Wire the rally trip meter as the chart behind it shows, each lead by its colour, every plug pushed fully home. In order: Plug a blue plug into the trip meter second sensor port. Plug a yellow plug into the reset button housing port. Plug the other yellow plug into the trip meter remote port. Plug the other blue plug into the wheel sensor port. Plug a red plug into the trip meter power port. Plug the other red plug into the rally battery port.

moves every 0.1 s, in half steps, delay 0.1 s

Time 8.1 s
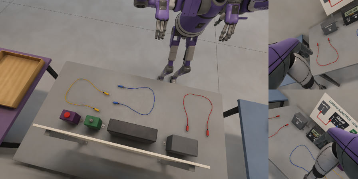C565 R543628399500600500503500400096t515488623i521606624m504606625r487607622e519632471 L630634406500600500497500600096t515512623i521394624m504394625r487393622e704591420

hold
Le498510490
Le492528476
Le489540468
Le487542469
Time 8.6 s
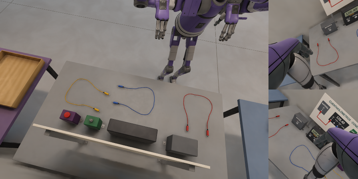C565 R543628399500600500503500400096t515488623i521606624m504606625r487607622e519632471 L630634406500600500497500600096t515512623i521394624m504394625r487393622e703594418

hold
hold
hold
B501499499
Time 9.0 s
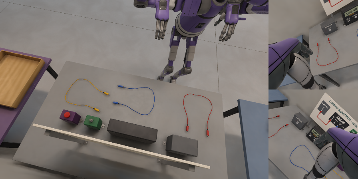C565 R543628399500600500503500400096t515488623i521606624m504606625r487607622e519632471 L630634406500600500497500600096t515512623i521394624m504394625r487393622e701599414

B505496496
B511492491
B518487485
B524482480
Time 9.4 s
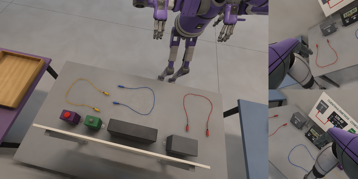C565 R540628398500600500501500400096t515488623i521606624m504606625r487607622e518632470 L626634404500600500499500600096t515512623i521394624m504394625r487393622e699599411

B530477475
B535473471
B539470467
B543467464
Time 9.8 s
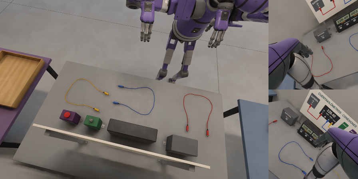C565 R520628392500600500492500400096t515488623i521606624m504606625r487607622e504632466 L606634390500600500508500600096t515512623i521394624m504394625r487393622e678599390

B545464462
B547462459
B549461457
B550460457
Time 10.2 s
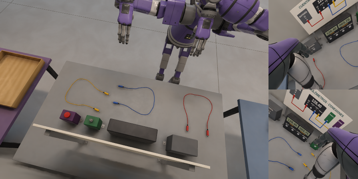C565 R496628388500600500482500402096t515488623i521606624m504606625r487607622e490632463 L582634376500600500518500598096t515512623i521394624m504394625r487393622e658599372

B551460457
B551460458
B548462459
B546463460
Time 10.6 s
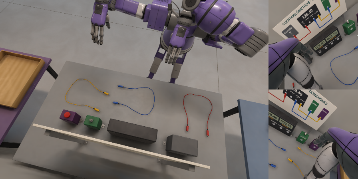C565 R463628386500600500468500405096t515488623i521606624m504606625r487607622e466632462 L546634362500600500532500595096t515512623i521394624m504394625r487393622e617599345

B544465462
B541469466
B537471469
B532476473
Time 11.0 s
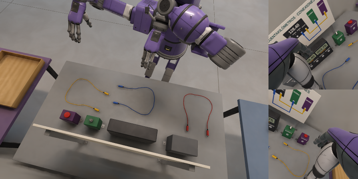C565 R442628387500600500459500409096t515488623i521606624m504606625r487607622e453632462 L522634356500600500541500591096t515512623i521394624m504394625r487393622e594599334

B526480478
B521484482
B515488487
B509494492
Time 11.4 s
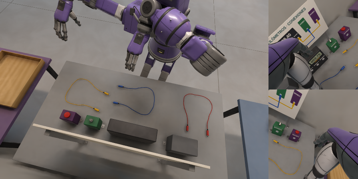C565 R428628390500600500454500411096t515488623i521606624m504606625r487607622e443632464 L506634353500600500547500589096t515512623i521394624m504394625r487393622e575599326

hold
hold
hold
hold
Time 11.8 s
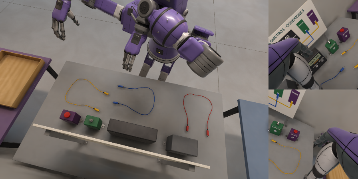C565 R427628390500600500453500412096t515488623i521606624m504606625r487607622e441632464 L505634353500600500547500588096t515512623i521394624m504394625r487393622e571599325

hold
hold
hold
hold
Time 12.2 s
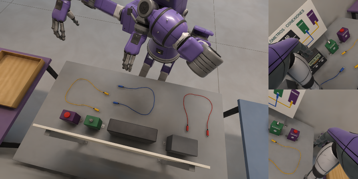C565 R426628390500600500453500412096t515488623i521606624m504606625r487607622e441632464 L504634353500600500547500588096t515512623i521394624m504394625r487393622e571599325

L497504496499498502500
L489520486502496505500
L479542471503490513500e495542475
L470564458504484520500e491568464
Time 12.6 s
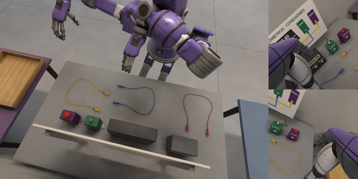C565 R426628390500600500453500412096t515488623i521606624m504606625r487607622e441632464 L502639350496600501544501590096t515512623i521394624m504394625r487393622e570603322

L463584453505482525500e490586462
L463600457508480529500e496600460
Re500502500 L467606468509482531500e499608466
L474606480512484530500e502610474
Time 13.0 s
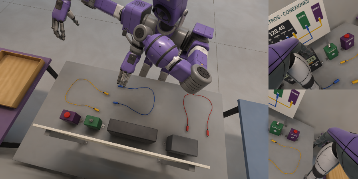C565 R426628390500600500453500412096t515488623i521606624m504606625r487607622e441632464 L494656342478598504532503595096t515512623i521394624m504394625r487393622e569617316

L482596491511486528500e507602481
L488578501510488525500e507586490
L493556505508492520500e507564495
L497534505505496512500e505540498
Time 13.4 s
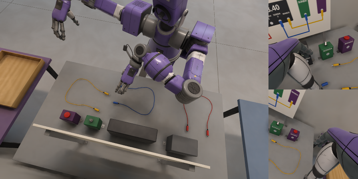C565 R426628390500600500453500412096t515488623i521606624m504606625r487607622e441632464 L490675341458590509522501598096t515512623i521394624m504394625r487393622e571642311

L499512502
hold
L500502500
hold
hold
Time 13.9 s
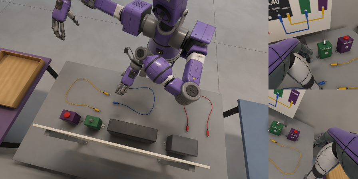C565 R426628390500600500453500412096t515488623i521606624m504606625r487607622e441632464 L490677341456589509521500598096t515512623i521394624m504394625r487393622e571644311

Li499500500m500507500r500502500
Li497500500m500533494r500520501
Li495500500m501555473r501552487
Lm502550457r502561457
Li497500500m502526462r502540448
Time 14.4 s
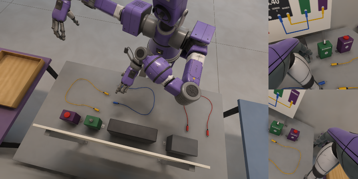C565 R426628390500600500453500412096t515488623i521606624m504606625r487607622e441632464 L490677341456590509521500598085t515512623i518395624m504430617r488420621e571644311

Lm501508479r502513462
Lr501502488
Lm500500495r500500495
L500504500t500498501i500507502
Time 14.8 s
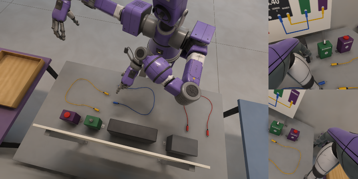C565 R426628390500600500453500412096t515488623i521606624m504606625r487607622e441632464 L490677341456590509521500598071t515512623i515395624m506457578r490461569e571644311

L499522497t500492501i500512501
L498546495t500488501i500515498m500500499
L496570489t500487501i500511494
L498586486i500511487
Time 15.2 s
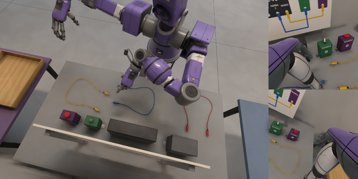C565 R426628390500600500453500412096t515488623i521606624m504606625r487607622e441632464 L489684340457590509522500598055t515504624i515410624m506456575r490460566e572649311

L498596486i501512485
L496604485502498501500t500499497i501511489
L496604485t500495493i501510496
L499600484t500489485i501506499
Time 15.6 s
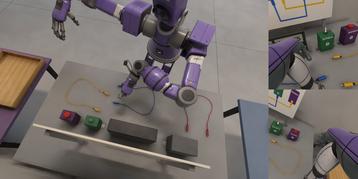C565 R426628390500600500453500412096t515488623i521606624m504606625r487607622e441632464 L489702338456590510521500598041t515496624i516424608m506456574r490460566e574657312

L498592486t500489484i500505500
L499582488t500490489i500502500
L498562490t501491495
L499548493t501495499i500501499
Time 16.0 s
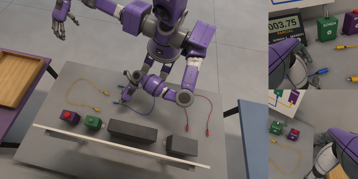C565 R426628390500600500453500412096t515488623i521606624m504606625r487607622e441632464 L488721335456589510521500598024t516483608i517431608m506456574r490460566e577667314

L499526497t500497499i501506498m500500499r500500498
Lt500502500i500501500m500501500r500500499
L500500500t501498499m500500501
Lt501497500i500497501m500500501r500500501
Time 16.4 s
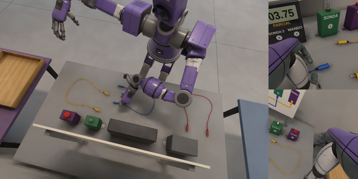C565 R426628390500600500453500412096t515488623i521606624m504606625r487607622e441632464 L488728334456589510521500598017t516478606i518434607m506457574r490460565e577670315

L498502499
L489510495i500499500
L479518492
L471526490498502499500
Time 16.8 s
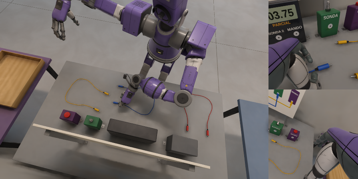C565 R426628390500600500453500412096t515488623i521606624m504606625r487607622e441632464 L487729333456589510521500598016t517475606i517431608m506457575r490460566e576671316

L471530490
L479532492
L486532497
L491528500500500500500
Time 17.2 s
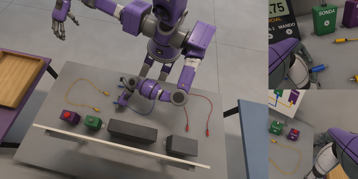C565 R426628390500600500453500412096t515488623i521606624m504606625r487607622e441632464 L482735332457590509522500598016t517475606i517431608m506457575r490460566e572673318

L496520500e491502504
L498512499e493496501
hold
hold
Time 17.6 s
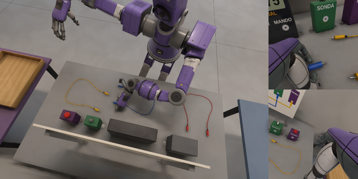C565 R426628390500600500453500412096t515488623i521606624m504606625r487607622e441632464 L480739332457590509522500598016t517475606i517431607m506457575r490460566e571674319

hold
Lt499500501
Lt500495501i500505501
hold
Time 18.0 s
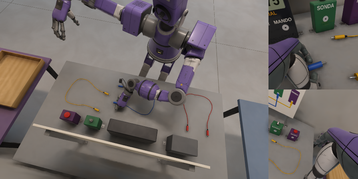C565 R426628390500600500453500412096t515488623i521606624m504606625r487607622e441632464 L480739332457590510522500598016t517475606i517432607m506457575r490460566e571674319

Li500505500
L500506500i501505500
Lt499498500i500505500
Lt499498500i500505500
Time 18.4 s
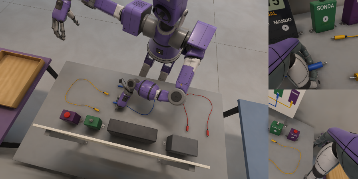C565 R426628390500600500453500412096t515488623i521606624m504606625r487607622e441632464 L480739332457590510522500598008t518470606i518438608m506457574r490460566e571674319

Lt499497500i500505500
Lt499496500i500505500
Li501505500
Lt500499499i501502499m500500499
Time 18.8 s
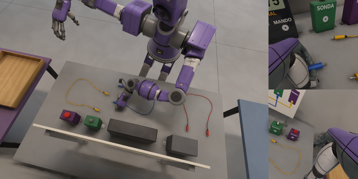C565 R426628390500600500453500412096t515488623i521606624m504606625r487607622e441632464 L480739331457590509522500598003t518468607i518442608m506457574r490460566e571674319

Lt500496498i501505497m500500497r500500498
Lt500492496i501507495r500500497
L502496501500498500500m500500497
L502478501501496498500t500491496i501509496m500500497r500500497
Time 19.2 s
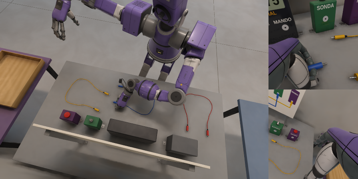C565 R426628390500600500453500412096t515488623i521606624m504606625r487607622e441632464 L480739332457590509522500598002t518467606i519443607m506457572r490460564e571674319

L502458496503488499500t500493497i501508497m500500497r500500497
L508448493503476499500t500496498i501505498m500500497
L520454487504464500500t500497499m500500497r500499497
L528466480506452501500t500496498m500500497
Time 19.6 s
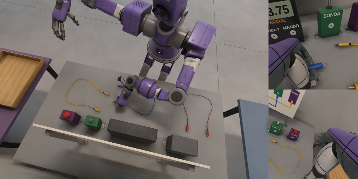C565 R426628390500600500453500412096t515488623i521606624m504606625r487607622e441632464 L482731330456590505509498600002t518466606i518443608m506457568r490460561e570672318

L532478476507444499500i501507497m500500497r500499497e487498504
L532488476507444499500t501494497i502507496m500500497e475476501
L534490472506444501500t501493496i502508495m500499498r500499498e471460495
L535494470506442501500t501492496i502509495e473454496
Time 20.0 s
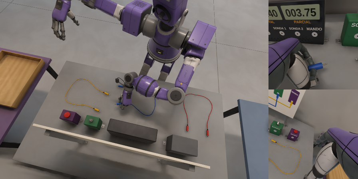C565 R426628390500600500453500412096t515488623i521606624m504606625r487607622e441632464 L489726325456589493470493595002t518466606i519443608m506456564r490459557e567670318

L536496473506442501500m500499499r500499499e479466498
L534496472505444503500t501492496r500499499e485472499
L534498472505444503500e492488498
L533496470504444504500e494488499
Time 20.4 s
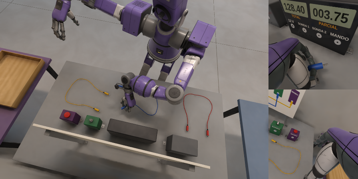C565 R426628390500600500453500412096t515488623i521606624m504606625r487607622e441632464 L497725318460589477431487571002t518466606i520443608m506455563r490457556e563662317

L534498468504444504500e498490499
L531498464504444504500e499484497
L525502463504448504500e499488497
L518504460502454505500e498498499
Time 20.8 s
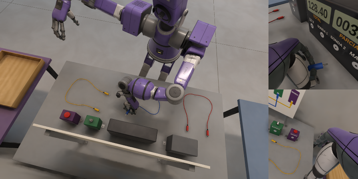C565 R426628390500600500453500412096t515488623i521606624m504606625r487607622e441632464 L503725311468589467411483542002t518466606i520443608m506455563r490457556e563660317

L511506456502464505500t502493496i500508496
L499510457501478503500t502492496
L495508466500488500500t501493496
Lt501494497i501507497
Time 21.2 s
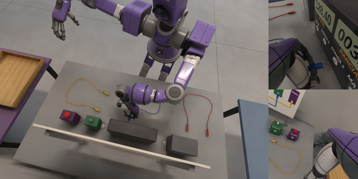C565 R426628390500600500453500412096t515488623i521606624m504606625r487607622e441632464 L505726301474588461404480519002t519466606i519443608m506455563r490457556e561660318

L499500497t501495497i501506497
Lt500497498i500504498
hold
L498500495500498500500r500500501
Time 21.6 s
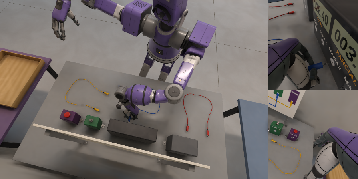C565 R426628390500600500453500412096t515488623i521606624m504606625r487607622e441632464 L505726301474588461404480519002t519466606i519442608m506455563r490457556e561660318

L497502487502494501500m500500501
L496502485502494501500
L496500487
L496500489
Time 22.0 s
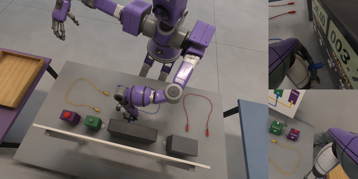C565 R426628390500600500453500412096t515488623i521606624m504606625r487607622e441632464 L504727298475589461403480515002t518466606i518442608m506455564r490457556e561660318

L496500489
L498500490
hold
Lt501497499i501506497
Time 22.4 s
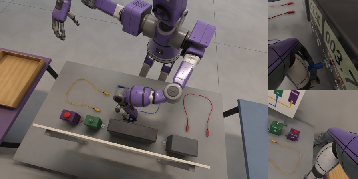C565 R426628390500600500453500412096t515488623i521606624m504606625r487607622e441632464 L503727296475589461403480516002t518466606i518442608m506455564r490457557e560660318

Lt501496498m500500499
Lt501495498i501507496r500500499
L500500496t501490495i502511493m500500501r500501500
L499500493500498500500t502484491i503516489m500500501
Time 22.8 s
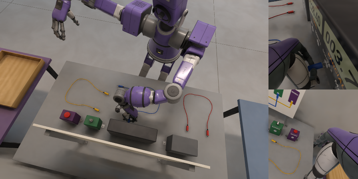C565 R426628390500600500453500412096t515488623i521606624m504606625r487607622e441632464 L503727296475588461403480516002t518466606i518443608m506455563r490457556e560660318

L498500490500496500500t503482489i504518488
L497500487500496500500t503481490m500500499r500499500
L496500485500496500500i504519488
L497500487503496499500
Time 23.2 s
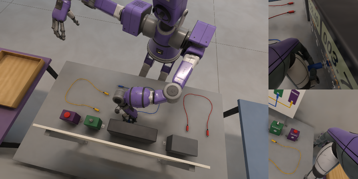C565 R426628390500600500453500412096t515488623i521606624m504606625r487607622e441632464 L503727295476589460403480514001t517465606i519443607m506455563r490457556e559660319

L496500485502496501500
L497500483500496500500
L496500480
L495500479
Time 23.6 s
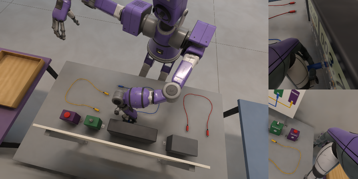C565 R426628391500600500453500412096t515488623i521606624m504606625r487607622e441632464 L503727294477589461403480511001t516465606i518443607m506455563r490457556e558660319

L496500480
hold
hold
L500500491499504502500
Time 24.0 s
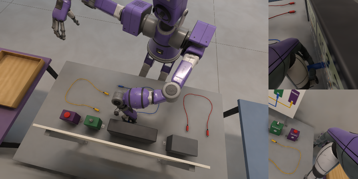C565 R426628390500600500453500412096t515488623i521606624m504606625r487607622e441632464 L503727293477589461403480511001t516465606i518443607m506455563r490457556e558660320

L502500496497506501500
L504500502498506499500
L504500502500506500500t503482489r500500499
L502500501
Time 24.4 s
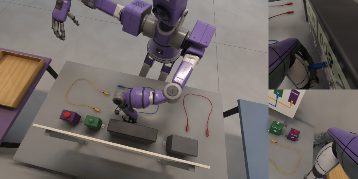C565 R426628390500600500453500412096t515488623i521606624m504606625r487607622e441632464 L503727294475588461403480515001t517465606i519443608m506455563r490457556e560660318

Lt502485491i503515491m500499499
Lt501490494i502511494r500499499
Lt501492495i502509495
Lt501496498i501505498r500501500
L500500500t500499500i500501500m500501501r500501501
Lt500501500i500499500
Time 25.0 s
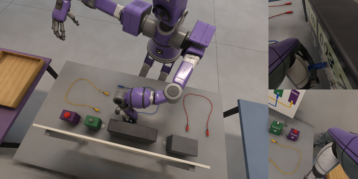C565 R426628390500600500453500412096t515488623i521606624m504606625r487607622e441632464 L503727294475589461403479516002t517466606i519443608m506454562r490456555e560660318

Lt500501500
Lt500502500i500499499
Lt500503501i500498500
Lt499508500i498490499m500501504r500501503
Lt499508499i498490499m500500506r500502506
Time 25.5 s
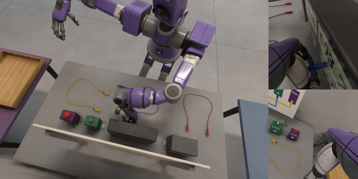C565 R426628390500600500453500412096t515488623i521606624m504606625r487607622e441632464 L503727294475589461403479516007t517470607i518440608m506455563r490457556e560660318

Lt500504499i499493500m500500506r500503507
Lm500500506r500501506
L504488506m500501505r500500504
L512464517i500501500
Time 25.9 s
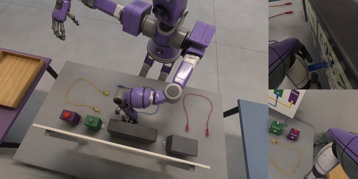C565 R426628390500600500453500412096t515488623i521606624m504606625r487607622e441632464 L503727294475589461403480516017t517475606i517431608m506456571r490460564e560660318

L519442534499500497500m500500502e515462483
L523430556499502493500r500500501e503436486
L541436552499512488500e513414484
L571442529497526487500e546406474
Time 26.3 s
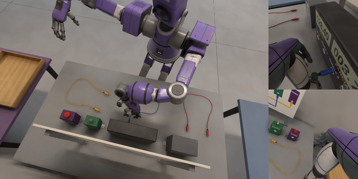C565 R426628390500600500453500412096t515488623i521606624m504606625r487607622e441632464 L509713303477589461403483520016t517475606i517432608m506456574r490459566e563647314

L595456498496538489500e577408471
L605462483498544490500e601422472
L604464476499544493500e617436480
L602468475498544495500
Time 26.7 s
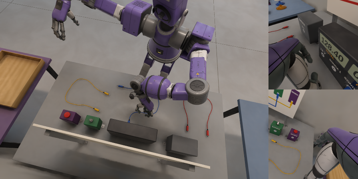C565 R426628390500600500453500412096t515488623i521606624m504606625r487607622e441632464 L527705302472589465411490545016t517475606i517432608m506456574r490459566e577633310

L601468472496544494500e644472498
L602472470496544494500
L600470470496544496500
L597468470496544498500e680510556
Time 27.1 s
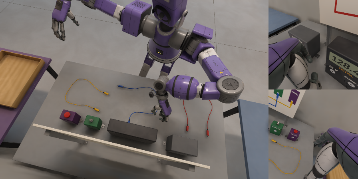C565 R426628390500600500453500412096t515488623i521606624m504606625r487607622e441632464 L548698296465590473430494571016t517475606i517432608m506456574r490459566e608626309

L595472471496544498500e688546580
L600470470495546497500e685566613
L595472471495542497500
L588472472496538500500
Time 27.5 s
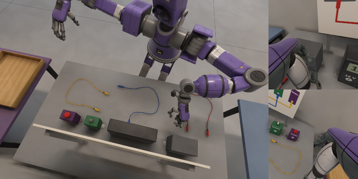C565 R426628390500600500453500412096t515488623i521606624m504606625r487607622e441632464 L571691289458590484461498592016t517475606i517432608m506456574r490459566e654637333

L569480478496532500500
L553484484496524500500
L535490488498516499500
hold
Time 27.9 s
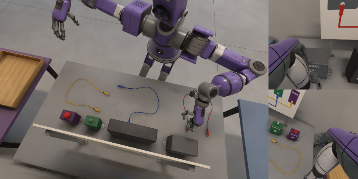C565 R426628390500600500453500412096t515488623i521606624m504606625r487607622e441632464 L582687286456589490477500597016t517475606i517432608m506456574r490459566e665645348

hold
hold
hold
hold
B500499501
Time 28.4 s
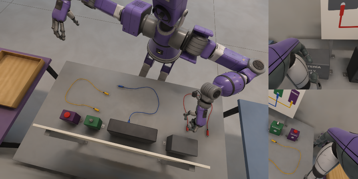C565 R426628390500600500453500412096t515488623i521606624m504606625r487607622e441632464 L583687286456589491479500598016t517475606i517432608m506456574r490459566e666647350

B500496502
B500492503
B500488504
B499486505
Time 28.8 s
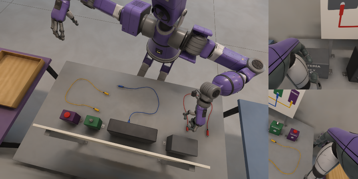C565 R425628390500600500453500412096t515488623i521606624m504606625r487607622e440632464 L582687287456589491478500598016t517475606i517432608m506456574r490459566e665647351

B499483506
B500480507
B500477509
B500474510
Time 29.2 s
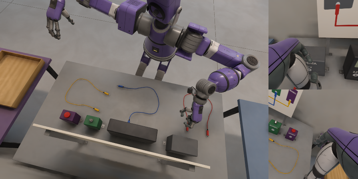C565 R418628391500600500455500410096t515488623i521606624m504606625r487607622e430632466 L577687292456589489476500597016t517475606i517432608m506456574r490459566e658647359

B499472510
B499470511
B500468512
B500466513
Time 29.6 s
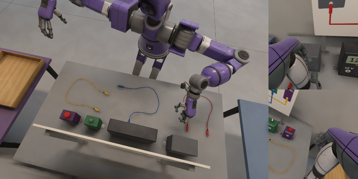C565 R409628393500600500458500409096t515488623i521606624m504606625r487607622e421632467 L571687298457589488473500596016t517475606i517432608m506456574r490459566e652647365

B500464513
B499462513
B499461514
B500461515
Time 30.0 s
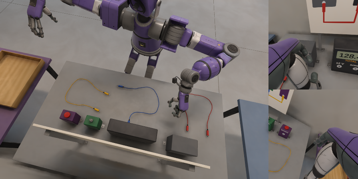C565 R396628394500600500461500408096t515488623i521606624m504606625r487607622e406632469 L562687306457589487470500595016t517475606i517432608m506456574r490459566e640647376

B500460515
B500460515
B500460515
B500460515
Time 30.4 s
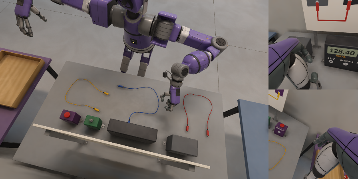C565 R381628395500600500466500406096t515488623i521606624m504606625r487607622e385632470 L551687315458589484465500594016t517475606i517432608m506456574r490459566e624647390

B499461514
B499462514
B499462514
B500463514
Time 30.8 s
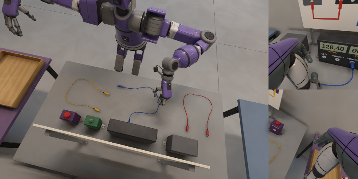C565 R369628395500600500470500405096t515488623i521606624m504606625r487607622e373632471 L542687322458589483461500592016t517475606i517432608m506456574r490459566e614647398

B500465513
B500467512
B500468512
B499471511
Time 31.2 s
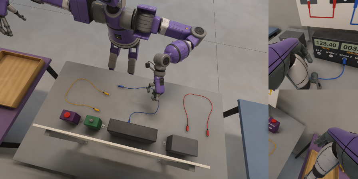C565 R357628395500600500473500404096t515488623i521606624m504606625r487607622e357632470 L533687328459589481458500591016t517475606i517432608m506456574r490459566e601647408

B499472510
B500474509
B500477508
B500481507
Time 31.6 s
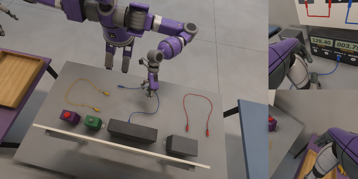C565 R348628395500600500476500403096t515488623i521606624m504606625r487607622e345632470 L525687333460589480455500589016t517475606i517432608m506456574r490459566e591647415

B500485506
B500487505
B499490504
B499493503
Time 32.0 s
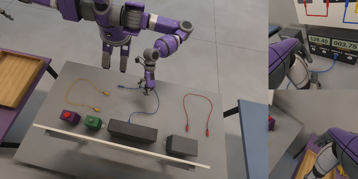C565 R343628394500600500478500402096t515488623i521606624m504606625r487607622e338632469 L521687335460589479454500589016t517475606i517432608m506456574r490459566e585646419

B500496501
hold
hold
hold
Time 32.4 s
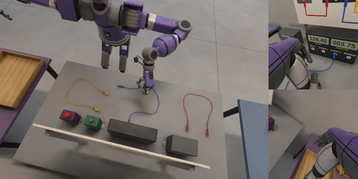C565 R342628394500600500478500402096t515488623i521606624m504606625r487607622e336632469 L520687336460589479453500589016t517475606i517432608m506456574r490459566e584646420

hold
hold
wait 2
R501500498
R501502494498498499500
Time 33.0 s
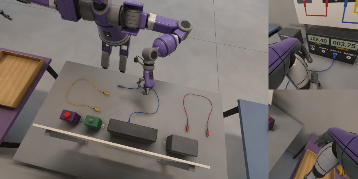C565 R342628394500600500478500402096t515488623i521606624m504606625r487607622e336632469 L520687336460589479453500589016t517475606i517432608m506456574r490459566e584646420

R502506487496496500500
R503508481494494499500
R505510476493492501500
R506512470491492500500
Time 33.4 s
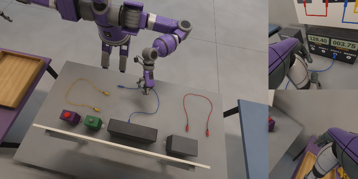C565 R342629391500600497481498402096t515488623i521606624m504606625r487607622e336633469 L520687336460589479453500589016t517475606i517432608m506456574r490459566e584647420

R509516464487490498500
R509518460485488499500
R512520454482486500500
R516520450482484500500
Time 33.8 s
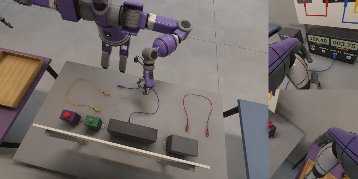C565 R344632384501599489488489401096t515488623i521606624m504606625r487607622e336636468 L520687336460589479453500589016t517475606i517432608m506456574r490459566e584646420

R519522445480482499500
R519524440476482499500
R522526437472482502500e497538487 Le498500499
R526526435470482503500e497544483
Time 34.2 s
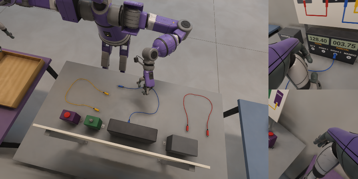C565 R348637371503597475500475403096t515488623i521606624m504606625r487607622e335638467 L520687336460589479453500589016t517475606i517432608m506456574r490459566e584646420

R531524433467482504500e499538484
R535526435465482503500
R542526434462480505500
R549524437460480504500e502544483
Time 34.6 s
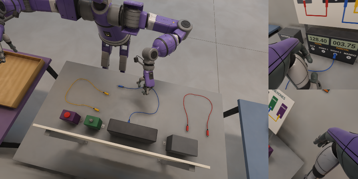C565 R354642357506589454514454412096t515488623i521606624m504606625r487607622e335646464 L520687336460589479453500589016t517475606i517432608m506456574r490459566e584646420

R560520443457478505500e504540479
R567514451454478506500e505544480
R573506456449478508500e507544477
R577494462440480517500e509544473
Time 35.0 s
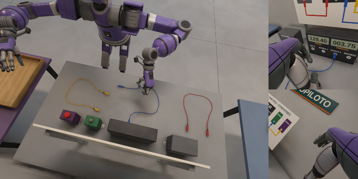C565 R366645344511572431529431433096t515488623i521606624m504606625r487607622e336655460 L520687336460589479453500589016t517475606i517432608m506456574r490459566e584646420

R577472471430484532500e510542467
R575452484424488545500e510536462
R570444495427492553500
R571442506427494557500
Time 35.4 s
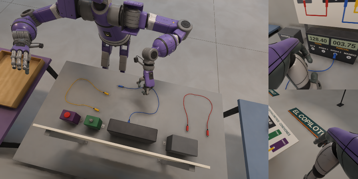C565 R382639337509534406552418476096t515488623i521606624m504606625r487607622e338664453 L520687336460589479453500589016t517475606i517432608m506456574r490459566e584646420

R579442517426494559500
R591448528426492559500e512514459
R599458538427490557500e513516455
R606470548424488558500e513510455
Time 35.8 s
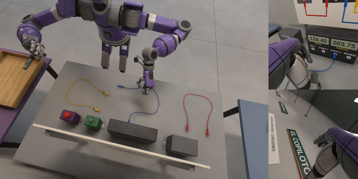C565 R399625340510484402583446517096t515488623i521606624m504606625r487607622e340667444 L520687336460589479453500589016t517475606i517432608m506456574r490459566e584646420

R613484556423486560500e512504454
R614498563422484562500e512498453
R614518568422482562500e515498452
R609534568423480560500e515494452
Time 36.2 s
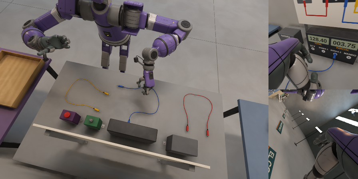C565 R427620355540440431590512542096t515488623i521606624m504606625r487607622e343669432 L520687336460589479453500588016t517475606i517432608m506456574r490459566e584646420

R601548566425478561500e515490452
R591564563424478563500e515486452
R578574555427478562500e516484454
R566584546428476563500e517482453
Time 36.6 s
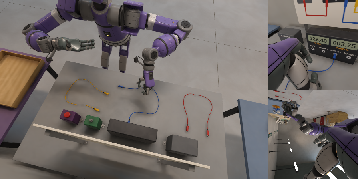C565 R447629369572437471570563534096t515488623i521606624m504606625r487607622e346668425 L520687336460589479453500588016t517475606i517432608m506456574r490459566e584646420

R553590533429478561500e518478455
R538594521432478560500e517478457
R524590510436480557500e518476460
R514588498437480560500e521476459
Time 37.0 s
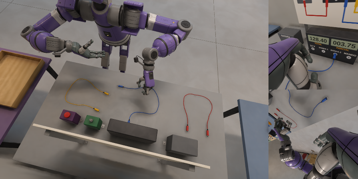C565 R460649378595470511531595499096t515488623i521606624m504606625r487607622e350664416 L520687336460589479453500588016t517475606i517432608m506456574r490459566e584646420

R503578486440482557500
R494570477444484555500
R488562470445486553500
R483550462447488552500
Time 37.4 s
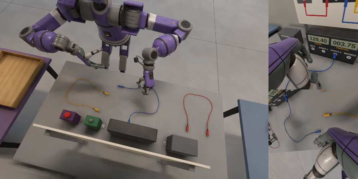C565 R461669376594519527494590458096t515488623i521606624m504606625r487607622e353659408 L520687336460589479453500589016t517475606i517432608m506456574r490459566e584646420

R480538459452492547500
R477526457454494544500
R477516457456494543500e519482476
R477508457461494538500
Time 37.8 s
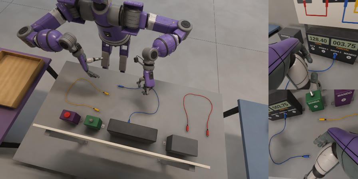C565 R456679368578559519471562427096t515488623i521606624m504606625r487607622e357653402 L520687336460589479453500589016t517475606i517432608m506456574r490459566e584646420

R479502458462496535500
R481496462467498530500
R483492467471498528500
R484490470472498524500
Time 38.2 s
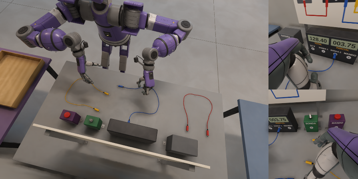C565 R450680358559581502461531413096t515488623i521606624m504606625r487607622e360649398 L520687336460589479453500589016t517475606i517432608m506456574r490459566e584646420

R486488475476500521500
R490490479480500517500
R493490483485500513500
R493492487488500510500
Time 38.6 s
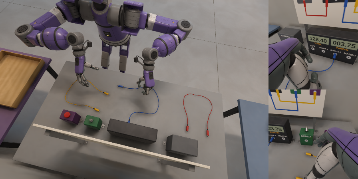C565 R447678352546588487459508409096t515488623i521606624m504606625r487607622e362646396 L520687336460589479453500589016t517475606i517432608m506456574r490459566e584646420

R496492491492500507500
R497496496496500504500
hold
hold
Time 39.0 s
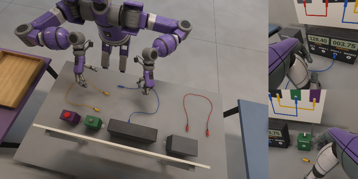C565 R446677349541590482459500409096t515488623i521606624m504606625r487607622e363644396 L520687336460589479453500589016t517475606i517432608m506456574r490459566e584646420

hold
Rm500498500
Ri498500500m500481499r500489501
Ri496500500m500456485r500458494
Ri495500500m502445462r502437467
Rm502460457r503451448
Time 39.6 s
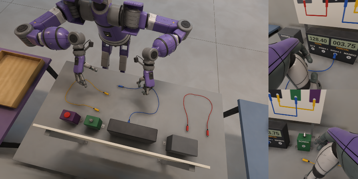C565 R445677350540590482459500409085t515488623i518606624m504571617r487576620e363644396 L520687336460589479453500589016t517475606i517432608m506456574r490459566e584646420

Ri498500500m502484470r502478457
Rm501496488r501497478
Rm500499494r500500492
Ri500499500m500500495r500501496
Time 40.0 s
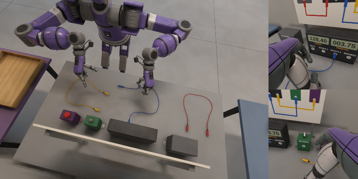C565 R445677350540590482459500409071t515488623i515605624m506544579r490539570e363644396 L520687336460589479453500589016t517475606i517432608m506456574r490459566e584646420

R499514493t500506502i500494502
R496538480t500511501i500489501m500500499
R494562468t500511501i500485498
R491580460t500510499i500489495
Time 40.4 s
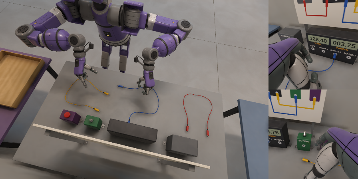C565 R445681348540590482459500409062t515494625i515599626m506544574r490540566e363646396 L520687336460589479453500589016t517475606i517432608m506456574r490459566e584646420

R488594452t500509495i500490488
R487600451t500511489i501489485
R489602450498502499500t501512484i501489488
R489604450t501510487i501490494
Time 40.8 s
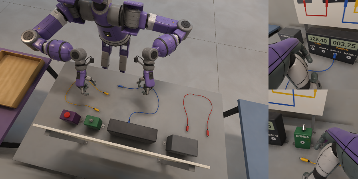C565 R443699338540590482459500409039t516508620i516581613m506543575r490540566e363657397 L520687336460589479453500589016t517475606i517432608m506456574r490459566e584646420

R489598450t501511493i501492499
R489588454t500510497
R491572464t499501499i500496499m500500499
R494558472t500505498i501491497m500500497r500500498
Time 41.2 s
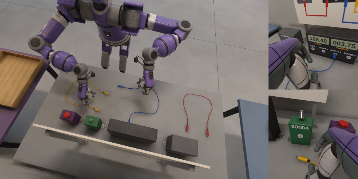C565 R441720328541590482458500409019t517522607i517570608m506543575r490540566e367667398 L520687336460589479453500589016t517475606i517432608m506456574r490459566e584646420

R496536480t501500500i500499500m500501500r500499500
R498516490t501502500i500502501m500500501r500500501
Rr500500501
Rt500501500
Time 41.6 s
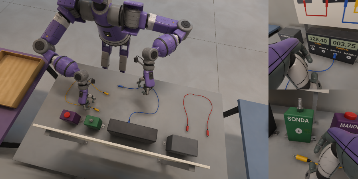C565 R440728324541589481458500409016t517524606i517567607m506544574r490540566e370670397 L520687336460589479453500589016t517475606i517432608m506456574r490459566e584646420

hold
R504506496
R511514487
R516524481
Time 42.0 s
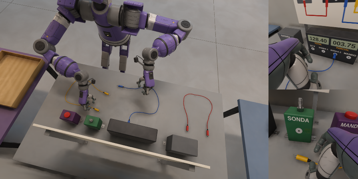C565 R440729323541589481458500409015t517525606i517568607m506543574r490540566e370671397 L520687336460589479453500589016t517475606i517432608m506456574r490459566e584646420

R519530480500498500500
R517534484
R512534490
R509528496
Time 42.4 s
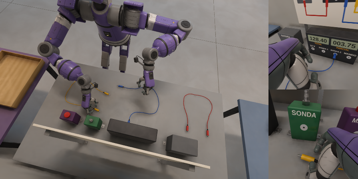C565 R444736319541589482459500409015t517525606i517568607m506543574r490540566e375674395 L520687336460589479453500588016t517475606i517432608m506456574r490459566e584646420

R505522498
R503514499
hold
hold
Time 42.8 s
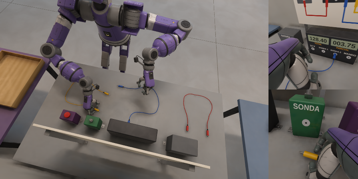C565 R445739319541589481459500409015t517526606i518568607m506543574r490540566e378676395 L520687336460589479453500589016t517475606i517432608m506456574r490459566e584646420

hold
Rt500504501i500496501
hold
Ri500495500
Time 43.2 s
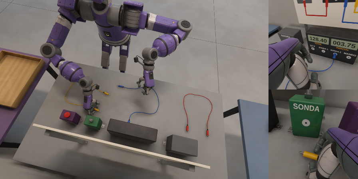C565 R445739319541589481459500409013t518527606i518566608m506543574r490540566e378676395 L520687336460589479453500589016t517475606i517432608m506456574r490459566e584646420

Rt499503500i500495500
Ri500495500
Rt499503500i500495500
Rt500503500i501495500
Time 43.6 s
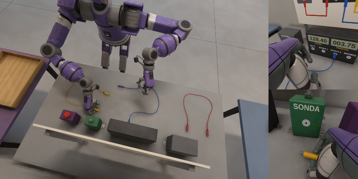C565 R445739319541589481459500409007t518530606i518561608m506543574r490540566e378676395 L520687336460589479453500589016t517475606i517432608m506456574r490459566e584646420

Rt500503500i501495500
Ri500500501
Rt499502499i500498499m500500499r500500499
Rt500506497i501495496m500500497r500500497
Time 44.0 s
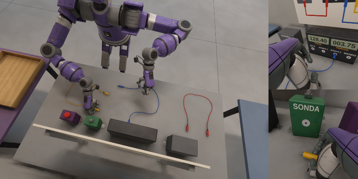C565 R445739319541589481459500409003t518532606i519558608m506543574r490540566e378676395 L520687336460589479453500589016t517475606i517432608m506456574r490459566e584646420

Rt500508496i501492495
R500494500502502501500m500500497r500500497
R500476500502504501500t500507497i501491496m500500497r500500497
R495456502501512498500t500506498i501492498m500500497
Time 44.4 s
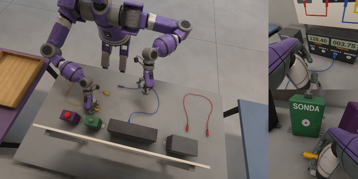C565 R445738319540590481458500409001t518534605i519557607m506543570r490540562e378676395 L520687336460589479453500589016t517475606i517432608m506456574r490459566e584646420

R485448504504524497500t500503499i501495499m500500497r500500497
R475452505505536498500t500502499i501496498m500500497
R464464509506546496500t501503498i501495497m500500497r500501497
R459480511507554495500t501504497i501494496m500500497
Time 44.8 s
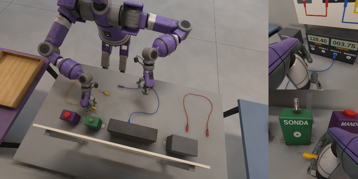C565 R441728320538589476441503420001t518534606i519558608m506544566r490540559e377673394 L520687336460589479453500589016t517475606i517432608m506456574r490459566e584646420

R454488511507556495500t500505497i501493496r500501498
R454492511507556495500t500506497i501492496m500501498r500501499
R453494513505556494500t501507497i502491496r500501499e507490490
R456496512505556494500t501507496i502491495m500501499r500501499e505474485
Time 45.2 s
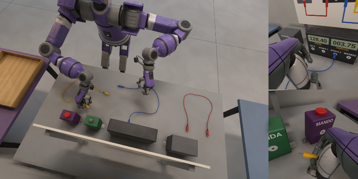C565 R431726322530589466414510450001t518534606i518557608m506544563r490542557e377674394 L520687336460589479453500589016t517475606i517432608m506456574r490459566e584646420

R453496510504558493500r500501499e506468483
R453498508504556493500e506470483
R454500506504554493500e506478487
R460500504501552494500e508482488
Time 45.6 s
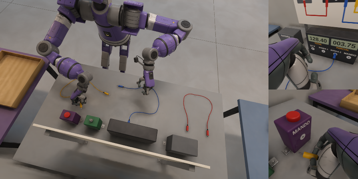C565 R420725324518589457402517493002t518534606i519557608m506545563r490543556e378668391 L520687336460589479453500589016t517475606i517432608m506456574r490459566e584646420

R464500500501546494500t501506497i501493496e509488491
R472506493500536496500t501505498
R482510482500528496500t500502499i500496498
R491510482501518498500
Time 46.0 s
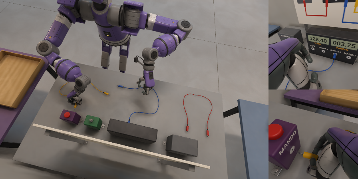C565 R414726323510588454404520518002t518534606i519557608m506545563r490543556e380666389 L520687336460589479453500589016t517475606i517432608m506456574r490459566e584646420

hold
Rr500500501
hold
hold
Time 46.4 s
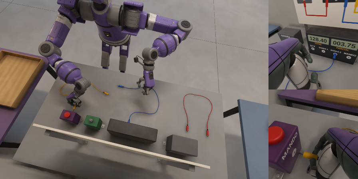C565 R413726321508588454405521524002t518534606i518558608m506545563r490543556e383667388 L520687336460589479453500589016t517475606i517432608m506456574r490459566e584646420

R502502496
R503502490500502500500
R502502487
R499500488
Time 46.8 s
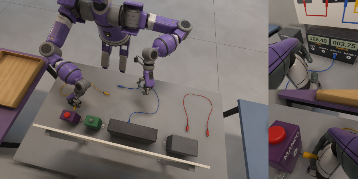C565 R413727319507588454405521525002t518534606i518558608m506545563r490543557e384667388 L520687336460589479453500589016t517475606i517432608m506456574r490459566e584646420

R496500489
R496500489
R498500490
hold
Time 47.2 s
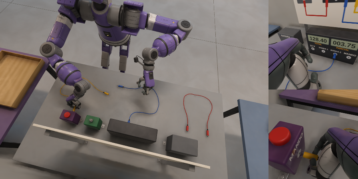C565 R413727317507588454405521525002t518534606i518558608m506545563r490543557e385667387 L520687336460589479453500589016t517475606i517432608m506456574r490459566e584646420

Rt501503498m500500501
Rt501504498i501494497
Rt501505497i501493496m500501500r500500499
R499500497t501510495i502489494m500500501r500499500
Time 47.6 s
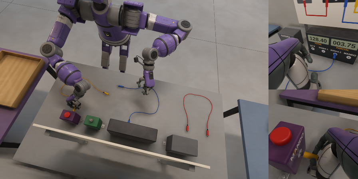C565 R413727317507588453405521525002t518534606i518558608m506545564r490543557e385667387 L520687336460589479453500589016t517475606i517432608m506456574r490459566e584646420

R499500493500502500500t502516491i503484490
R498500490501504498500t503518490i504482489m500499500
R499498488501504498500t503519489i504481488m500500499r500501500
R500498487502504501500
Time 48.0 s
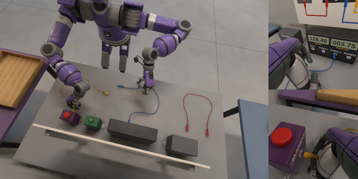C565 R413727316507588454406521527001t517534606i519557608m506545564r490542556e387667387 L520687336460589479453500589016t517475606i517432608m506456574r490459566e584646420

R499500488502504501500r500501499
R498500486500504500500
R497498483
R496498482500502500500
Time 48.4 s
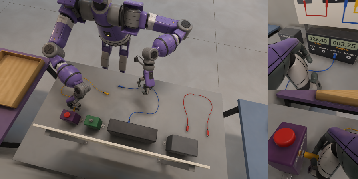C565 R413727315505589454407521529001t516535605i519557608m506545563r490543556e389666386 L520687336460589479453500589016t517475606i517432608m506456574r490459566e584646420

R495498479
R497500483
hold
R498498490498498499500
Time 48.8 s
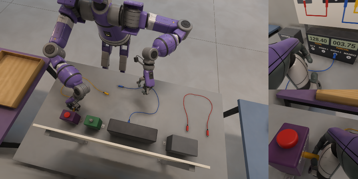C565 R412727314505589455407520530001t516535605i519557608m506545563r490543556e390666385 L520687336460589479453500589016t517475606i517432608m506456574r490459566e584646420

R497500492498494499500
R498500499497494501500
R498500504497492501500
R500500504
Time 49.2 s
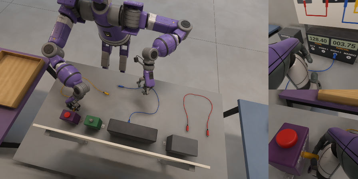C565 R412727314506588453406521527001t517535606i519557608m506545563r490543556e388666386 L520687336460589479453500589016t517475606i517432608m506456574r490459566e584646420

hold
Rt502515492i503485491m500500499
Rt501510494i502489494m500501498r500500499
Rt501508496i502491496m500501499
R500500500t500504498i501495498
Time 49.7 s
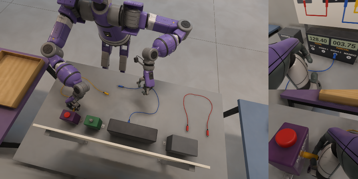C565 R412727314507588454405521525002t518534606i519557608m506546562r490543555e387666386 L520687336460589479453500589016t517475606i517432608m506456574r490459566e584646420

R499502497t500501500i500499500m500499501r500500501
Rt500499500i500501500
Rt500498499i500501499
Rt500498499i499502499
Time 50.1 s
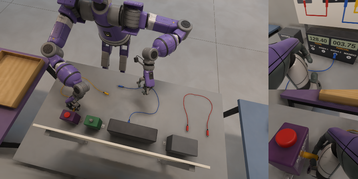C565 R412727314507588453405521525003t517533607i519559609m506545563r490543556e387666386 L520687336460589479453500589016t517475606i517432608m506456574r490459566e584646420

Rt500497500i499503500
Rt500491502i499510500m500499505r500498504
Rt500492501i499509500m500498507r500497506
Rt500496500m500499508r500497507
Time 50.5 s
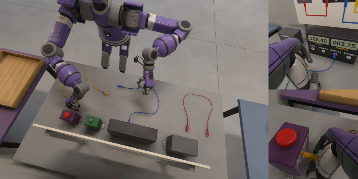C565 R412727314507588453405521525013t517526607i518565608m506544565r490542558e387666386 L520687336460589479453500589016t517475606i517432608m506456574r490459566e584646420

Rt500500499m500500506r500499506
R500484509m500501504 L490504502500492500500
R498460521t500501500 L476512508500478500500
R497440541501498503500i500499500m500500501r500500501e462464505 L458520513500464500500
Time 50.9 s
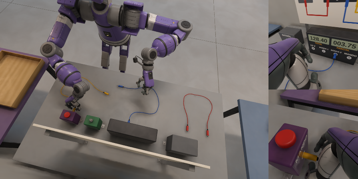C565 R412725315507588453405521525016t517525606i517569608m506543573r490540565e386666386 L519688336461589478450500587016t517475606i517432608m506456574r490459566e583646419

R502430564502498510500m500500501e460438500 L444524514500454500500
R487434576503490513500e445418508 L437528515500448500500
R457446581503476513500e420424530 L436530517501444498500
R430454577504468511500e403440555 L434528516501442498500
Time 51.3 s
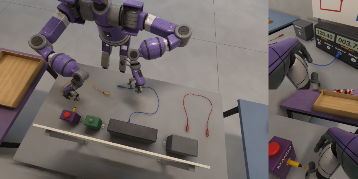C565 R408710331504589454402513516016t517525607i517568608m506544574r490540566e372650390 L507694339472589464421500561016t517475606i517432608m506456574r490459566e570634389

R418458575503462508500 L430530519501440498500
R417460568501460507500 L430532519501442498500e361502388
R415462567501460507500 L431532517502442501500e353498413
R414464564501460507500 L434530516502442501500e355486437
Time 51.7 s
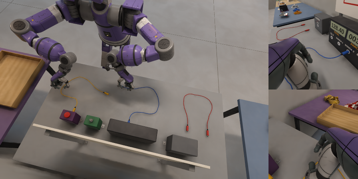C565 R393702344511589456401508491016t517525607i517568608m506544574r490540566e355643403 L494700342488589457404500527016t517475606i517432608m506456574r490459566e548633368

R414464564500460504500 L433530518501442498500e355482454
R414464564498460504500 L433530518501444498500e362482471
R415464563497460505500 L433528518502444501500e375488487
R419466560497462505500 L434530516502442501500e396510493
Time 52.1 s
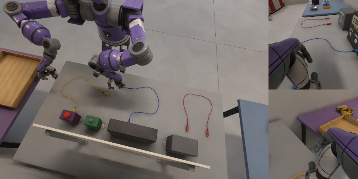C565 R375694358520589460407504463016t517525607i517568608m506544574r490540566e338639434 L481706346507589455401500486016t517475606i517432608m506456574r490459566e517630358

R427468553497466505500 L434530516500442500500
R440476544498472504500 L434534516500442500500
R453480532499478502500 L435534514501444503500
R470488521499486502500 L435536514501444503500
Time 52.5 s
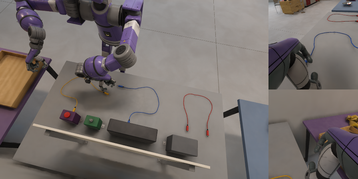C565 R361688369527590464419500441016t517525607i517568608m506544574r490540566e336643470 L466714350527589464419500441016t517475606i517432608m506456574r490459566e494639358

L436534513500444500500
L440536513500448500500
L448536510499452502500e462558517
L463540506499464502500e477562515
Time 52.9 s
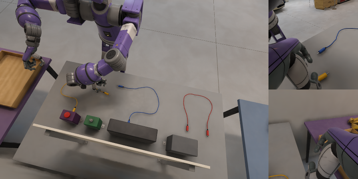C565 R359687370527590464421500439016t517525607i517568608m506544574r490540566e336643473 L455720353538589476444501417016t517475606i517432608m506456574r490459566e484647360

L487544500499480502500e491556513
L499536497499492502500e498538508
R500500500
L500504500
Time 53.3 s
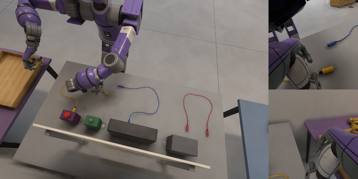C565 R359687370527590464421500439016t517525607i517568608m506544574r490540566e336643473 L452728354540590481457501410016t517475606i517432608m506456574r490459566e481659363

hold
L500500500500500500500
L508506497
L519514494500498500500
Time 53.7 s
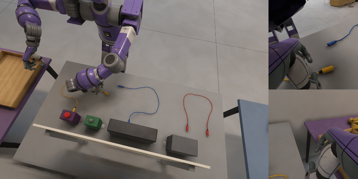C565 R359687370527590465421500439016t517525607i517568608m506544574r490540566e336643473 L452728354540590481457500410016t517475606i517432608m506456574r490459566e481659363

L527524491
L532530489498498499500
L528534489
L520534492500498500500
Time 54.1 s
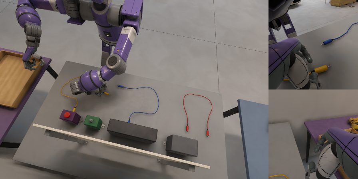C565 R359687370527590465421500439016t517525607i517568608m506544574r490540566e336643473 L457734352541589481458500409016t517475606i517432608m506456574r490459566e484661362

L512530495
L506524496
L503514499
hold
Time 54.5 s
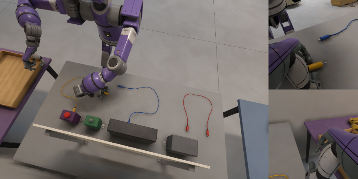C565 R359687370527590464421500439016t517525607i517568608m506544574r490540566e336643473 L460739351541589481459500409016t517475606i517432607m506456574r490459566e485664363

hold
Lt499500501
hold
Lt500496501i500504501
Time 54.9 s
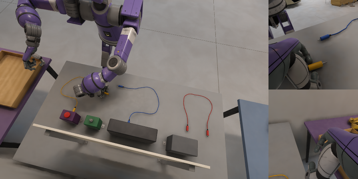C565 R359687371527590465421500439016t517525607i517568608m506544574r490540566e336643473 L460739351541589481458500409015t518475606i517432607m506456574r490459566e485664363

Lt500495501
Li501504500
Li500505500
Lt499498500
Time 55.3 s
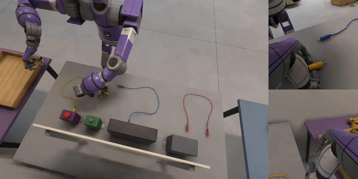C565 R359687371527590465421500439016t517525607i517568608m506544574r490540566e336643473 L459739351541589481458500409010t518471606i518436607m506456574r490459566e485664363

Lt499498500i500504500
Lt499497500i500504501
Lt499496500i500504501
Li500504501
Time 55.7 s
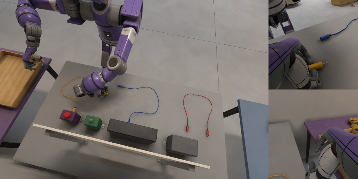C565 R359687371527590464421500439016t517525607i517568608m506544574r490540566e336643473 L460739351541589481458500409005t518468606i518441607m506457574r490459566e485664363

Li500504500
Lt499499499i500502499
Lt500495497i501504497m500500497r500500497
Lt500492496i501507496
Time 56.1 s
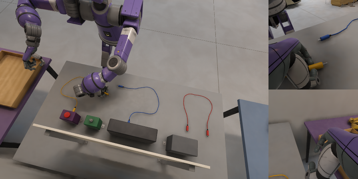C565 R359687371527590464421500439016t517525607i517568608m506544574r490540566e336643473 L460739351541589481458500409003t518467606i518442607m506457574r490459566e485664363

Lm500500497r500500497
L500494500500502500500t500493497i501508497m500500497r500500497
L500476500500504500500m500500497
L505450494500512500500t500494498i501507497m500500497r500500497
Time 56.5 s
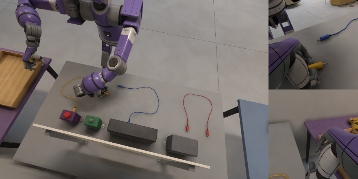C565 R359687370527590465421500439016t517525607i517568608m506544574r490540566e336643473 L460738351541589481458500409001t518466605i518442607m507456570r490459562e485664363

L513430487499522502500t500497499i501504498m500500497r500499497
L524428474499534502500t500498499i501504499m500500497e530432479
L538434459500544500500m500500497r500499498e530424481
L546446447500550500500t500497498r500499498
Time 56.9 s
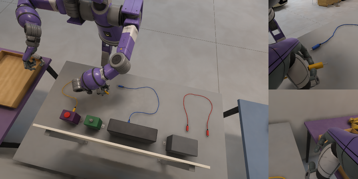C565 R359687370527590464421500439016t517525607i517568608m506544574r490540566e336643473 L464723345534590471437499422002t518466606i519442608m507456565r490458558e492650358

L551456443500554500500t500498499m500499498
L551470443500554500500
L554482442498556499500
L552498441498556499500
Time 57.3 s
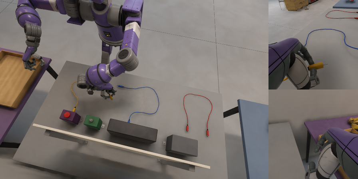C565 R359687370527590464421500439016t517525607i517568608m506544574r490540566e336643473 L474716334521590461414498449003t518466606i519442608m507455563r490458557e500642357

L553512439500556500500t500497498i500504497
L552524441499554502500t501496498i501505497
L551532438499554502500t501495498i501506497r500499499
L542536438499550502500t501494497i501507497e561514508
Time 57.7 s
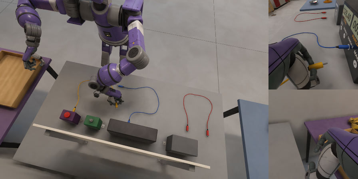C565 R359687370527590464421500439016t517525607i517568608m506544574r490540566e336643473 L484719320503590456401497487003t518466606i519442607m507455563r490457557e513637357

L530534435500544500500t500493496i501507496e558534509
L517526439500532500500t501492496i502508496e537536507
L502518447499520502500
L494508463499510502500t501491496i502509496
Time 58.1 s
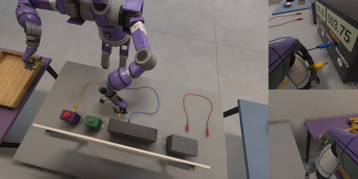C565 R359687370527590464421500439016t517525607i517568608m506544574r490540566e336643473 L489725307491590457401497516002t518466606i519443607m507455563r490457556e524642358

L496506485499504502500
L497502496t501492497i500508496
Lt500495498i499505498m500500499
Lt500496498i499504498
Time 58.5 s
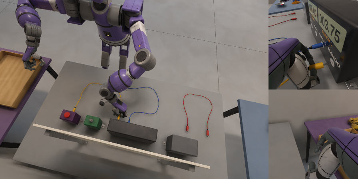C565 R359687370527590465421500439016t517525607i517568608m506544574r490540566e336643473 L488726304488590457402496519002t518466606i519443608m507455563r490457556e523643358

hold
Lm500500501r500501501
L498500495501498498500
L497502487503496499500
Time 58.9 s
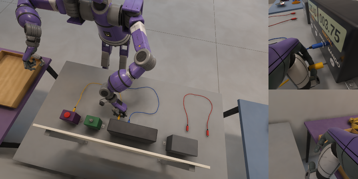C565 R359687370527590465421500439016t517525607i517568608m506544574r490540566e336643473 L488726304488590457402496519002t518466606i518443608m507455563r490457556e523643358

L496502487
L497502487
L498500490
L498500490
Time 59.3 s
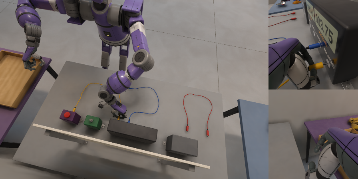C565 R359687370527590465421500439016t517525607i517568608m506544574r490540566e336643473 L487727301489590458402496517002t518466606i518443608m507455563r490458557e521644358

hold
hold
Lt501495498i501506497
L498498495t502491496i502509495
L497498492500498500500t503486493i503514492
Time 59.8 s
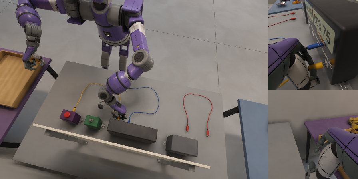C565 R359687370527590464421500439016t517525607i517568608m506544574r490540566e336643473 L487727300489590458402496517002t518466606i518442608m507455563r490458557e521645358

L496500489500496500500t503482490i504517489
L496500487500496500500t503480488i504518488
L496500487500496500500r500499499
L496500487500496500500m500500499
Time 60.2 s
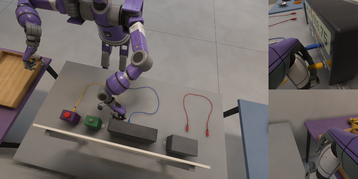C565 R359687371527590464421500439016t517525607i517568608m506544574r490540566e336643473 L487727299490590458401497515001t518466606i519443607m507455563r490458557e519645358

L496500485500496500500t504481489
L495498484
L494498481
L495498479
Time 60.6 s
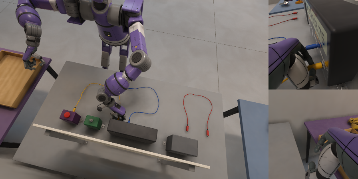C565 R359687371527590464421500439016t517525607i517568608m506544574r490540566e336643473 L486727298492590458401497513001t516465606i519443607m507455563r490457556e517646358

L496500485
hold
L498500490499502502500
L500500496499506502500
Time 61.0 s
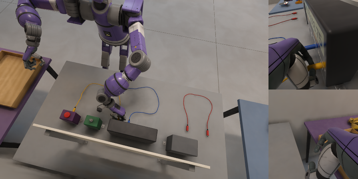C565 R359687371527589464421499439016t517525607i517568608m506544574r490540566e336643473 L486727297491590458401497513001t516465606i519443607m507455563r490457556e517646357

L501500498500508500500
L503498504501506498500t503481489
L501498503500504500500
hold
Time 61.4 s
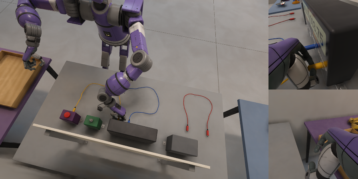C565 R359687370527590464421500439016t517525607i517568608m506544574r490540566e336643473 L486727298490590458402497517001t517465606i519443607m507455563r490457556e519645358

Lt502483490i503516490
Lt502486492i503514492
Lt501490495i502509495
Lt500497498i500504498
L500500500t500501500i499500500
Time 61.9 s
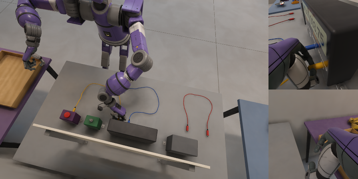C565 R359687370527590465421500439016t517525607i517568608m506544574r490540566e336643473 L487727298489590458402496518001t517466606i519443608m507455563r490457556e519645358

Lt500501500i500499500
Lt500502500i500499500
Lt500503500i500498499
Lt500506501i499494500m500500502r500501502
Lt499509501i498489499m500501506r500501505
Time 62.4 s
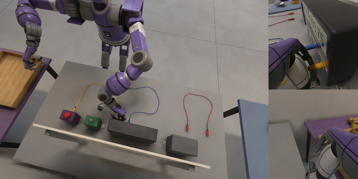C565 R359687370527590465421500439016t517525607i517568608m506544574r490540566e336643473 L487727298489590458402496518006t517469607i518440608m507455563r490457556e519645358

Lt500505500i499492500m500502507r500501505
Lt500501499m500501507r500501505
L502496501m500500505r500501505
L504478511m500499504r500501504
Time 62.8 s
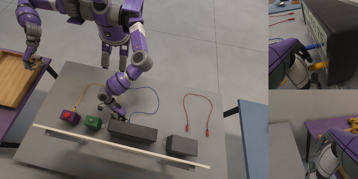C565 R359687370527590465421500439016t517525607i517568608m506544574r490540566e336643473 L487727298489590458402496518016t517475607i517431608m507457571r490458562e519645358

L506454523r500501503
L511438546501500498500
L518432563501502498500
L531436567499516497500
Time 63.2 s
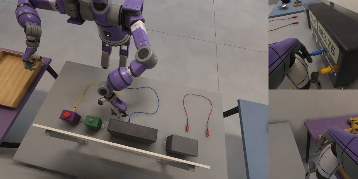C565 R359687370527590464421500439016t517525607i517568608m506544574r490540566e336643473 L488717305489590458402497518016t517475606i517431608m507456574r490460566e525639359

L547440566499530497500
L556448562501542498500e615472557
L558452554501548498500e626490574
R500500500 L558454549501550498500e631508592
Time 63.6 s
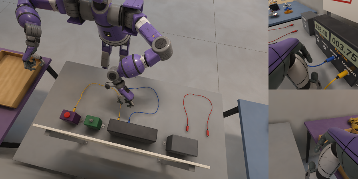C565 R359687370527589464421500439016t517525607i517568608m506544574r490540566e336643473 L498704318481590461409498541016t517475606i517431608m507456574r490460566e544630367

L558456545500550500500e624524611
L557454542497550501500e615534627
L555456541498548499500e596542635
L550462538498546499500
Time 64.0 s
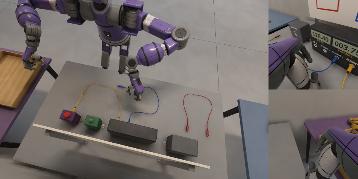C565 R359687370527590464421500439016t517525607i517568608m506544574r490540566e336643473 L509695328468590469429499571016t517475606i517431608m507456574r490460566e570634389

L545466531498540499500
L535474524500530500500
L525482517500522500500
L513490509500514500500
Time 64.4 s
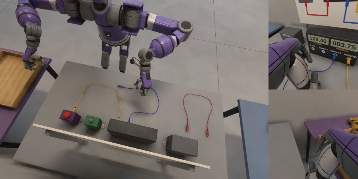C565 R359687371527590464421500439016t517525607i517568608m506544574r490540566e336643473 L518688335462590478450500587016t517475606i517431608m507456574r490460566e582643413

hold
hold
hold
hold
B500502499
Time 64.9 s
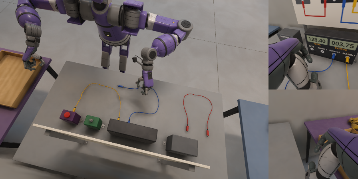C565 R359687370527590465421500439016t517525607i517568608m506544574r490540566e336643473 L519687335461590480454500589016t517475606i517431608m507456574r490460566e583645418

B499505498
B499508497
B499511497
B499513496
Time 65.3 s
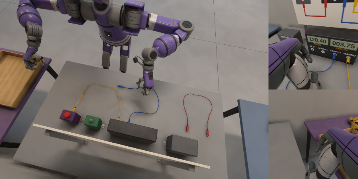C565 R361687371527590464420500440016t517525607i517568608m506544574r490540566e338643473 L520687335461590480454500589016t517475606i517431608m507456574r490460566e585645417

L500500500 B499516495
B498518494
B498521493
B498522492
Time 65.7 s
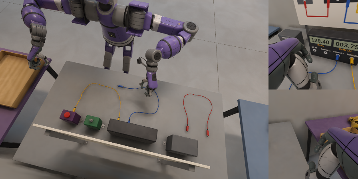C565 R366687371526590464419500441016t517525607i517568608m506544574r490540566e345643474 L525687333461590480456500590016t517475606i517431608m507456574r490460566e591645414

B498525491
B497527491
B497529490
B497531489
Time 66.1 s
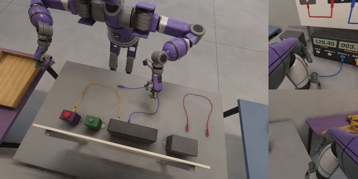C565 R375687373525590463418500443016t517525607i517568608m506544574r490540566e356643476 L533687330460590481458500591016t517475606i517431608m507456574r490460566e600645410

B497532489
B497534489
B497535488
B496537487
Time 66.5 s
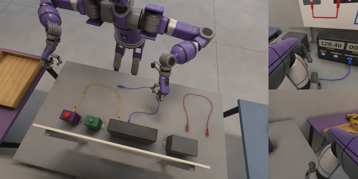C565 R386687374524590462416500446016t517525607i517568608m506544574r490540566e370643478 L542687326460590483461500592016t517475606i517431608m507456574r490460566e612645404

B496538487
B496540487
B497540487
B497540486
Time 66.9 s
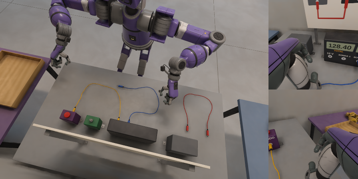C565 R399687375522590461414500449016t517525607i517568608m506544574r490540566e387643479 L554687321459590484465500594016t517475606i517431608m507456574r490460566e625645396

B496541486
B496541486
B496541486
B496541485
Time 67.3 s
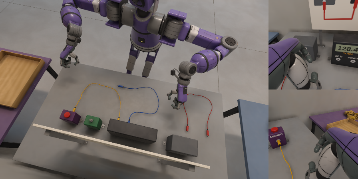C565 R413687375521590461412500453016t517525607i517568608m506544574r490540566e405643480 L565687315458590486469500595016t517475606i517431608m507456574r490460566e640645387

B496541486
B497540487
B497539487
B497538487
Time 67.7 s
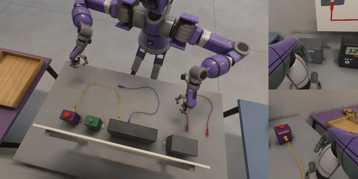C565 R427687375519590460410500456016t517525607i517568608m506544574r490540566e423643480 L576687308458590488473500596016t517475606i517431608m507456574r490460566e654645377

B496538487
B496537487
B497535488
B497533489
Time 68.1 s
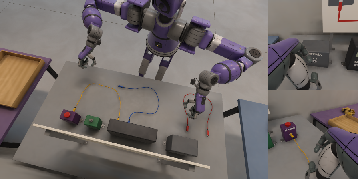C565 R439687374518590459408500460016t517525607i517568608m506544574r490540566e440643479 L586687302457590489476500597016t517475606i517431608m507456574r490460566e667645367

B497532489
B497531489
B497529490
B497527491
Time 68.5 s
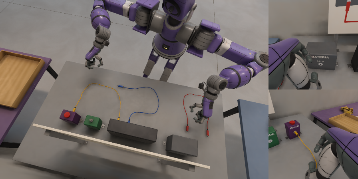C565 R450687373516590459407500463016t517525607i517568608m506544574r490540566e454643478 L594687296457590491479500598016t517475606i517431608m507456574r490460566e677645359

B498525492
B498523492
B498520493
B498518494
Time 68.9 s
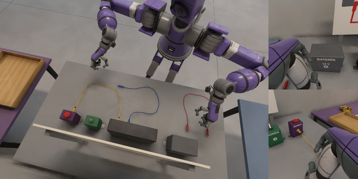C565 R458687372515590458406500465016t517525607i517568608m506544574r490540566e465643477 L601687292457590492482500598016t517475606i517431608m507456574r490460566e685645352

B499515495
B499513495
B499510496
B499507497
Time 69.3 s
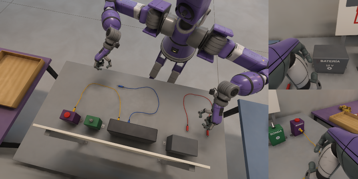C565 R463687371515590458406500466016t517525607i517568608m506544574r490540566e472643476 L604687289457590493483500599016t517475606i517431608m507456574r490460566e690645348

B499505499
hold
hold
hold
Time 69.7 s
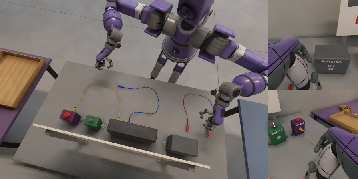C565 R465687371514590458406500467016t517525607i517568608m506544574r490540566e475643476 L605687288457590493484500599016t517475606i517431608m507456574r490460566e692645346

R507510499500514500500
R515520496500528500500
R524528492500542500500
R527532491500550500500
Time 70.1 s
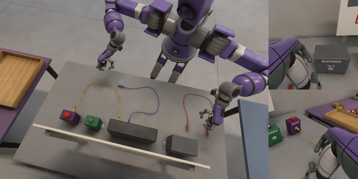C565 R466690371509590456402500480016t517525607i517568608m506544574r490540566e473643473 L605687288457590493484500599016t517475606i517431608m507456574r490460566e692645346

R531538491500556500500
R532540489500558500500
R532540489500560500500e475502362
R531540491502558501500
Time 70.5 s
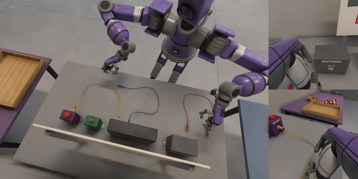C565 R472698369491589456402500521016t517525607i517568608m506544574r490540566e465642452 L605687288457590493484500599016t517475606i517431608m507456574r490460566e692645346

R534540490502558501500e501512364
R534540490503560499500e512504368
R532540489501560498500e522492375
R532538489501558498500e529486389
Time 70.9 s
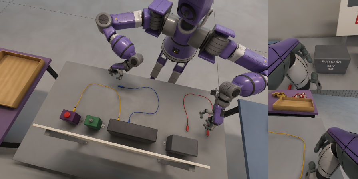C565 R479708367471589465424500564016t517525607i517568608m506544574r490540566e466643417 L605687288457590493484500599016t517475606i517431608m507456574r490460566e692644346

R531538491503558499500e532484400
R532538489500560500500e538486407
R530540488500560500500e541488418
R530538488501560498500e538500434
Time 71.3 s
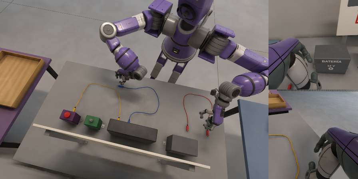C565 R484715366460589479453500588016t517525607i517568608m506544574r490540566e472641402 L605687288457590493484500599016t517475606i517431608m507456574r490460566e692645346

R530538490501560498500e531522451
R531540491501558498500
R527536491498552499500
R524532492498546499500
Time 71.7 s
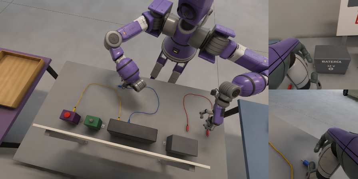C565 R491723364455589498495500600016t517525607i517568608m506544574r490540566e479644390 L605687288457590493484500599016t517475606i517431608m507456574r490460566e692644346

R519526494500538500500
R514520494500530500500
R508510497500516500500
hold
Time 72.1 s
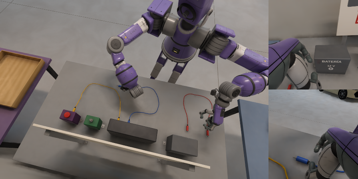C565 R494728363456589510521500598016t517525607i517568608m506544574r490540566e482651387 L605687288457590493484500599016t517475606i517431608m507456574r490460566e692644346

R500500500
hold
R497502501
R489510504
R482520509
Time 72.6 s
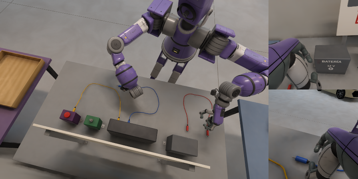C565 R494728363456589510521500598016t517525607i517568608m506544574r490540566e482651387 L605687288457590493484500599016t517475606i517431608m507456574r490460566e692644346

R477528511499500497500
R475532510
R480534508
R488532505
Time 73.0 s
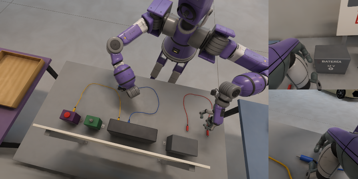C565 R490734365457590510522500598016t517525607i517568608m506544574r490540566e481654389 L605687288457590493484500599016t517475606i517431608m507456574r490460566e692644346

R495526502
R496518500
R497510501
hold
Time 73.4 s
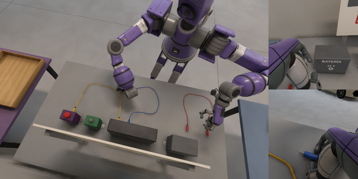C565 R488739366457590510521500598015t517526606i517568608m506544574r490540566e481657389 L605687288457590493484500599016t517475606i517431608m507456574r490460566e692644346

hold
Rt500502501i500498501
Rt500504501i500496501
hold
Rt499504500i500495500
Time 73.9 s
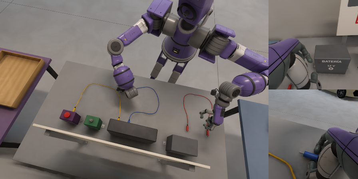C565 R488739366457590509521500598013t518527606i518566607m506544574r490540566e481657389 L605687288457590493484500599016t517475606i517431608m507456574r490460566e692644346

Rt499503500i500495500
Rt499503500
Ri500496501
Rt499503501i500496501
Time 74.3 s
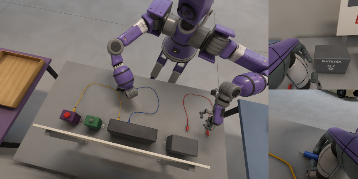C565 R488739366457590509521500598008t518530606i518562607m506544574r490540566e481657389 L605687288457590493484500599016t517475606i517431608m507456574r490460566e692644346

Rt499503501i500496501
Rt499504500i500496500
Rt499502500i500500501
Rt500503498i501497498m500500499
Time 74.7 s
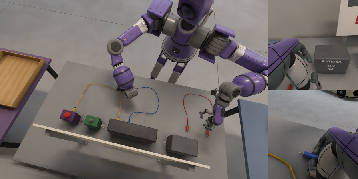C565 R488739366457590509521500598004t518532607i518558608m506544574r490540566e481657390 L605687288457590493484500599016t517475606i517431608m507456574r490460566e692644346

Rt500506497i501494497m500500497r500500497
Rt500508496i501492496
R500502500m500500497r500500497
R500488500500498500500t500508497i502492497m500500497r500500497
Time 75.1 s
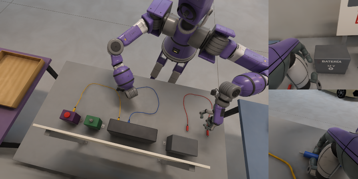C565 R488739366457590509521500598002t518534605i519558606m506544572r490540563e481657389 L605687288457590493484500599016t517475606i517431608m507456574r490460566e692644346

R498468499497492501500m500500497
R491444491497484501500t500504498i501494497m500500497r500500497
R483430480497474501500t500502499i499496498m500500497r500501497
R470432465496460500500m500500497
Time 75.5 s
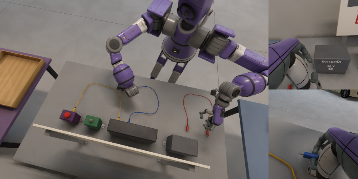C565 R487733365456590506515501599001t518534606i520558607m507544568r490540560e479652391 L605687288457590493484500599016t517475606i517431608m507456574r490460566e692644346

R461444454494452499500m500500497r500501498e495446502
R454454448494448499500m500501498r500501499
R450462444494446499500
R449470441492444498500i501495498m500501499r500501499
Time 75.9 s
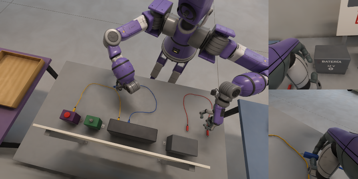C565 R480720355458590487483506598002t518534606i518558608m507544564r490542557e477641392 L605687288457590493484500599016t517475606i517431608m507456574r490460566e692644346

R449480441492446498500t500504498i501494497r500501499
R449492441493444496500t500505498i501493497
R447504440493444496500t501506497
R447514440493444496500t501507497i502492496
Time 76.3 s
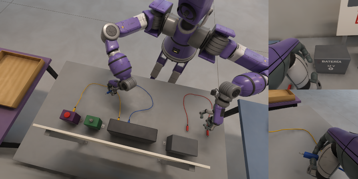C565 R469716342469590468445511583002t518534606i518558608m507545563r490543556e475636396 L605687288457590493484500599016t517475606i517431608m507456574r490460566e692644346

R447524440494444495500t501508496i502491495
R449530437495444493500m500500499
R451534437495446493500t501509496i501490495
R457532438494452495500e500516500
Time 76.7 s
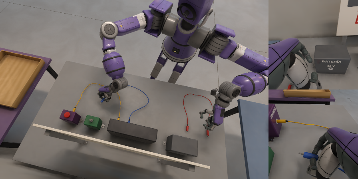C565 R459720329489589456418516554002t518534606i519557608m507545563r490543556e473638399 L605687288457590493484500599016t517475606i517431608m507456574r490460566e692644346

R463528439496460496500
R477520444497472496500
R486516453497482496500
R494508472
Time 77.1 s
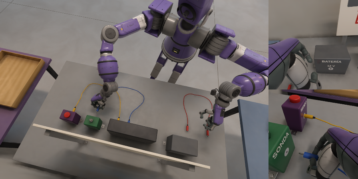C565 R452726316506588454406520527002t518534606i518557608m507545562r490543556e474642397 L605687288457590493484500599016t517475606i517431608m507456574r490460566e692644346

R498504490498498499500
Rt501508497i502492496
Rt501505498i501494497r500501499
Rt501504498i501495497
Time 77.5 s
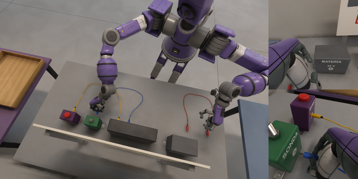C565 R451727312508588453405522524002t518534606i518557608m507545562r490543556e476644395 L605687288457590493484500599016t517475606i517431608m507456574r490460566e692644346

R498502495502502501500m500500501
R497502487502504501500t500504498r500499501
R498502486
R497500487
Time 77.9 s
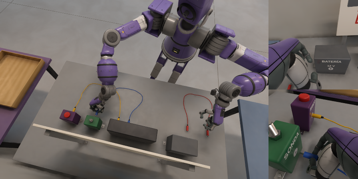C565 R451727311507588453406521525002t519534606i518557608m507545563r490543556e477645393 L605687288457590493484500599016t517475606i517431608m507456574r490460566e692644346

R496500489
R498500490
hold
hold
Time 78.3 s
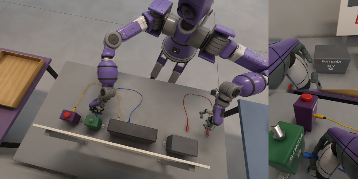C565 R450727309507588453406521526002t518534606i518557608m507545563r490543556e478646391 L605687288457590493484500599016t517475606i517431608m507456574r490460566e692644346

R499500497t501505498i501494497
Rt501506498i501493496
Rt501507497i501492495
Rt502509496i502490494
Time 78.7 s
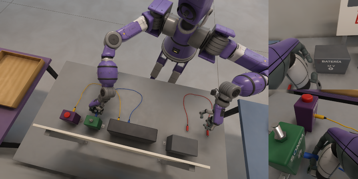C565 R450727308507588453406521526002t518534606i518557608m507545563r490543556e478646391 L605687288457590493484500599016t517475606i517431608m507456574r490460566e692644346

R501500494501502498500t502516492i503484490
R502500492t503519489i504482488
R501498489500504500500i504482488
R500498487502504501500
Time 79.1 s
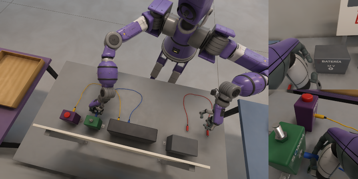C565 R450727308507588454406522527001t517534606i519557608m507545563r490543556e479646390 L605687288457590493484500599016t517475606i517431608m507456574r490460566e692644346

R500500487502504501500t503519489r500501499
R500500487500504500500m500500499
R499498484
R497498483500502500500
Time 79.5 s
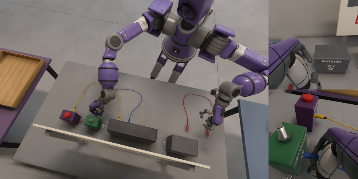C565 R450727307505589454407521530001t517535606i519557608m507545563r490544556e481647388 L605687289457590493484500599016t517475606i517431608m507456574r490460566e692644346

R498498481
R499498479
R500500482
R500500487
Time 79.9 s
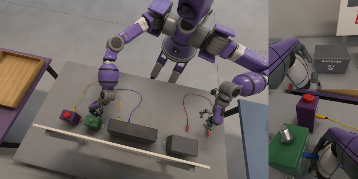C565 R450727305505589454407521531001t516535606i518557607m507545562r490544556e482648386 L605687289457590493484500599016t517475606i517431608m507456574r490460566e692644346

R500500491498496499500
R500500496498494499500
R500500500498492499500
R501500503500492500500
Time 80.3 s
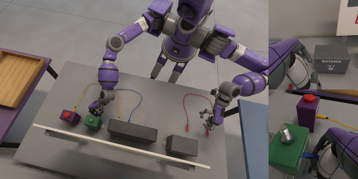C565 R450727305506588454407521529001t516535606i519557608m507545562r490544556e481647387 L605687288457590493484500599016t517475606i517431608m507456574r490460566e692644346

R501500503
R502500501500498500500
R502500501t502516491i503485491
Rt501511494i502489494m500501499r500500499
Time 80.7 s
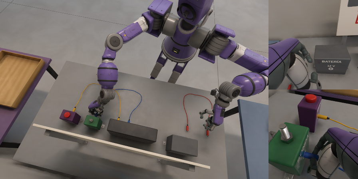C565 R450727306507588454406521526001t517535606i519557608m507545562r490544556e480647389 L605687288457590493484500599016t517475606i517431608m507456574r490460566e692644346

Rt500507497i501493497m500500499
R501502498t500502499i500497499m500499500r499500500
R499502497t500499500i500500499m500499501r500500501
Ri500501500
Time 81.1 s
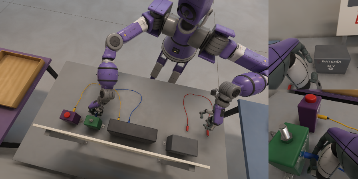C565 R450727306507588454406521525002t517534606i518558608m507545562r489544555e480647389 L605687288457590493484500599016t517475606i517431608m507456574r490460566e692644346

Rt500498500i500501499
Rt500497500i500502500
Rt500494500i499507500m500500502r500499501
Rt500491500i499510500m500499506r500498505
Rt500495501i499507500m500498507r500499505
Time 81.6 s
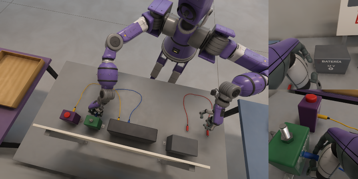C565 R450727305507588454406521525008t517530606i518561608m507545563r490543556e480647388 L605687288457590493484500599016t517475606i517431608m507456574r490460566e692644346

R500500500t500498500m500499507r500499505
R499496502t500501500m500500505r500499505 L500502500500498500500
R498478513m500501504r500499504 L500516504500488500500
R497454528501500503500r500499503 L498532508500474500500
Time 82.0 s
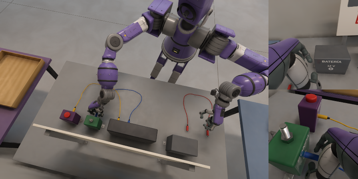C565 R450727305508588454406521525016t517525606i517568608m507543572r490541563e480647389 L605687288457590492483500599016t517475606i517431608m507456574r490460566e692644346

R502438550502500505500 L496548513500460500500
R507432571504498511500 L496558516500452500500
R516436589503490513500e454452596 L496566516500446500500
R523444597504480511500e456468610 L496566516500444500500
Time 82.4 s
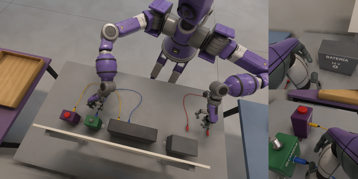C565 R450715315503589455405517525016t517525606i517568608m507544574r490540566e473637399 L605696290460590482458500591016t517475606i517431608m507456574r490460566e687642338

R524450599502472510500 L495566515500442500500
R524454599501470507500e471494629 L494566517500444500500
R526454600501468507500e481506636 L495568515500444500500
R525454602501466507500e493510644 L496568516501444498500e400526446
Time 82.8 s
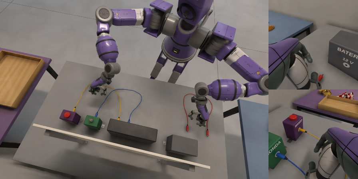C565 R455704336504590456401509508016t517525606i517568608m507544574r490540566e465632424 L604710293470589467426500567016t517475606i517431608m507456574r490460566e669641322

R525454602499466506500 L496562516501446498500e411534460
R526458596499466506500 L496552513500454500500e434536476
R524462586499468506500 L497544510500462500500
R519466574498474504500 L498532508500472500500
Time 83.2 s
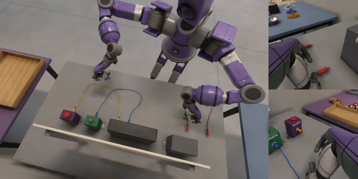C565 R462693360510590457402502481016t517525606i517568608m507544574r490540566e468638462 L604725296486589458405500531016t517475606i517431608m507456574r490460566e648650312

R514474561499480502500 L498518504500484500500
R511482546499484502500
R506490523
R501496507
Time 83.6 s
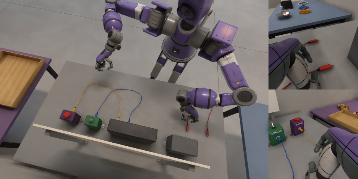C565 R465688371514590458405500468016t517525606i517568608m507544574r490540566e474645475 L604728297491589456402500521016t517475606i517431608m507456574r490460566e646652312

hold
hold
L504510488
L505520476500502500500
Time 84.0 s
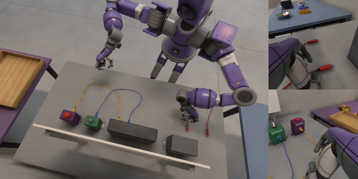C565 R465687372514590458405500467016t517525606i517568608m507544574r490540566e475645476 L604728297491589456402500521016t517475606i517431608m507456574r490460566e646652312

L506528470
L506532470500502500500
L503532477
L501530485
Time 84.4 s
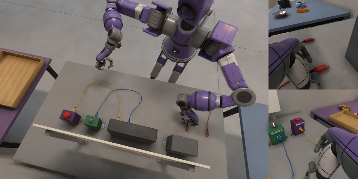C565 R465687372514590458405500467016t517525606i517568608m507544574r490540566e475645476 L605734291490590457402500522016t517475606i517431608m507456574r490460566e646654312

L500526491
L501522494
hold
L500508500
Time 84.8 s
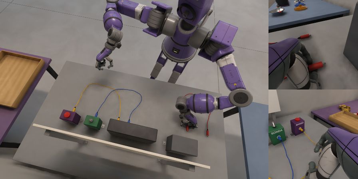C565 R465687372514590458405500467016t517525606i517568608m507544574r490540566e475645476 L605739289490589456402500522016t517474606i517431607m507456574r490460566e645656312

Li500500501
hold
Lt500498501i500502501
Lt500496501i500504501
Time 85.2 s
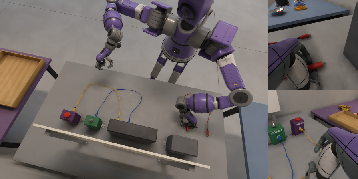C565 R465687372514590458405500467016t517525606i517568608m507544574r490540566e475645476 L605739289490589456402500522016t518474606i518431607m507456574r490460566e645656312

hold
Li500504501
Lt499498500i500505500
Lt499498500
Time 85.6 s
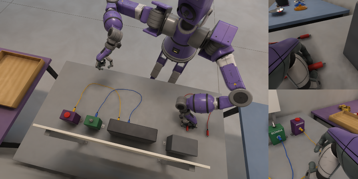C565 R465687372514590458405500467016t517525606i517568608m507544574r490540566e475645476 L605739289490589456402500522011t518471606i518434607m507456574r490460566e645656312

Lt499497500i500505500
Li500504501
Lt499497501i500504501
Lt499497501i500504501
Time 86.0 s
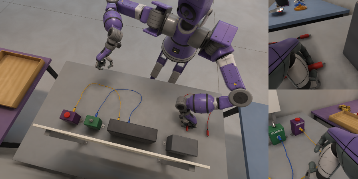C565 R465687372514590458405500467016t517525606i517568608m507544574r490540566e475645476 L605739288490589456402500522006t518469606i518440607m507456574r490460566e645656312

Lt499497501i500504501
Lt499499499i500501499
Lt500496497i501504497m500500498r500500498
Lt500492496i501507496m500500497r500500497
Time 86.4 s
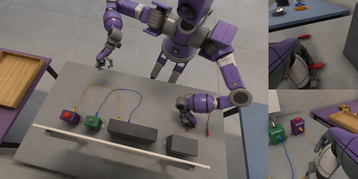C565 R465687372514589458405500467016t517525606i517568608m507544574r490540566e475645476 L605739288490589456402500522003t518467606i518442608m507456574r490460566e645656312

L502504501m500500497r500500497
L502490501t500492497i501508497m500500497r500500497
L499470502m500500497r500500497
L487446503501500503500t500493497i501507497m500500497
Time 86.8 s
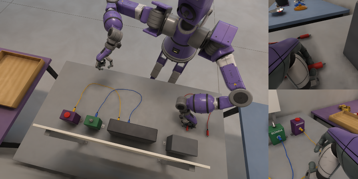C565 R465687372514590458405500467016t517525606i517568608m507544574r490540566e475645476 L605739289490590457402500522002t518466605i518442607m507456570r490459562e645656312

L473432504t501496499i501505499m500500497r500499497
L445430511502500505500t501497499i501504499m500500497e472468488
L419438515503498508500t501496498i501505498m500500497r500499497
R500502500500498500500 L404448517503498508500t500495497i501506496m500500497e423474484
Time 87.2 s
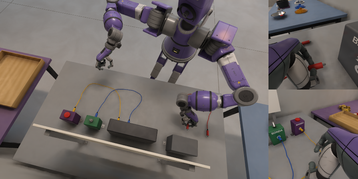C565 R465687372514590458405500467016t517525606i517568608m507544574r490540566e475645476 L599726290488590457403497522002t518466606i519442608m507456566r490459559e644650311

R500500500 L396458520503498508500t500496498i501505497m500499498r500499498e409468486
L394472521503500508500t500497499i501504498e397464491
L392486520503500508500e395480499
L392502520503498508500e405502506
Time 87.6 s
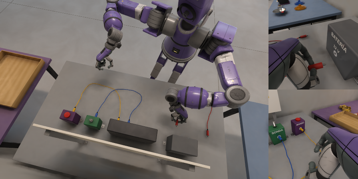C565 R465687372515590458406500467016t517525606i517568608m507544574r490540566e475646476 L575716295482589459403490521003t518466606i519442608m507455563r490457556e621643308

L391518522503498508500t500496498
L394530519502500510500t501495497i501505497
L400534513502500510500t501494497i501506497
L414536497503500508500t501493496i500507496
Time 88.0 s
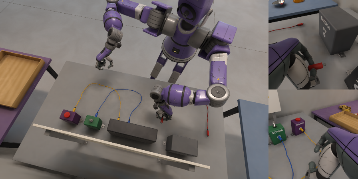C565 R465687372515590458406500467016t517525606i517568608m507544574r490540566e475645476 L554719298478589460403485520003t518466606i519442608m507455563r490457556e605647311

L431532481501500507500t501492496i501508496m500500499r500499500
L459524466t501491496
L482514460500502504500
L497508474i501508496
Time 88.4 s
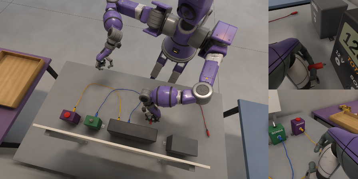C565 R465687372515590458406500467016t517525606i517568608m507544574r490540566e475645476 L539726295475588461404481519002t518466606i519443607m507455563r490457556e593652316

L501502489t502493497i501507497
L501500498t501496498i500504498
Lt501497498
L501500498500498500500m500500501
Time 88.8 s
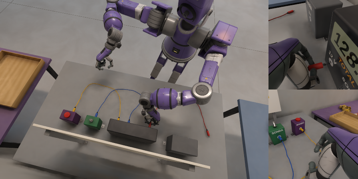C565 R465687372515590458406500467016t517525606i517568608m507544574r490540566e475645476 L538727292473588461404479519002t518466606i519442608m507455562r490457556e594652316

L498500490500494500500
L496500485500490500500r500501500
L496500487
L497500487
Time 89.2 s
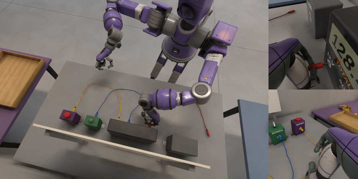C565 R465687372515590458406500467016t517525606i517568608m507544574r490540566e475645476 L538727290475588460403479516002t518466606i518442608m507455563r490457556e593653316

L496500489
L498500490
hold
L500498496
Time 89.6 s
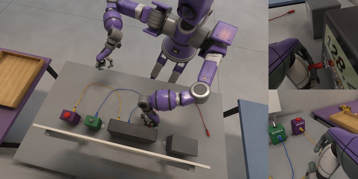C565 R465687372515590458406500467016t517525606i517568608m507544574r490540566e475645476 L538727288475588460403480515002t518466606i518442608m507455563r490457556e592653317

Lt501496498i501506497
Lt501495498
L500500496t502492497i502509496
L499500493500498500500t502486493i503514492r500500501
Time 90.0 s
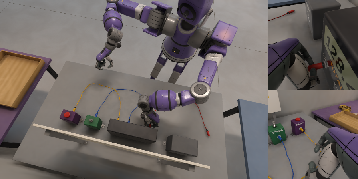C565 R465687372515590458406500467016t517525606i517568608m507544574r490540566e475645476 L538727288475588460403480515002t518466606i518442608m507455563r490457556e592653317

L497500492500496500500t503482490i504517489
L496500489500494500500t503481489r500499500
L497500487i504518488
L497500487500496500500t503481489
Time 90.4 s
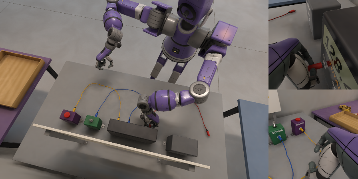C565 R465687372515589458406500467016t517525606i517568608m507544574r490540566e475645476 L537727287476588460403480512001t518465606i518443607m507455563r490457557e591653317

L496500485500496500500m500500499
L497500483500496500500
L498498481
L496498480
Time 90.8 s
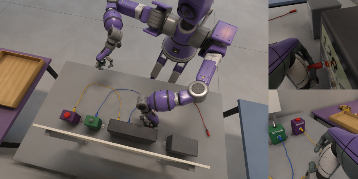C565 R465687372515589458406500467016t517525606i517568608m507544574r490540566e475645476 L537727287477589460403480510001t517465605i518443607m507455563r490457556e589654318

L496500480
L496500485
L498500486
L499500488499502502500
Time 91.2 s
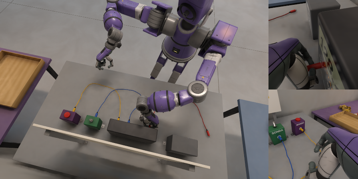C565 R465687372515589458406500467016t517525606i517568608m507544574r490540566e475645476 L537727286478589459403480510001t516465605i518442607m507455562r490457556e589654318

L502500492499504502500
L504500497500506500500
L504500502498506499500
L504500502
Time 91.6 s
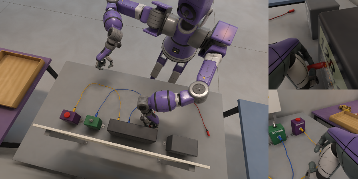C565 R465687372515589458406500467016t517525606i517568608m507544574r490540566e475645476 L537727286476588460403479513001t517465606i519443607m507455562r490457556e591653317

L502500501500502500500t504483491i504517490r500500499
L502500501t504486493i503514492
Lt504484491i504516490
Lt503486493i503513493
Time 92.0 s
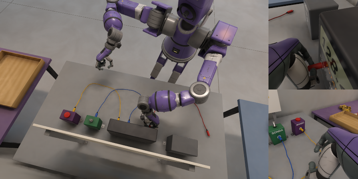C565 R465687372515590458406500467016t517525606i517568608m507544574r490540566e475645476 L537727286475588460403479515001t518466606i519443608m507455562r490457556e591653317

Lt501495498i501505498
L500500500500498500500t499500500i500499500
Lt500501500
Lt500502500i500498500
Lt501503500i500498499
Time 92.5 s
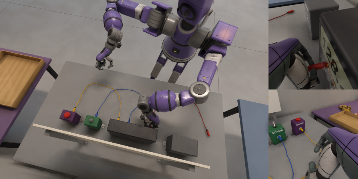C565 R465687372515590458406500467016t517525606i517568608m507544574r490540566e475645476 L537727286476588459403479514003t518467607i518441608m507455562r490457555e591653317

Lt500506499i499494499m500501502r500501502
Lt499509500i498490500m500501506r500502506
Lt499505500i499492500m500501508r500503506
Lm500501507r500502506
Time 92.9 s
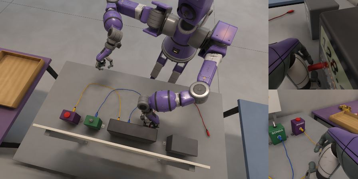C565 R465687372515590458406500467016t517525606i517568608m507544574r490540566e475645476 L537727286476588459403479514015t517475606i517433608m507456567r490458559e591653317

L502496501t500499500m499500505r500501505
L508478511m499500503
L515454523m500500502r500500502
L518438545500500496500i500501500
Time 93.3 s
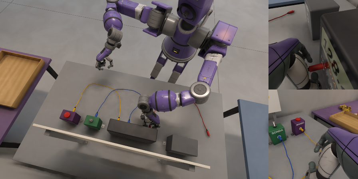C565 R465687372515590458406500467016t517525606i517568608m507544574r490540566e475645476 L538724288475588459403479514016t517475606i517431607m506457573r490460565e594650315

L527436558498500490500e506448492
L556456548497496487500e516438490
L591482528499492488500e541444485
L612500509501490489500e566466479
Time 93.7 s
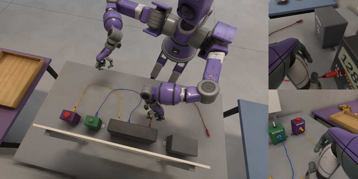C565 R465687372515589458406500467016t517525606i517568608m507544574r490540566e475645476 L548713298481589457402486513015t517475606i517432607m506457574r490460566e599639313

L615506497500490491500e575486479
L615510493502488492500
L614510492501490494500
L615512488501490494500
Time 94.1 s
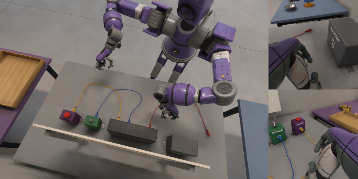C565 R465687372515589458406500467016t517525606i517568608m507544574r490540566e475646476 L572714297489589457401491506015t517475606i517432607m506457574r490460566e617637309

L614514487499490493500
L614514487498488495500
L614514487500490496500
L614514487500490496500
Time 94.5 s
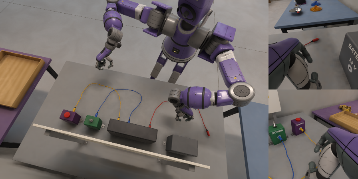C565 R465687372515589458406500467016t517525606i517568608m507544574r490540566e475646476 L593716295495589456400494500015t517475606i517432607m506457574r490460566e632637309

L612516487501490494500
L610516486501490494500
L610518486500490496500e589518536
L598520487500492496500e580524538
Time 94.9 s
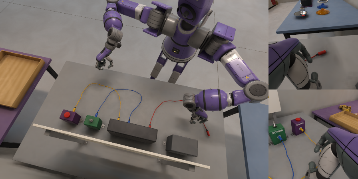C565 R465687372515589458406500467016t517525606i517568608m507544574r490540566e475646476 L618720292501590456400497493015t517475606i517432607m506457574r490460566e652638313

L585524487500492496500e567526536
L554532487e537522521
L527536487498498499500e510522507
L511524492
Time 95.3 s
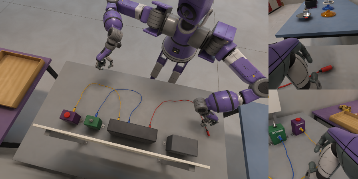C565 R465687372515590458406500467016t517525606i517568608m507544574r490540566e475645476 L635725289505590456401499487015t517475606i517432607m506457574r490460566e666643320

hold
L500502500
hold
L500502500
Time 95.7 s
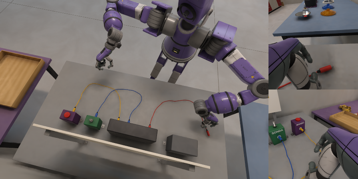C565 R465687372515590458406500467016t517525606i517568608m507544574r490540566e475645476 L637728288505590456401500487015t517475606i517432607m506457574r490460566e666645320

L503510490
L508518479500498500500
L511526474
L511532474500498500500e493520496
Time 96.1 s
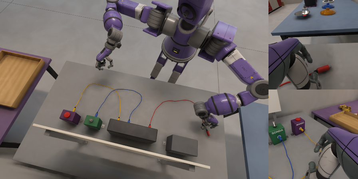C565 R465687372515590458406500467016t517525606i517568608m507544574r490540566e475645476 L638731285506590456401500486015t517475606i517432607m506457574r490460566e665646320

L508534479e490526497
L504532487
L502526492498500499500
L502520496
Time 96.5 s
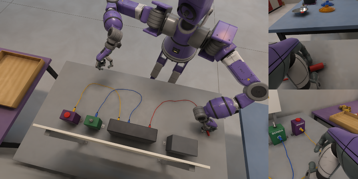C565 R465687372515590458406500467016t517525606i517568608m507544574r490540566e475645476 L639738281506590456401500486015t517475606i517432607m506457574r490460566e664650319

L501510498
hold
Li500499501
hold
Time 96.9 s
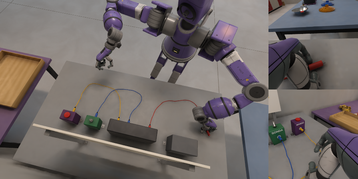C565 R465687372515589458406500467016t517525606i517568608m507544574r490540566e475645476 L639739281507589455401500486015t518474605i517432607m506457574r490460566e662651319

Lt500498501i500502501
Lt500496501i500504501
hold
Lt499496501i500504501
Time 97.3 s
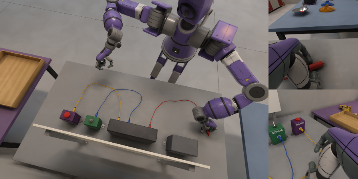C565 R465687372515589458406500467016t517525606i517568608m507544574r490540566e475645476 L639739281507589455401500486011t518472606i518434607m506457574r490460566e663651319

Li500504500
L500508500502500501500i500505500
Lt499497500i500505500
Lt499497500
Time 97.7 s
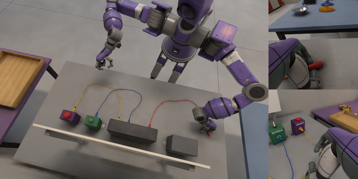C565 R465687372515589458406500467016t517525606i517568608m507544574r490540566e475645476 L639739281506589455401500485007t518470606i518439607m507457574r490460566e663651319

Li500504501
Lt499497501i500504501
Lt499501500i500500501
Lt500497498i501502498m500500499r500500499
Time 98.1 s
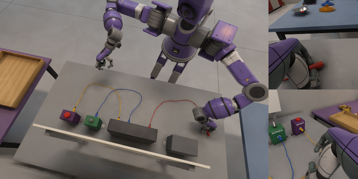C565 R465687372515589458406500467016t517525606i517568608m507544574r490540566e475645476 L639739281507589455401500485003t518468606i518442608m507457574r490460566e663651319

Lt500494497i501505497m500500497r500500497
Lt500491497i501507497
L500504500m500500497r500500497
L500490500t500492497i501508497m500500497r500500497
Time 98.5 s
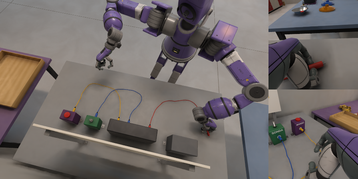C565 R465687372515590458406500467016t517525606i517568608m507544574r490540566e475645476 L639739281507589456401500485002t519466605i519442606m507457571r490460563e662651319

L497472501m500500497
L490448502499504502500t500493497i501507497m500500497r500499497
L480432504500506504500t500496498i501505498m500500497r500499497
L455426509499510506500t500497499i500504499m500500497
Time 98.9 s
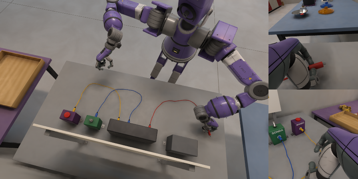C565 R465687371515590458406500467016t517525606i517568608m507544574r490540566e475645476 L638731281505589456401499487001t518466606i518442607m507457567r490459559e665648320

L431432513500514509500t501496499i501505498m500500497r500499498
L412442514500516509500t501495498i501506497m500499498
L403456516500518509500t501494497i502507496e457482474
L399482519501518512500t501493496i502508496m500499499r500499499e445488471
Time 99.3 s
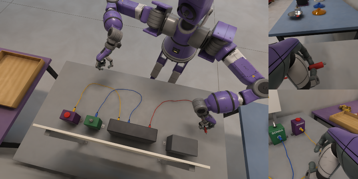C565 R465687372515590458406500467016t517525606i517568608m507544574r490540566e475645476 L622718284494589456400493498002t518466606i518442608m507456564r490458557e665644319

L397504518501518512500t501494497i501507497m500499499e441500471
L401524515501518512500t501497498i500504498r500499499e431512472
L408538510502518510500t500497499e431518477
L422540495502516510500
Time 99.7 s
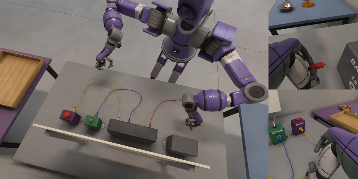C565 R465687372515590458406500467016t517525606i517568608m507544574r490540566e475645476 L600720287482589458402485511002t518466606i519442608m507455563r490457556e651644313

L440536477503512508500t500495498i501505497
L463526466502508505500t501494497i501506497
L483516462t501493496i501507496
L495508475501502503500t501492496i501508496
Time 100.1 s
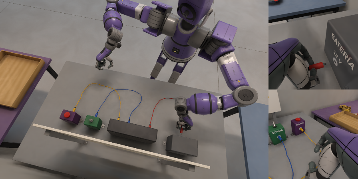C565 R465687372515590458406500467016t517525606i517568608m507544574r490540566e475645476 L589726283475588460404480518002t518466606i519442608m507455563r490457556e641647310

L498502490t501493497i501507496
Lt501494498i501506497
Lt501497499i501504498
hold
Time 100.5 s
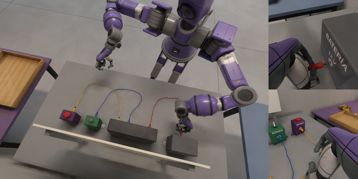C565 R465687372515590458406500467016t517525606i517568608m507544574r490540566e475645476 L588727280474588461404479518002t518466606i518443608m507455563r490457556e641648310

L498498495500502500500m500500501r500500501
L498498490
L497498487
L497500487
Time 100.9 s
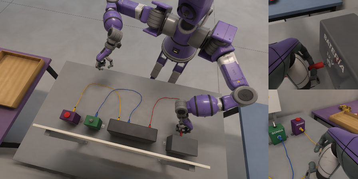C565 R465687372515590458406500467016t517525606i517568608m507544574r490540566e475645476 L588727279473588461404479519003t518466606i519442608m507455564r490457556e641647310

L496500489
L498500490
hold
Lt501495498
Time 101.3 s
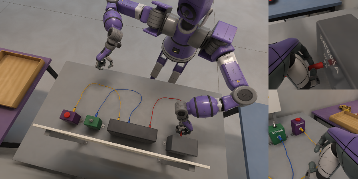C565 R465687372515590458406500467016t517525606i517568608m507544574r490540566e475645476 L588727277473588461404479519003t518466606i519442608m507455564r490457557e640647310

Li501505497
Lt502493497i501506497m500500499r500500499
Lt502491495i501509495
L498500495t503485492i503514492m500500501r500501500
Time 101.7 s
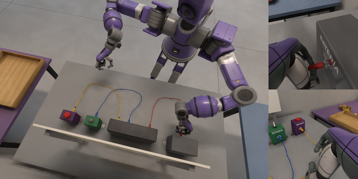C565 R465687372515590458406500467016t517525606i517568608m507544574r490540566e475645476 L588727277473588461404479519002t518466606i518443607m507455563r490457556e640647310

L497500492500496500500t503481489i504517489m500500501r500500501
L496500489
L495500488500496500500t503481489i504518489m500500499r500499500
L496500487500496500500r500500499
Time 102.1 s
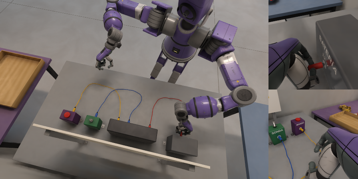C565 R465687372515589458406500467016t517525606i517568608m507544574r490540566e475645476 L587727277474588461404480518001t517465605i518443607m507455564r490457557e640648310

L496498487500496500500
L495498484500496500500
L494498481
L494500481
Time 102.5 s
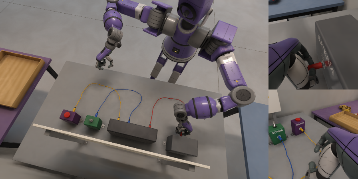C565 R465687372515589458406500467016t517525606i517568608m507544574r490540566e475645476 L587727276476589461403480515001t516465605i518442607m507455563r490457556e638648310

L495500484
hold
hold
L498500490499502502500
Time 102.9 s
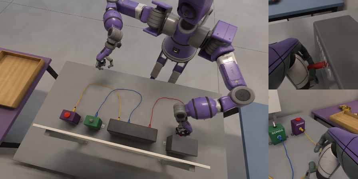C565 R465687372515589458406500467016t517525606i517568608m507544574r490540566e475645476 L587727275476589461403480515001t516465605i518442607m507455563r490457556e638648310

L499500493499504502500t506482490i504519488
L501500498497506501500
L503500504498508499500
hold
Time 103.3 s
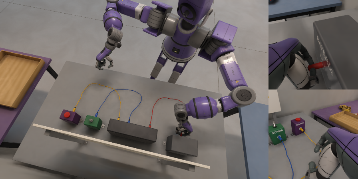C565 R465687372515590458406500467016t517525606i517568608m507544574r490540566e475645476 L587727275474588460404479518001t518465606i519443607m507455563r490457556e639648310

hold
Lt503485492i503514491m500500499
Lt503489495i502510494r500499499
Lt502494497i501506496
Lt500498499i500503499r500501500
Lt499500500i500500501m500500501r500501501
Lt500501500i500499500
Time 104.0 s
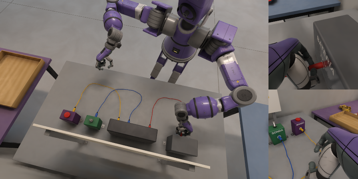C565 R465687372515590458406500467016t517525606i517568608m507544574r490540566e475645476 L587727275473588461404480520003t518466606i518442608m507455562r490457555e640648310

Lt500502500i500499499
Lt501503499i500498499
Lt500506500i499494500m500500502r500501501
Lt499509501i499490500m500501505r500501505
Lt499505500i499492500m500502507r500501505
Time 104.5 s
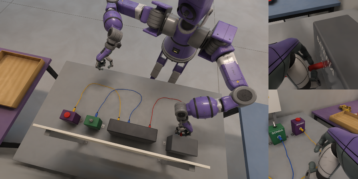C565 R465687372515590458406500467016t517525606i517568608m507544574r490540566e475645476 L587727275473588461404480520010t518472606i518437608m507455564r490458557e640648310

Lm500501507r500501505
L502496501m500500506r500501505
L508476511r500501504
L516452526499500497500i500501500r500501503
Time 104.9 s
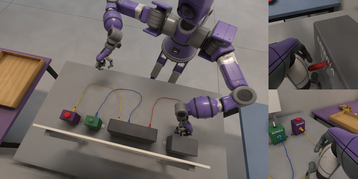C565 R465687372515590458406500467016t517525606i517568608m507544574r490540566e475645476 L588726276474588461404480520016t517475606i517431608m507457573r490459564e640647310

L520434550498500495500e525464504
L524428568499500488500r500500501
L542426572497500483500
L556428566496500480500
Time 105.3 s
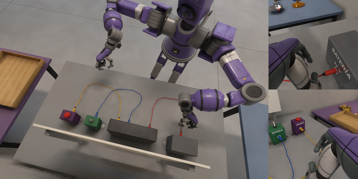C565 R465687372515590458406500467016t517525606i517568608m507544574r490540566e475646476 L593712287478589460403486520016t517475606i517432608m507456574r490460566e645641311

L564436550497500483500e537466516
L564442538498498486500e540458518
L553454529499498488500e534468517
L540468522498498490500
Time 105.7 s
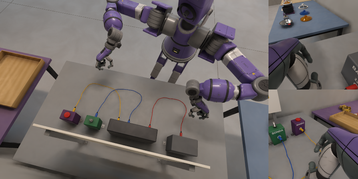C565 R465687372515590458406500467016t517525606i517568608m507544574r490540566e475645476 L606698297488590458402496520016t517475606i517432608m507456574r490460566e654634314

L521484511
L508496502
L501500498501500498500
L500500500
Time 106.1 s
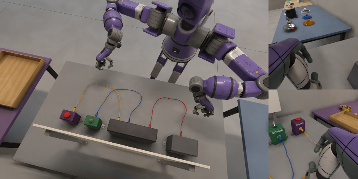C565 R465687372515590458406500467016t517525606i517568608m507544574r490540566e475645476 L610695299491590457402500520016t517475606i517432608m507456574r490460566e658632316

hold
hold
hold
hold
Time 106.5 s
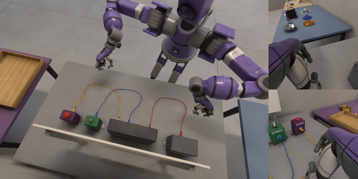C565 R465687372515590458406500467016t517525606i517568608m507544574r490540566e475645476 L610695299491590457402500520016t517475606i517432608m507456574r490460566e658632316

hold
hold
hold
hold
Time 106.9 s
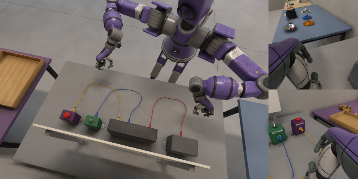C565 R465687372515590458406500467016t517525606i517568608m507544574r490540566e475645476 L610695299491590457402500520016t517475606i517432608m507456574r490460566e658632316

done
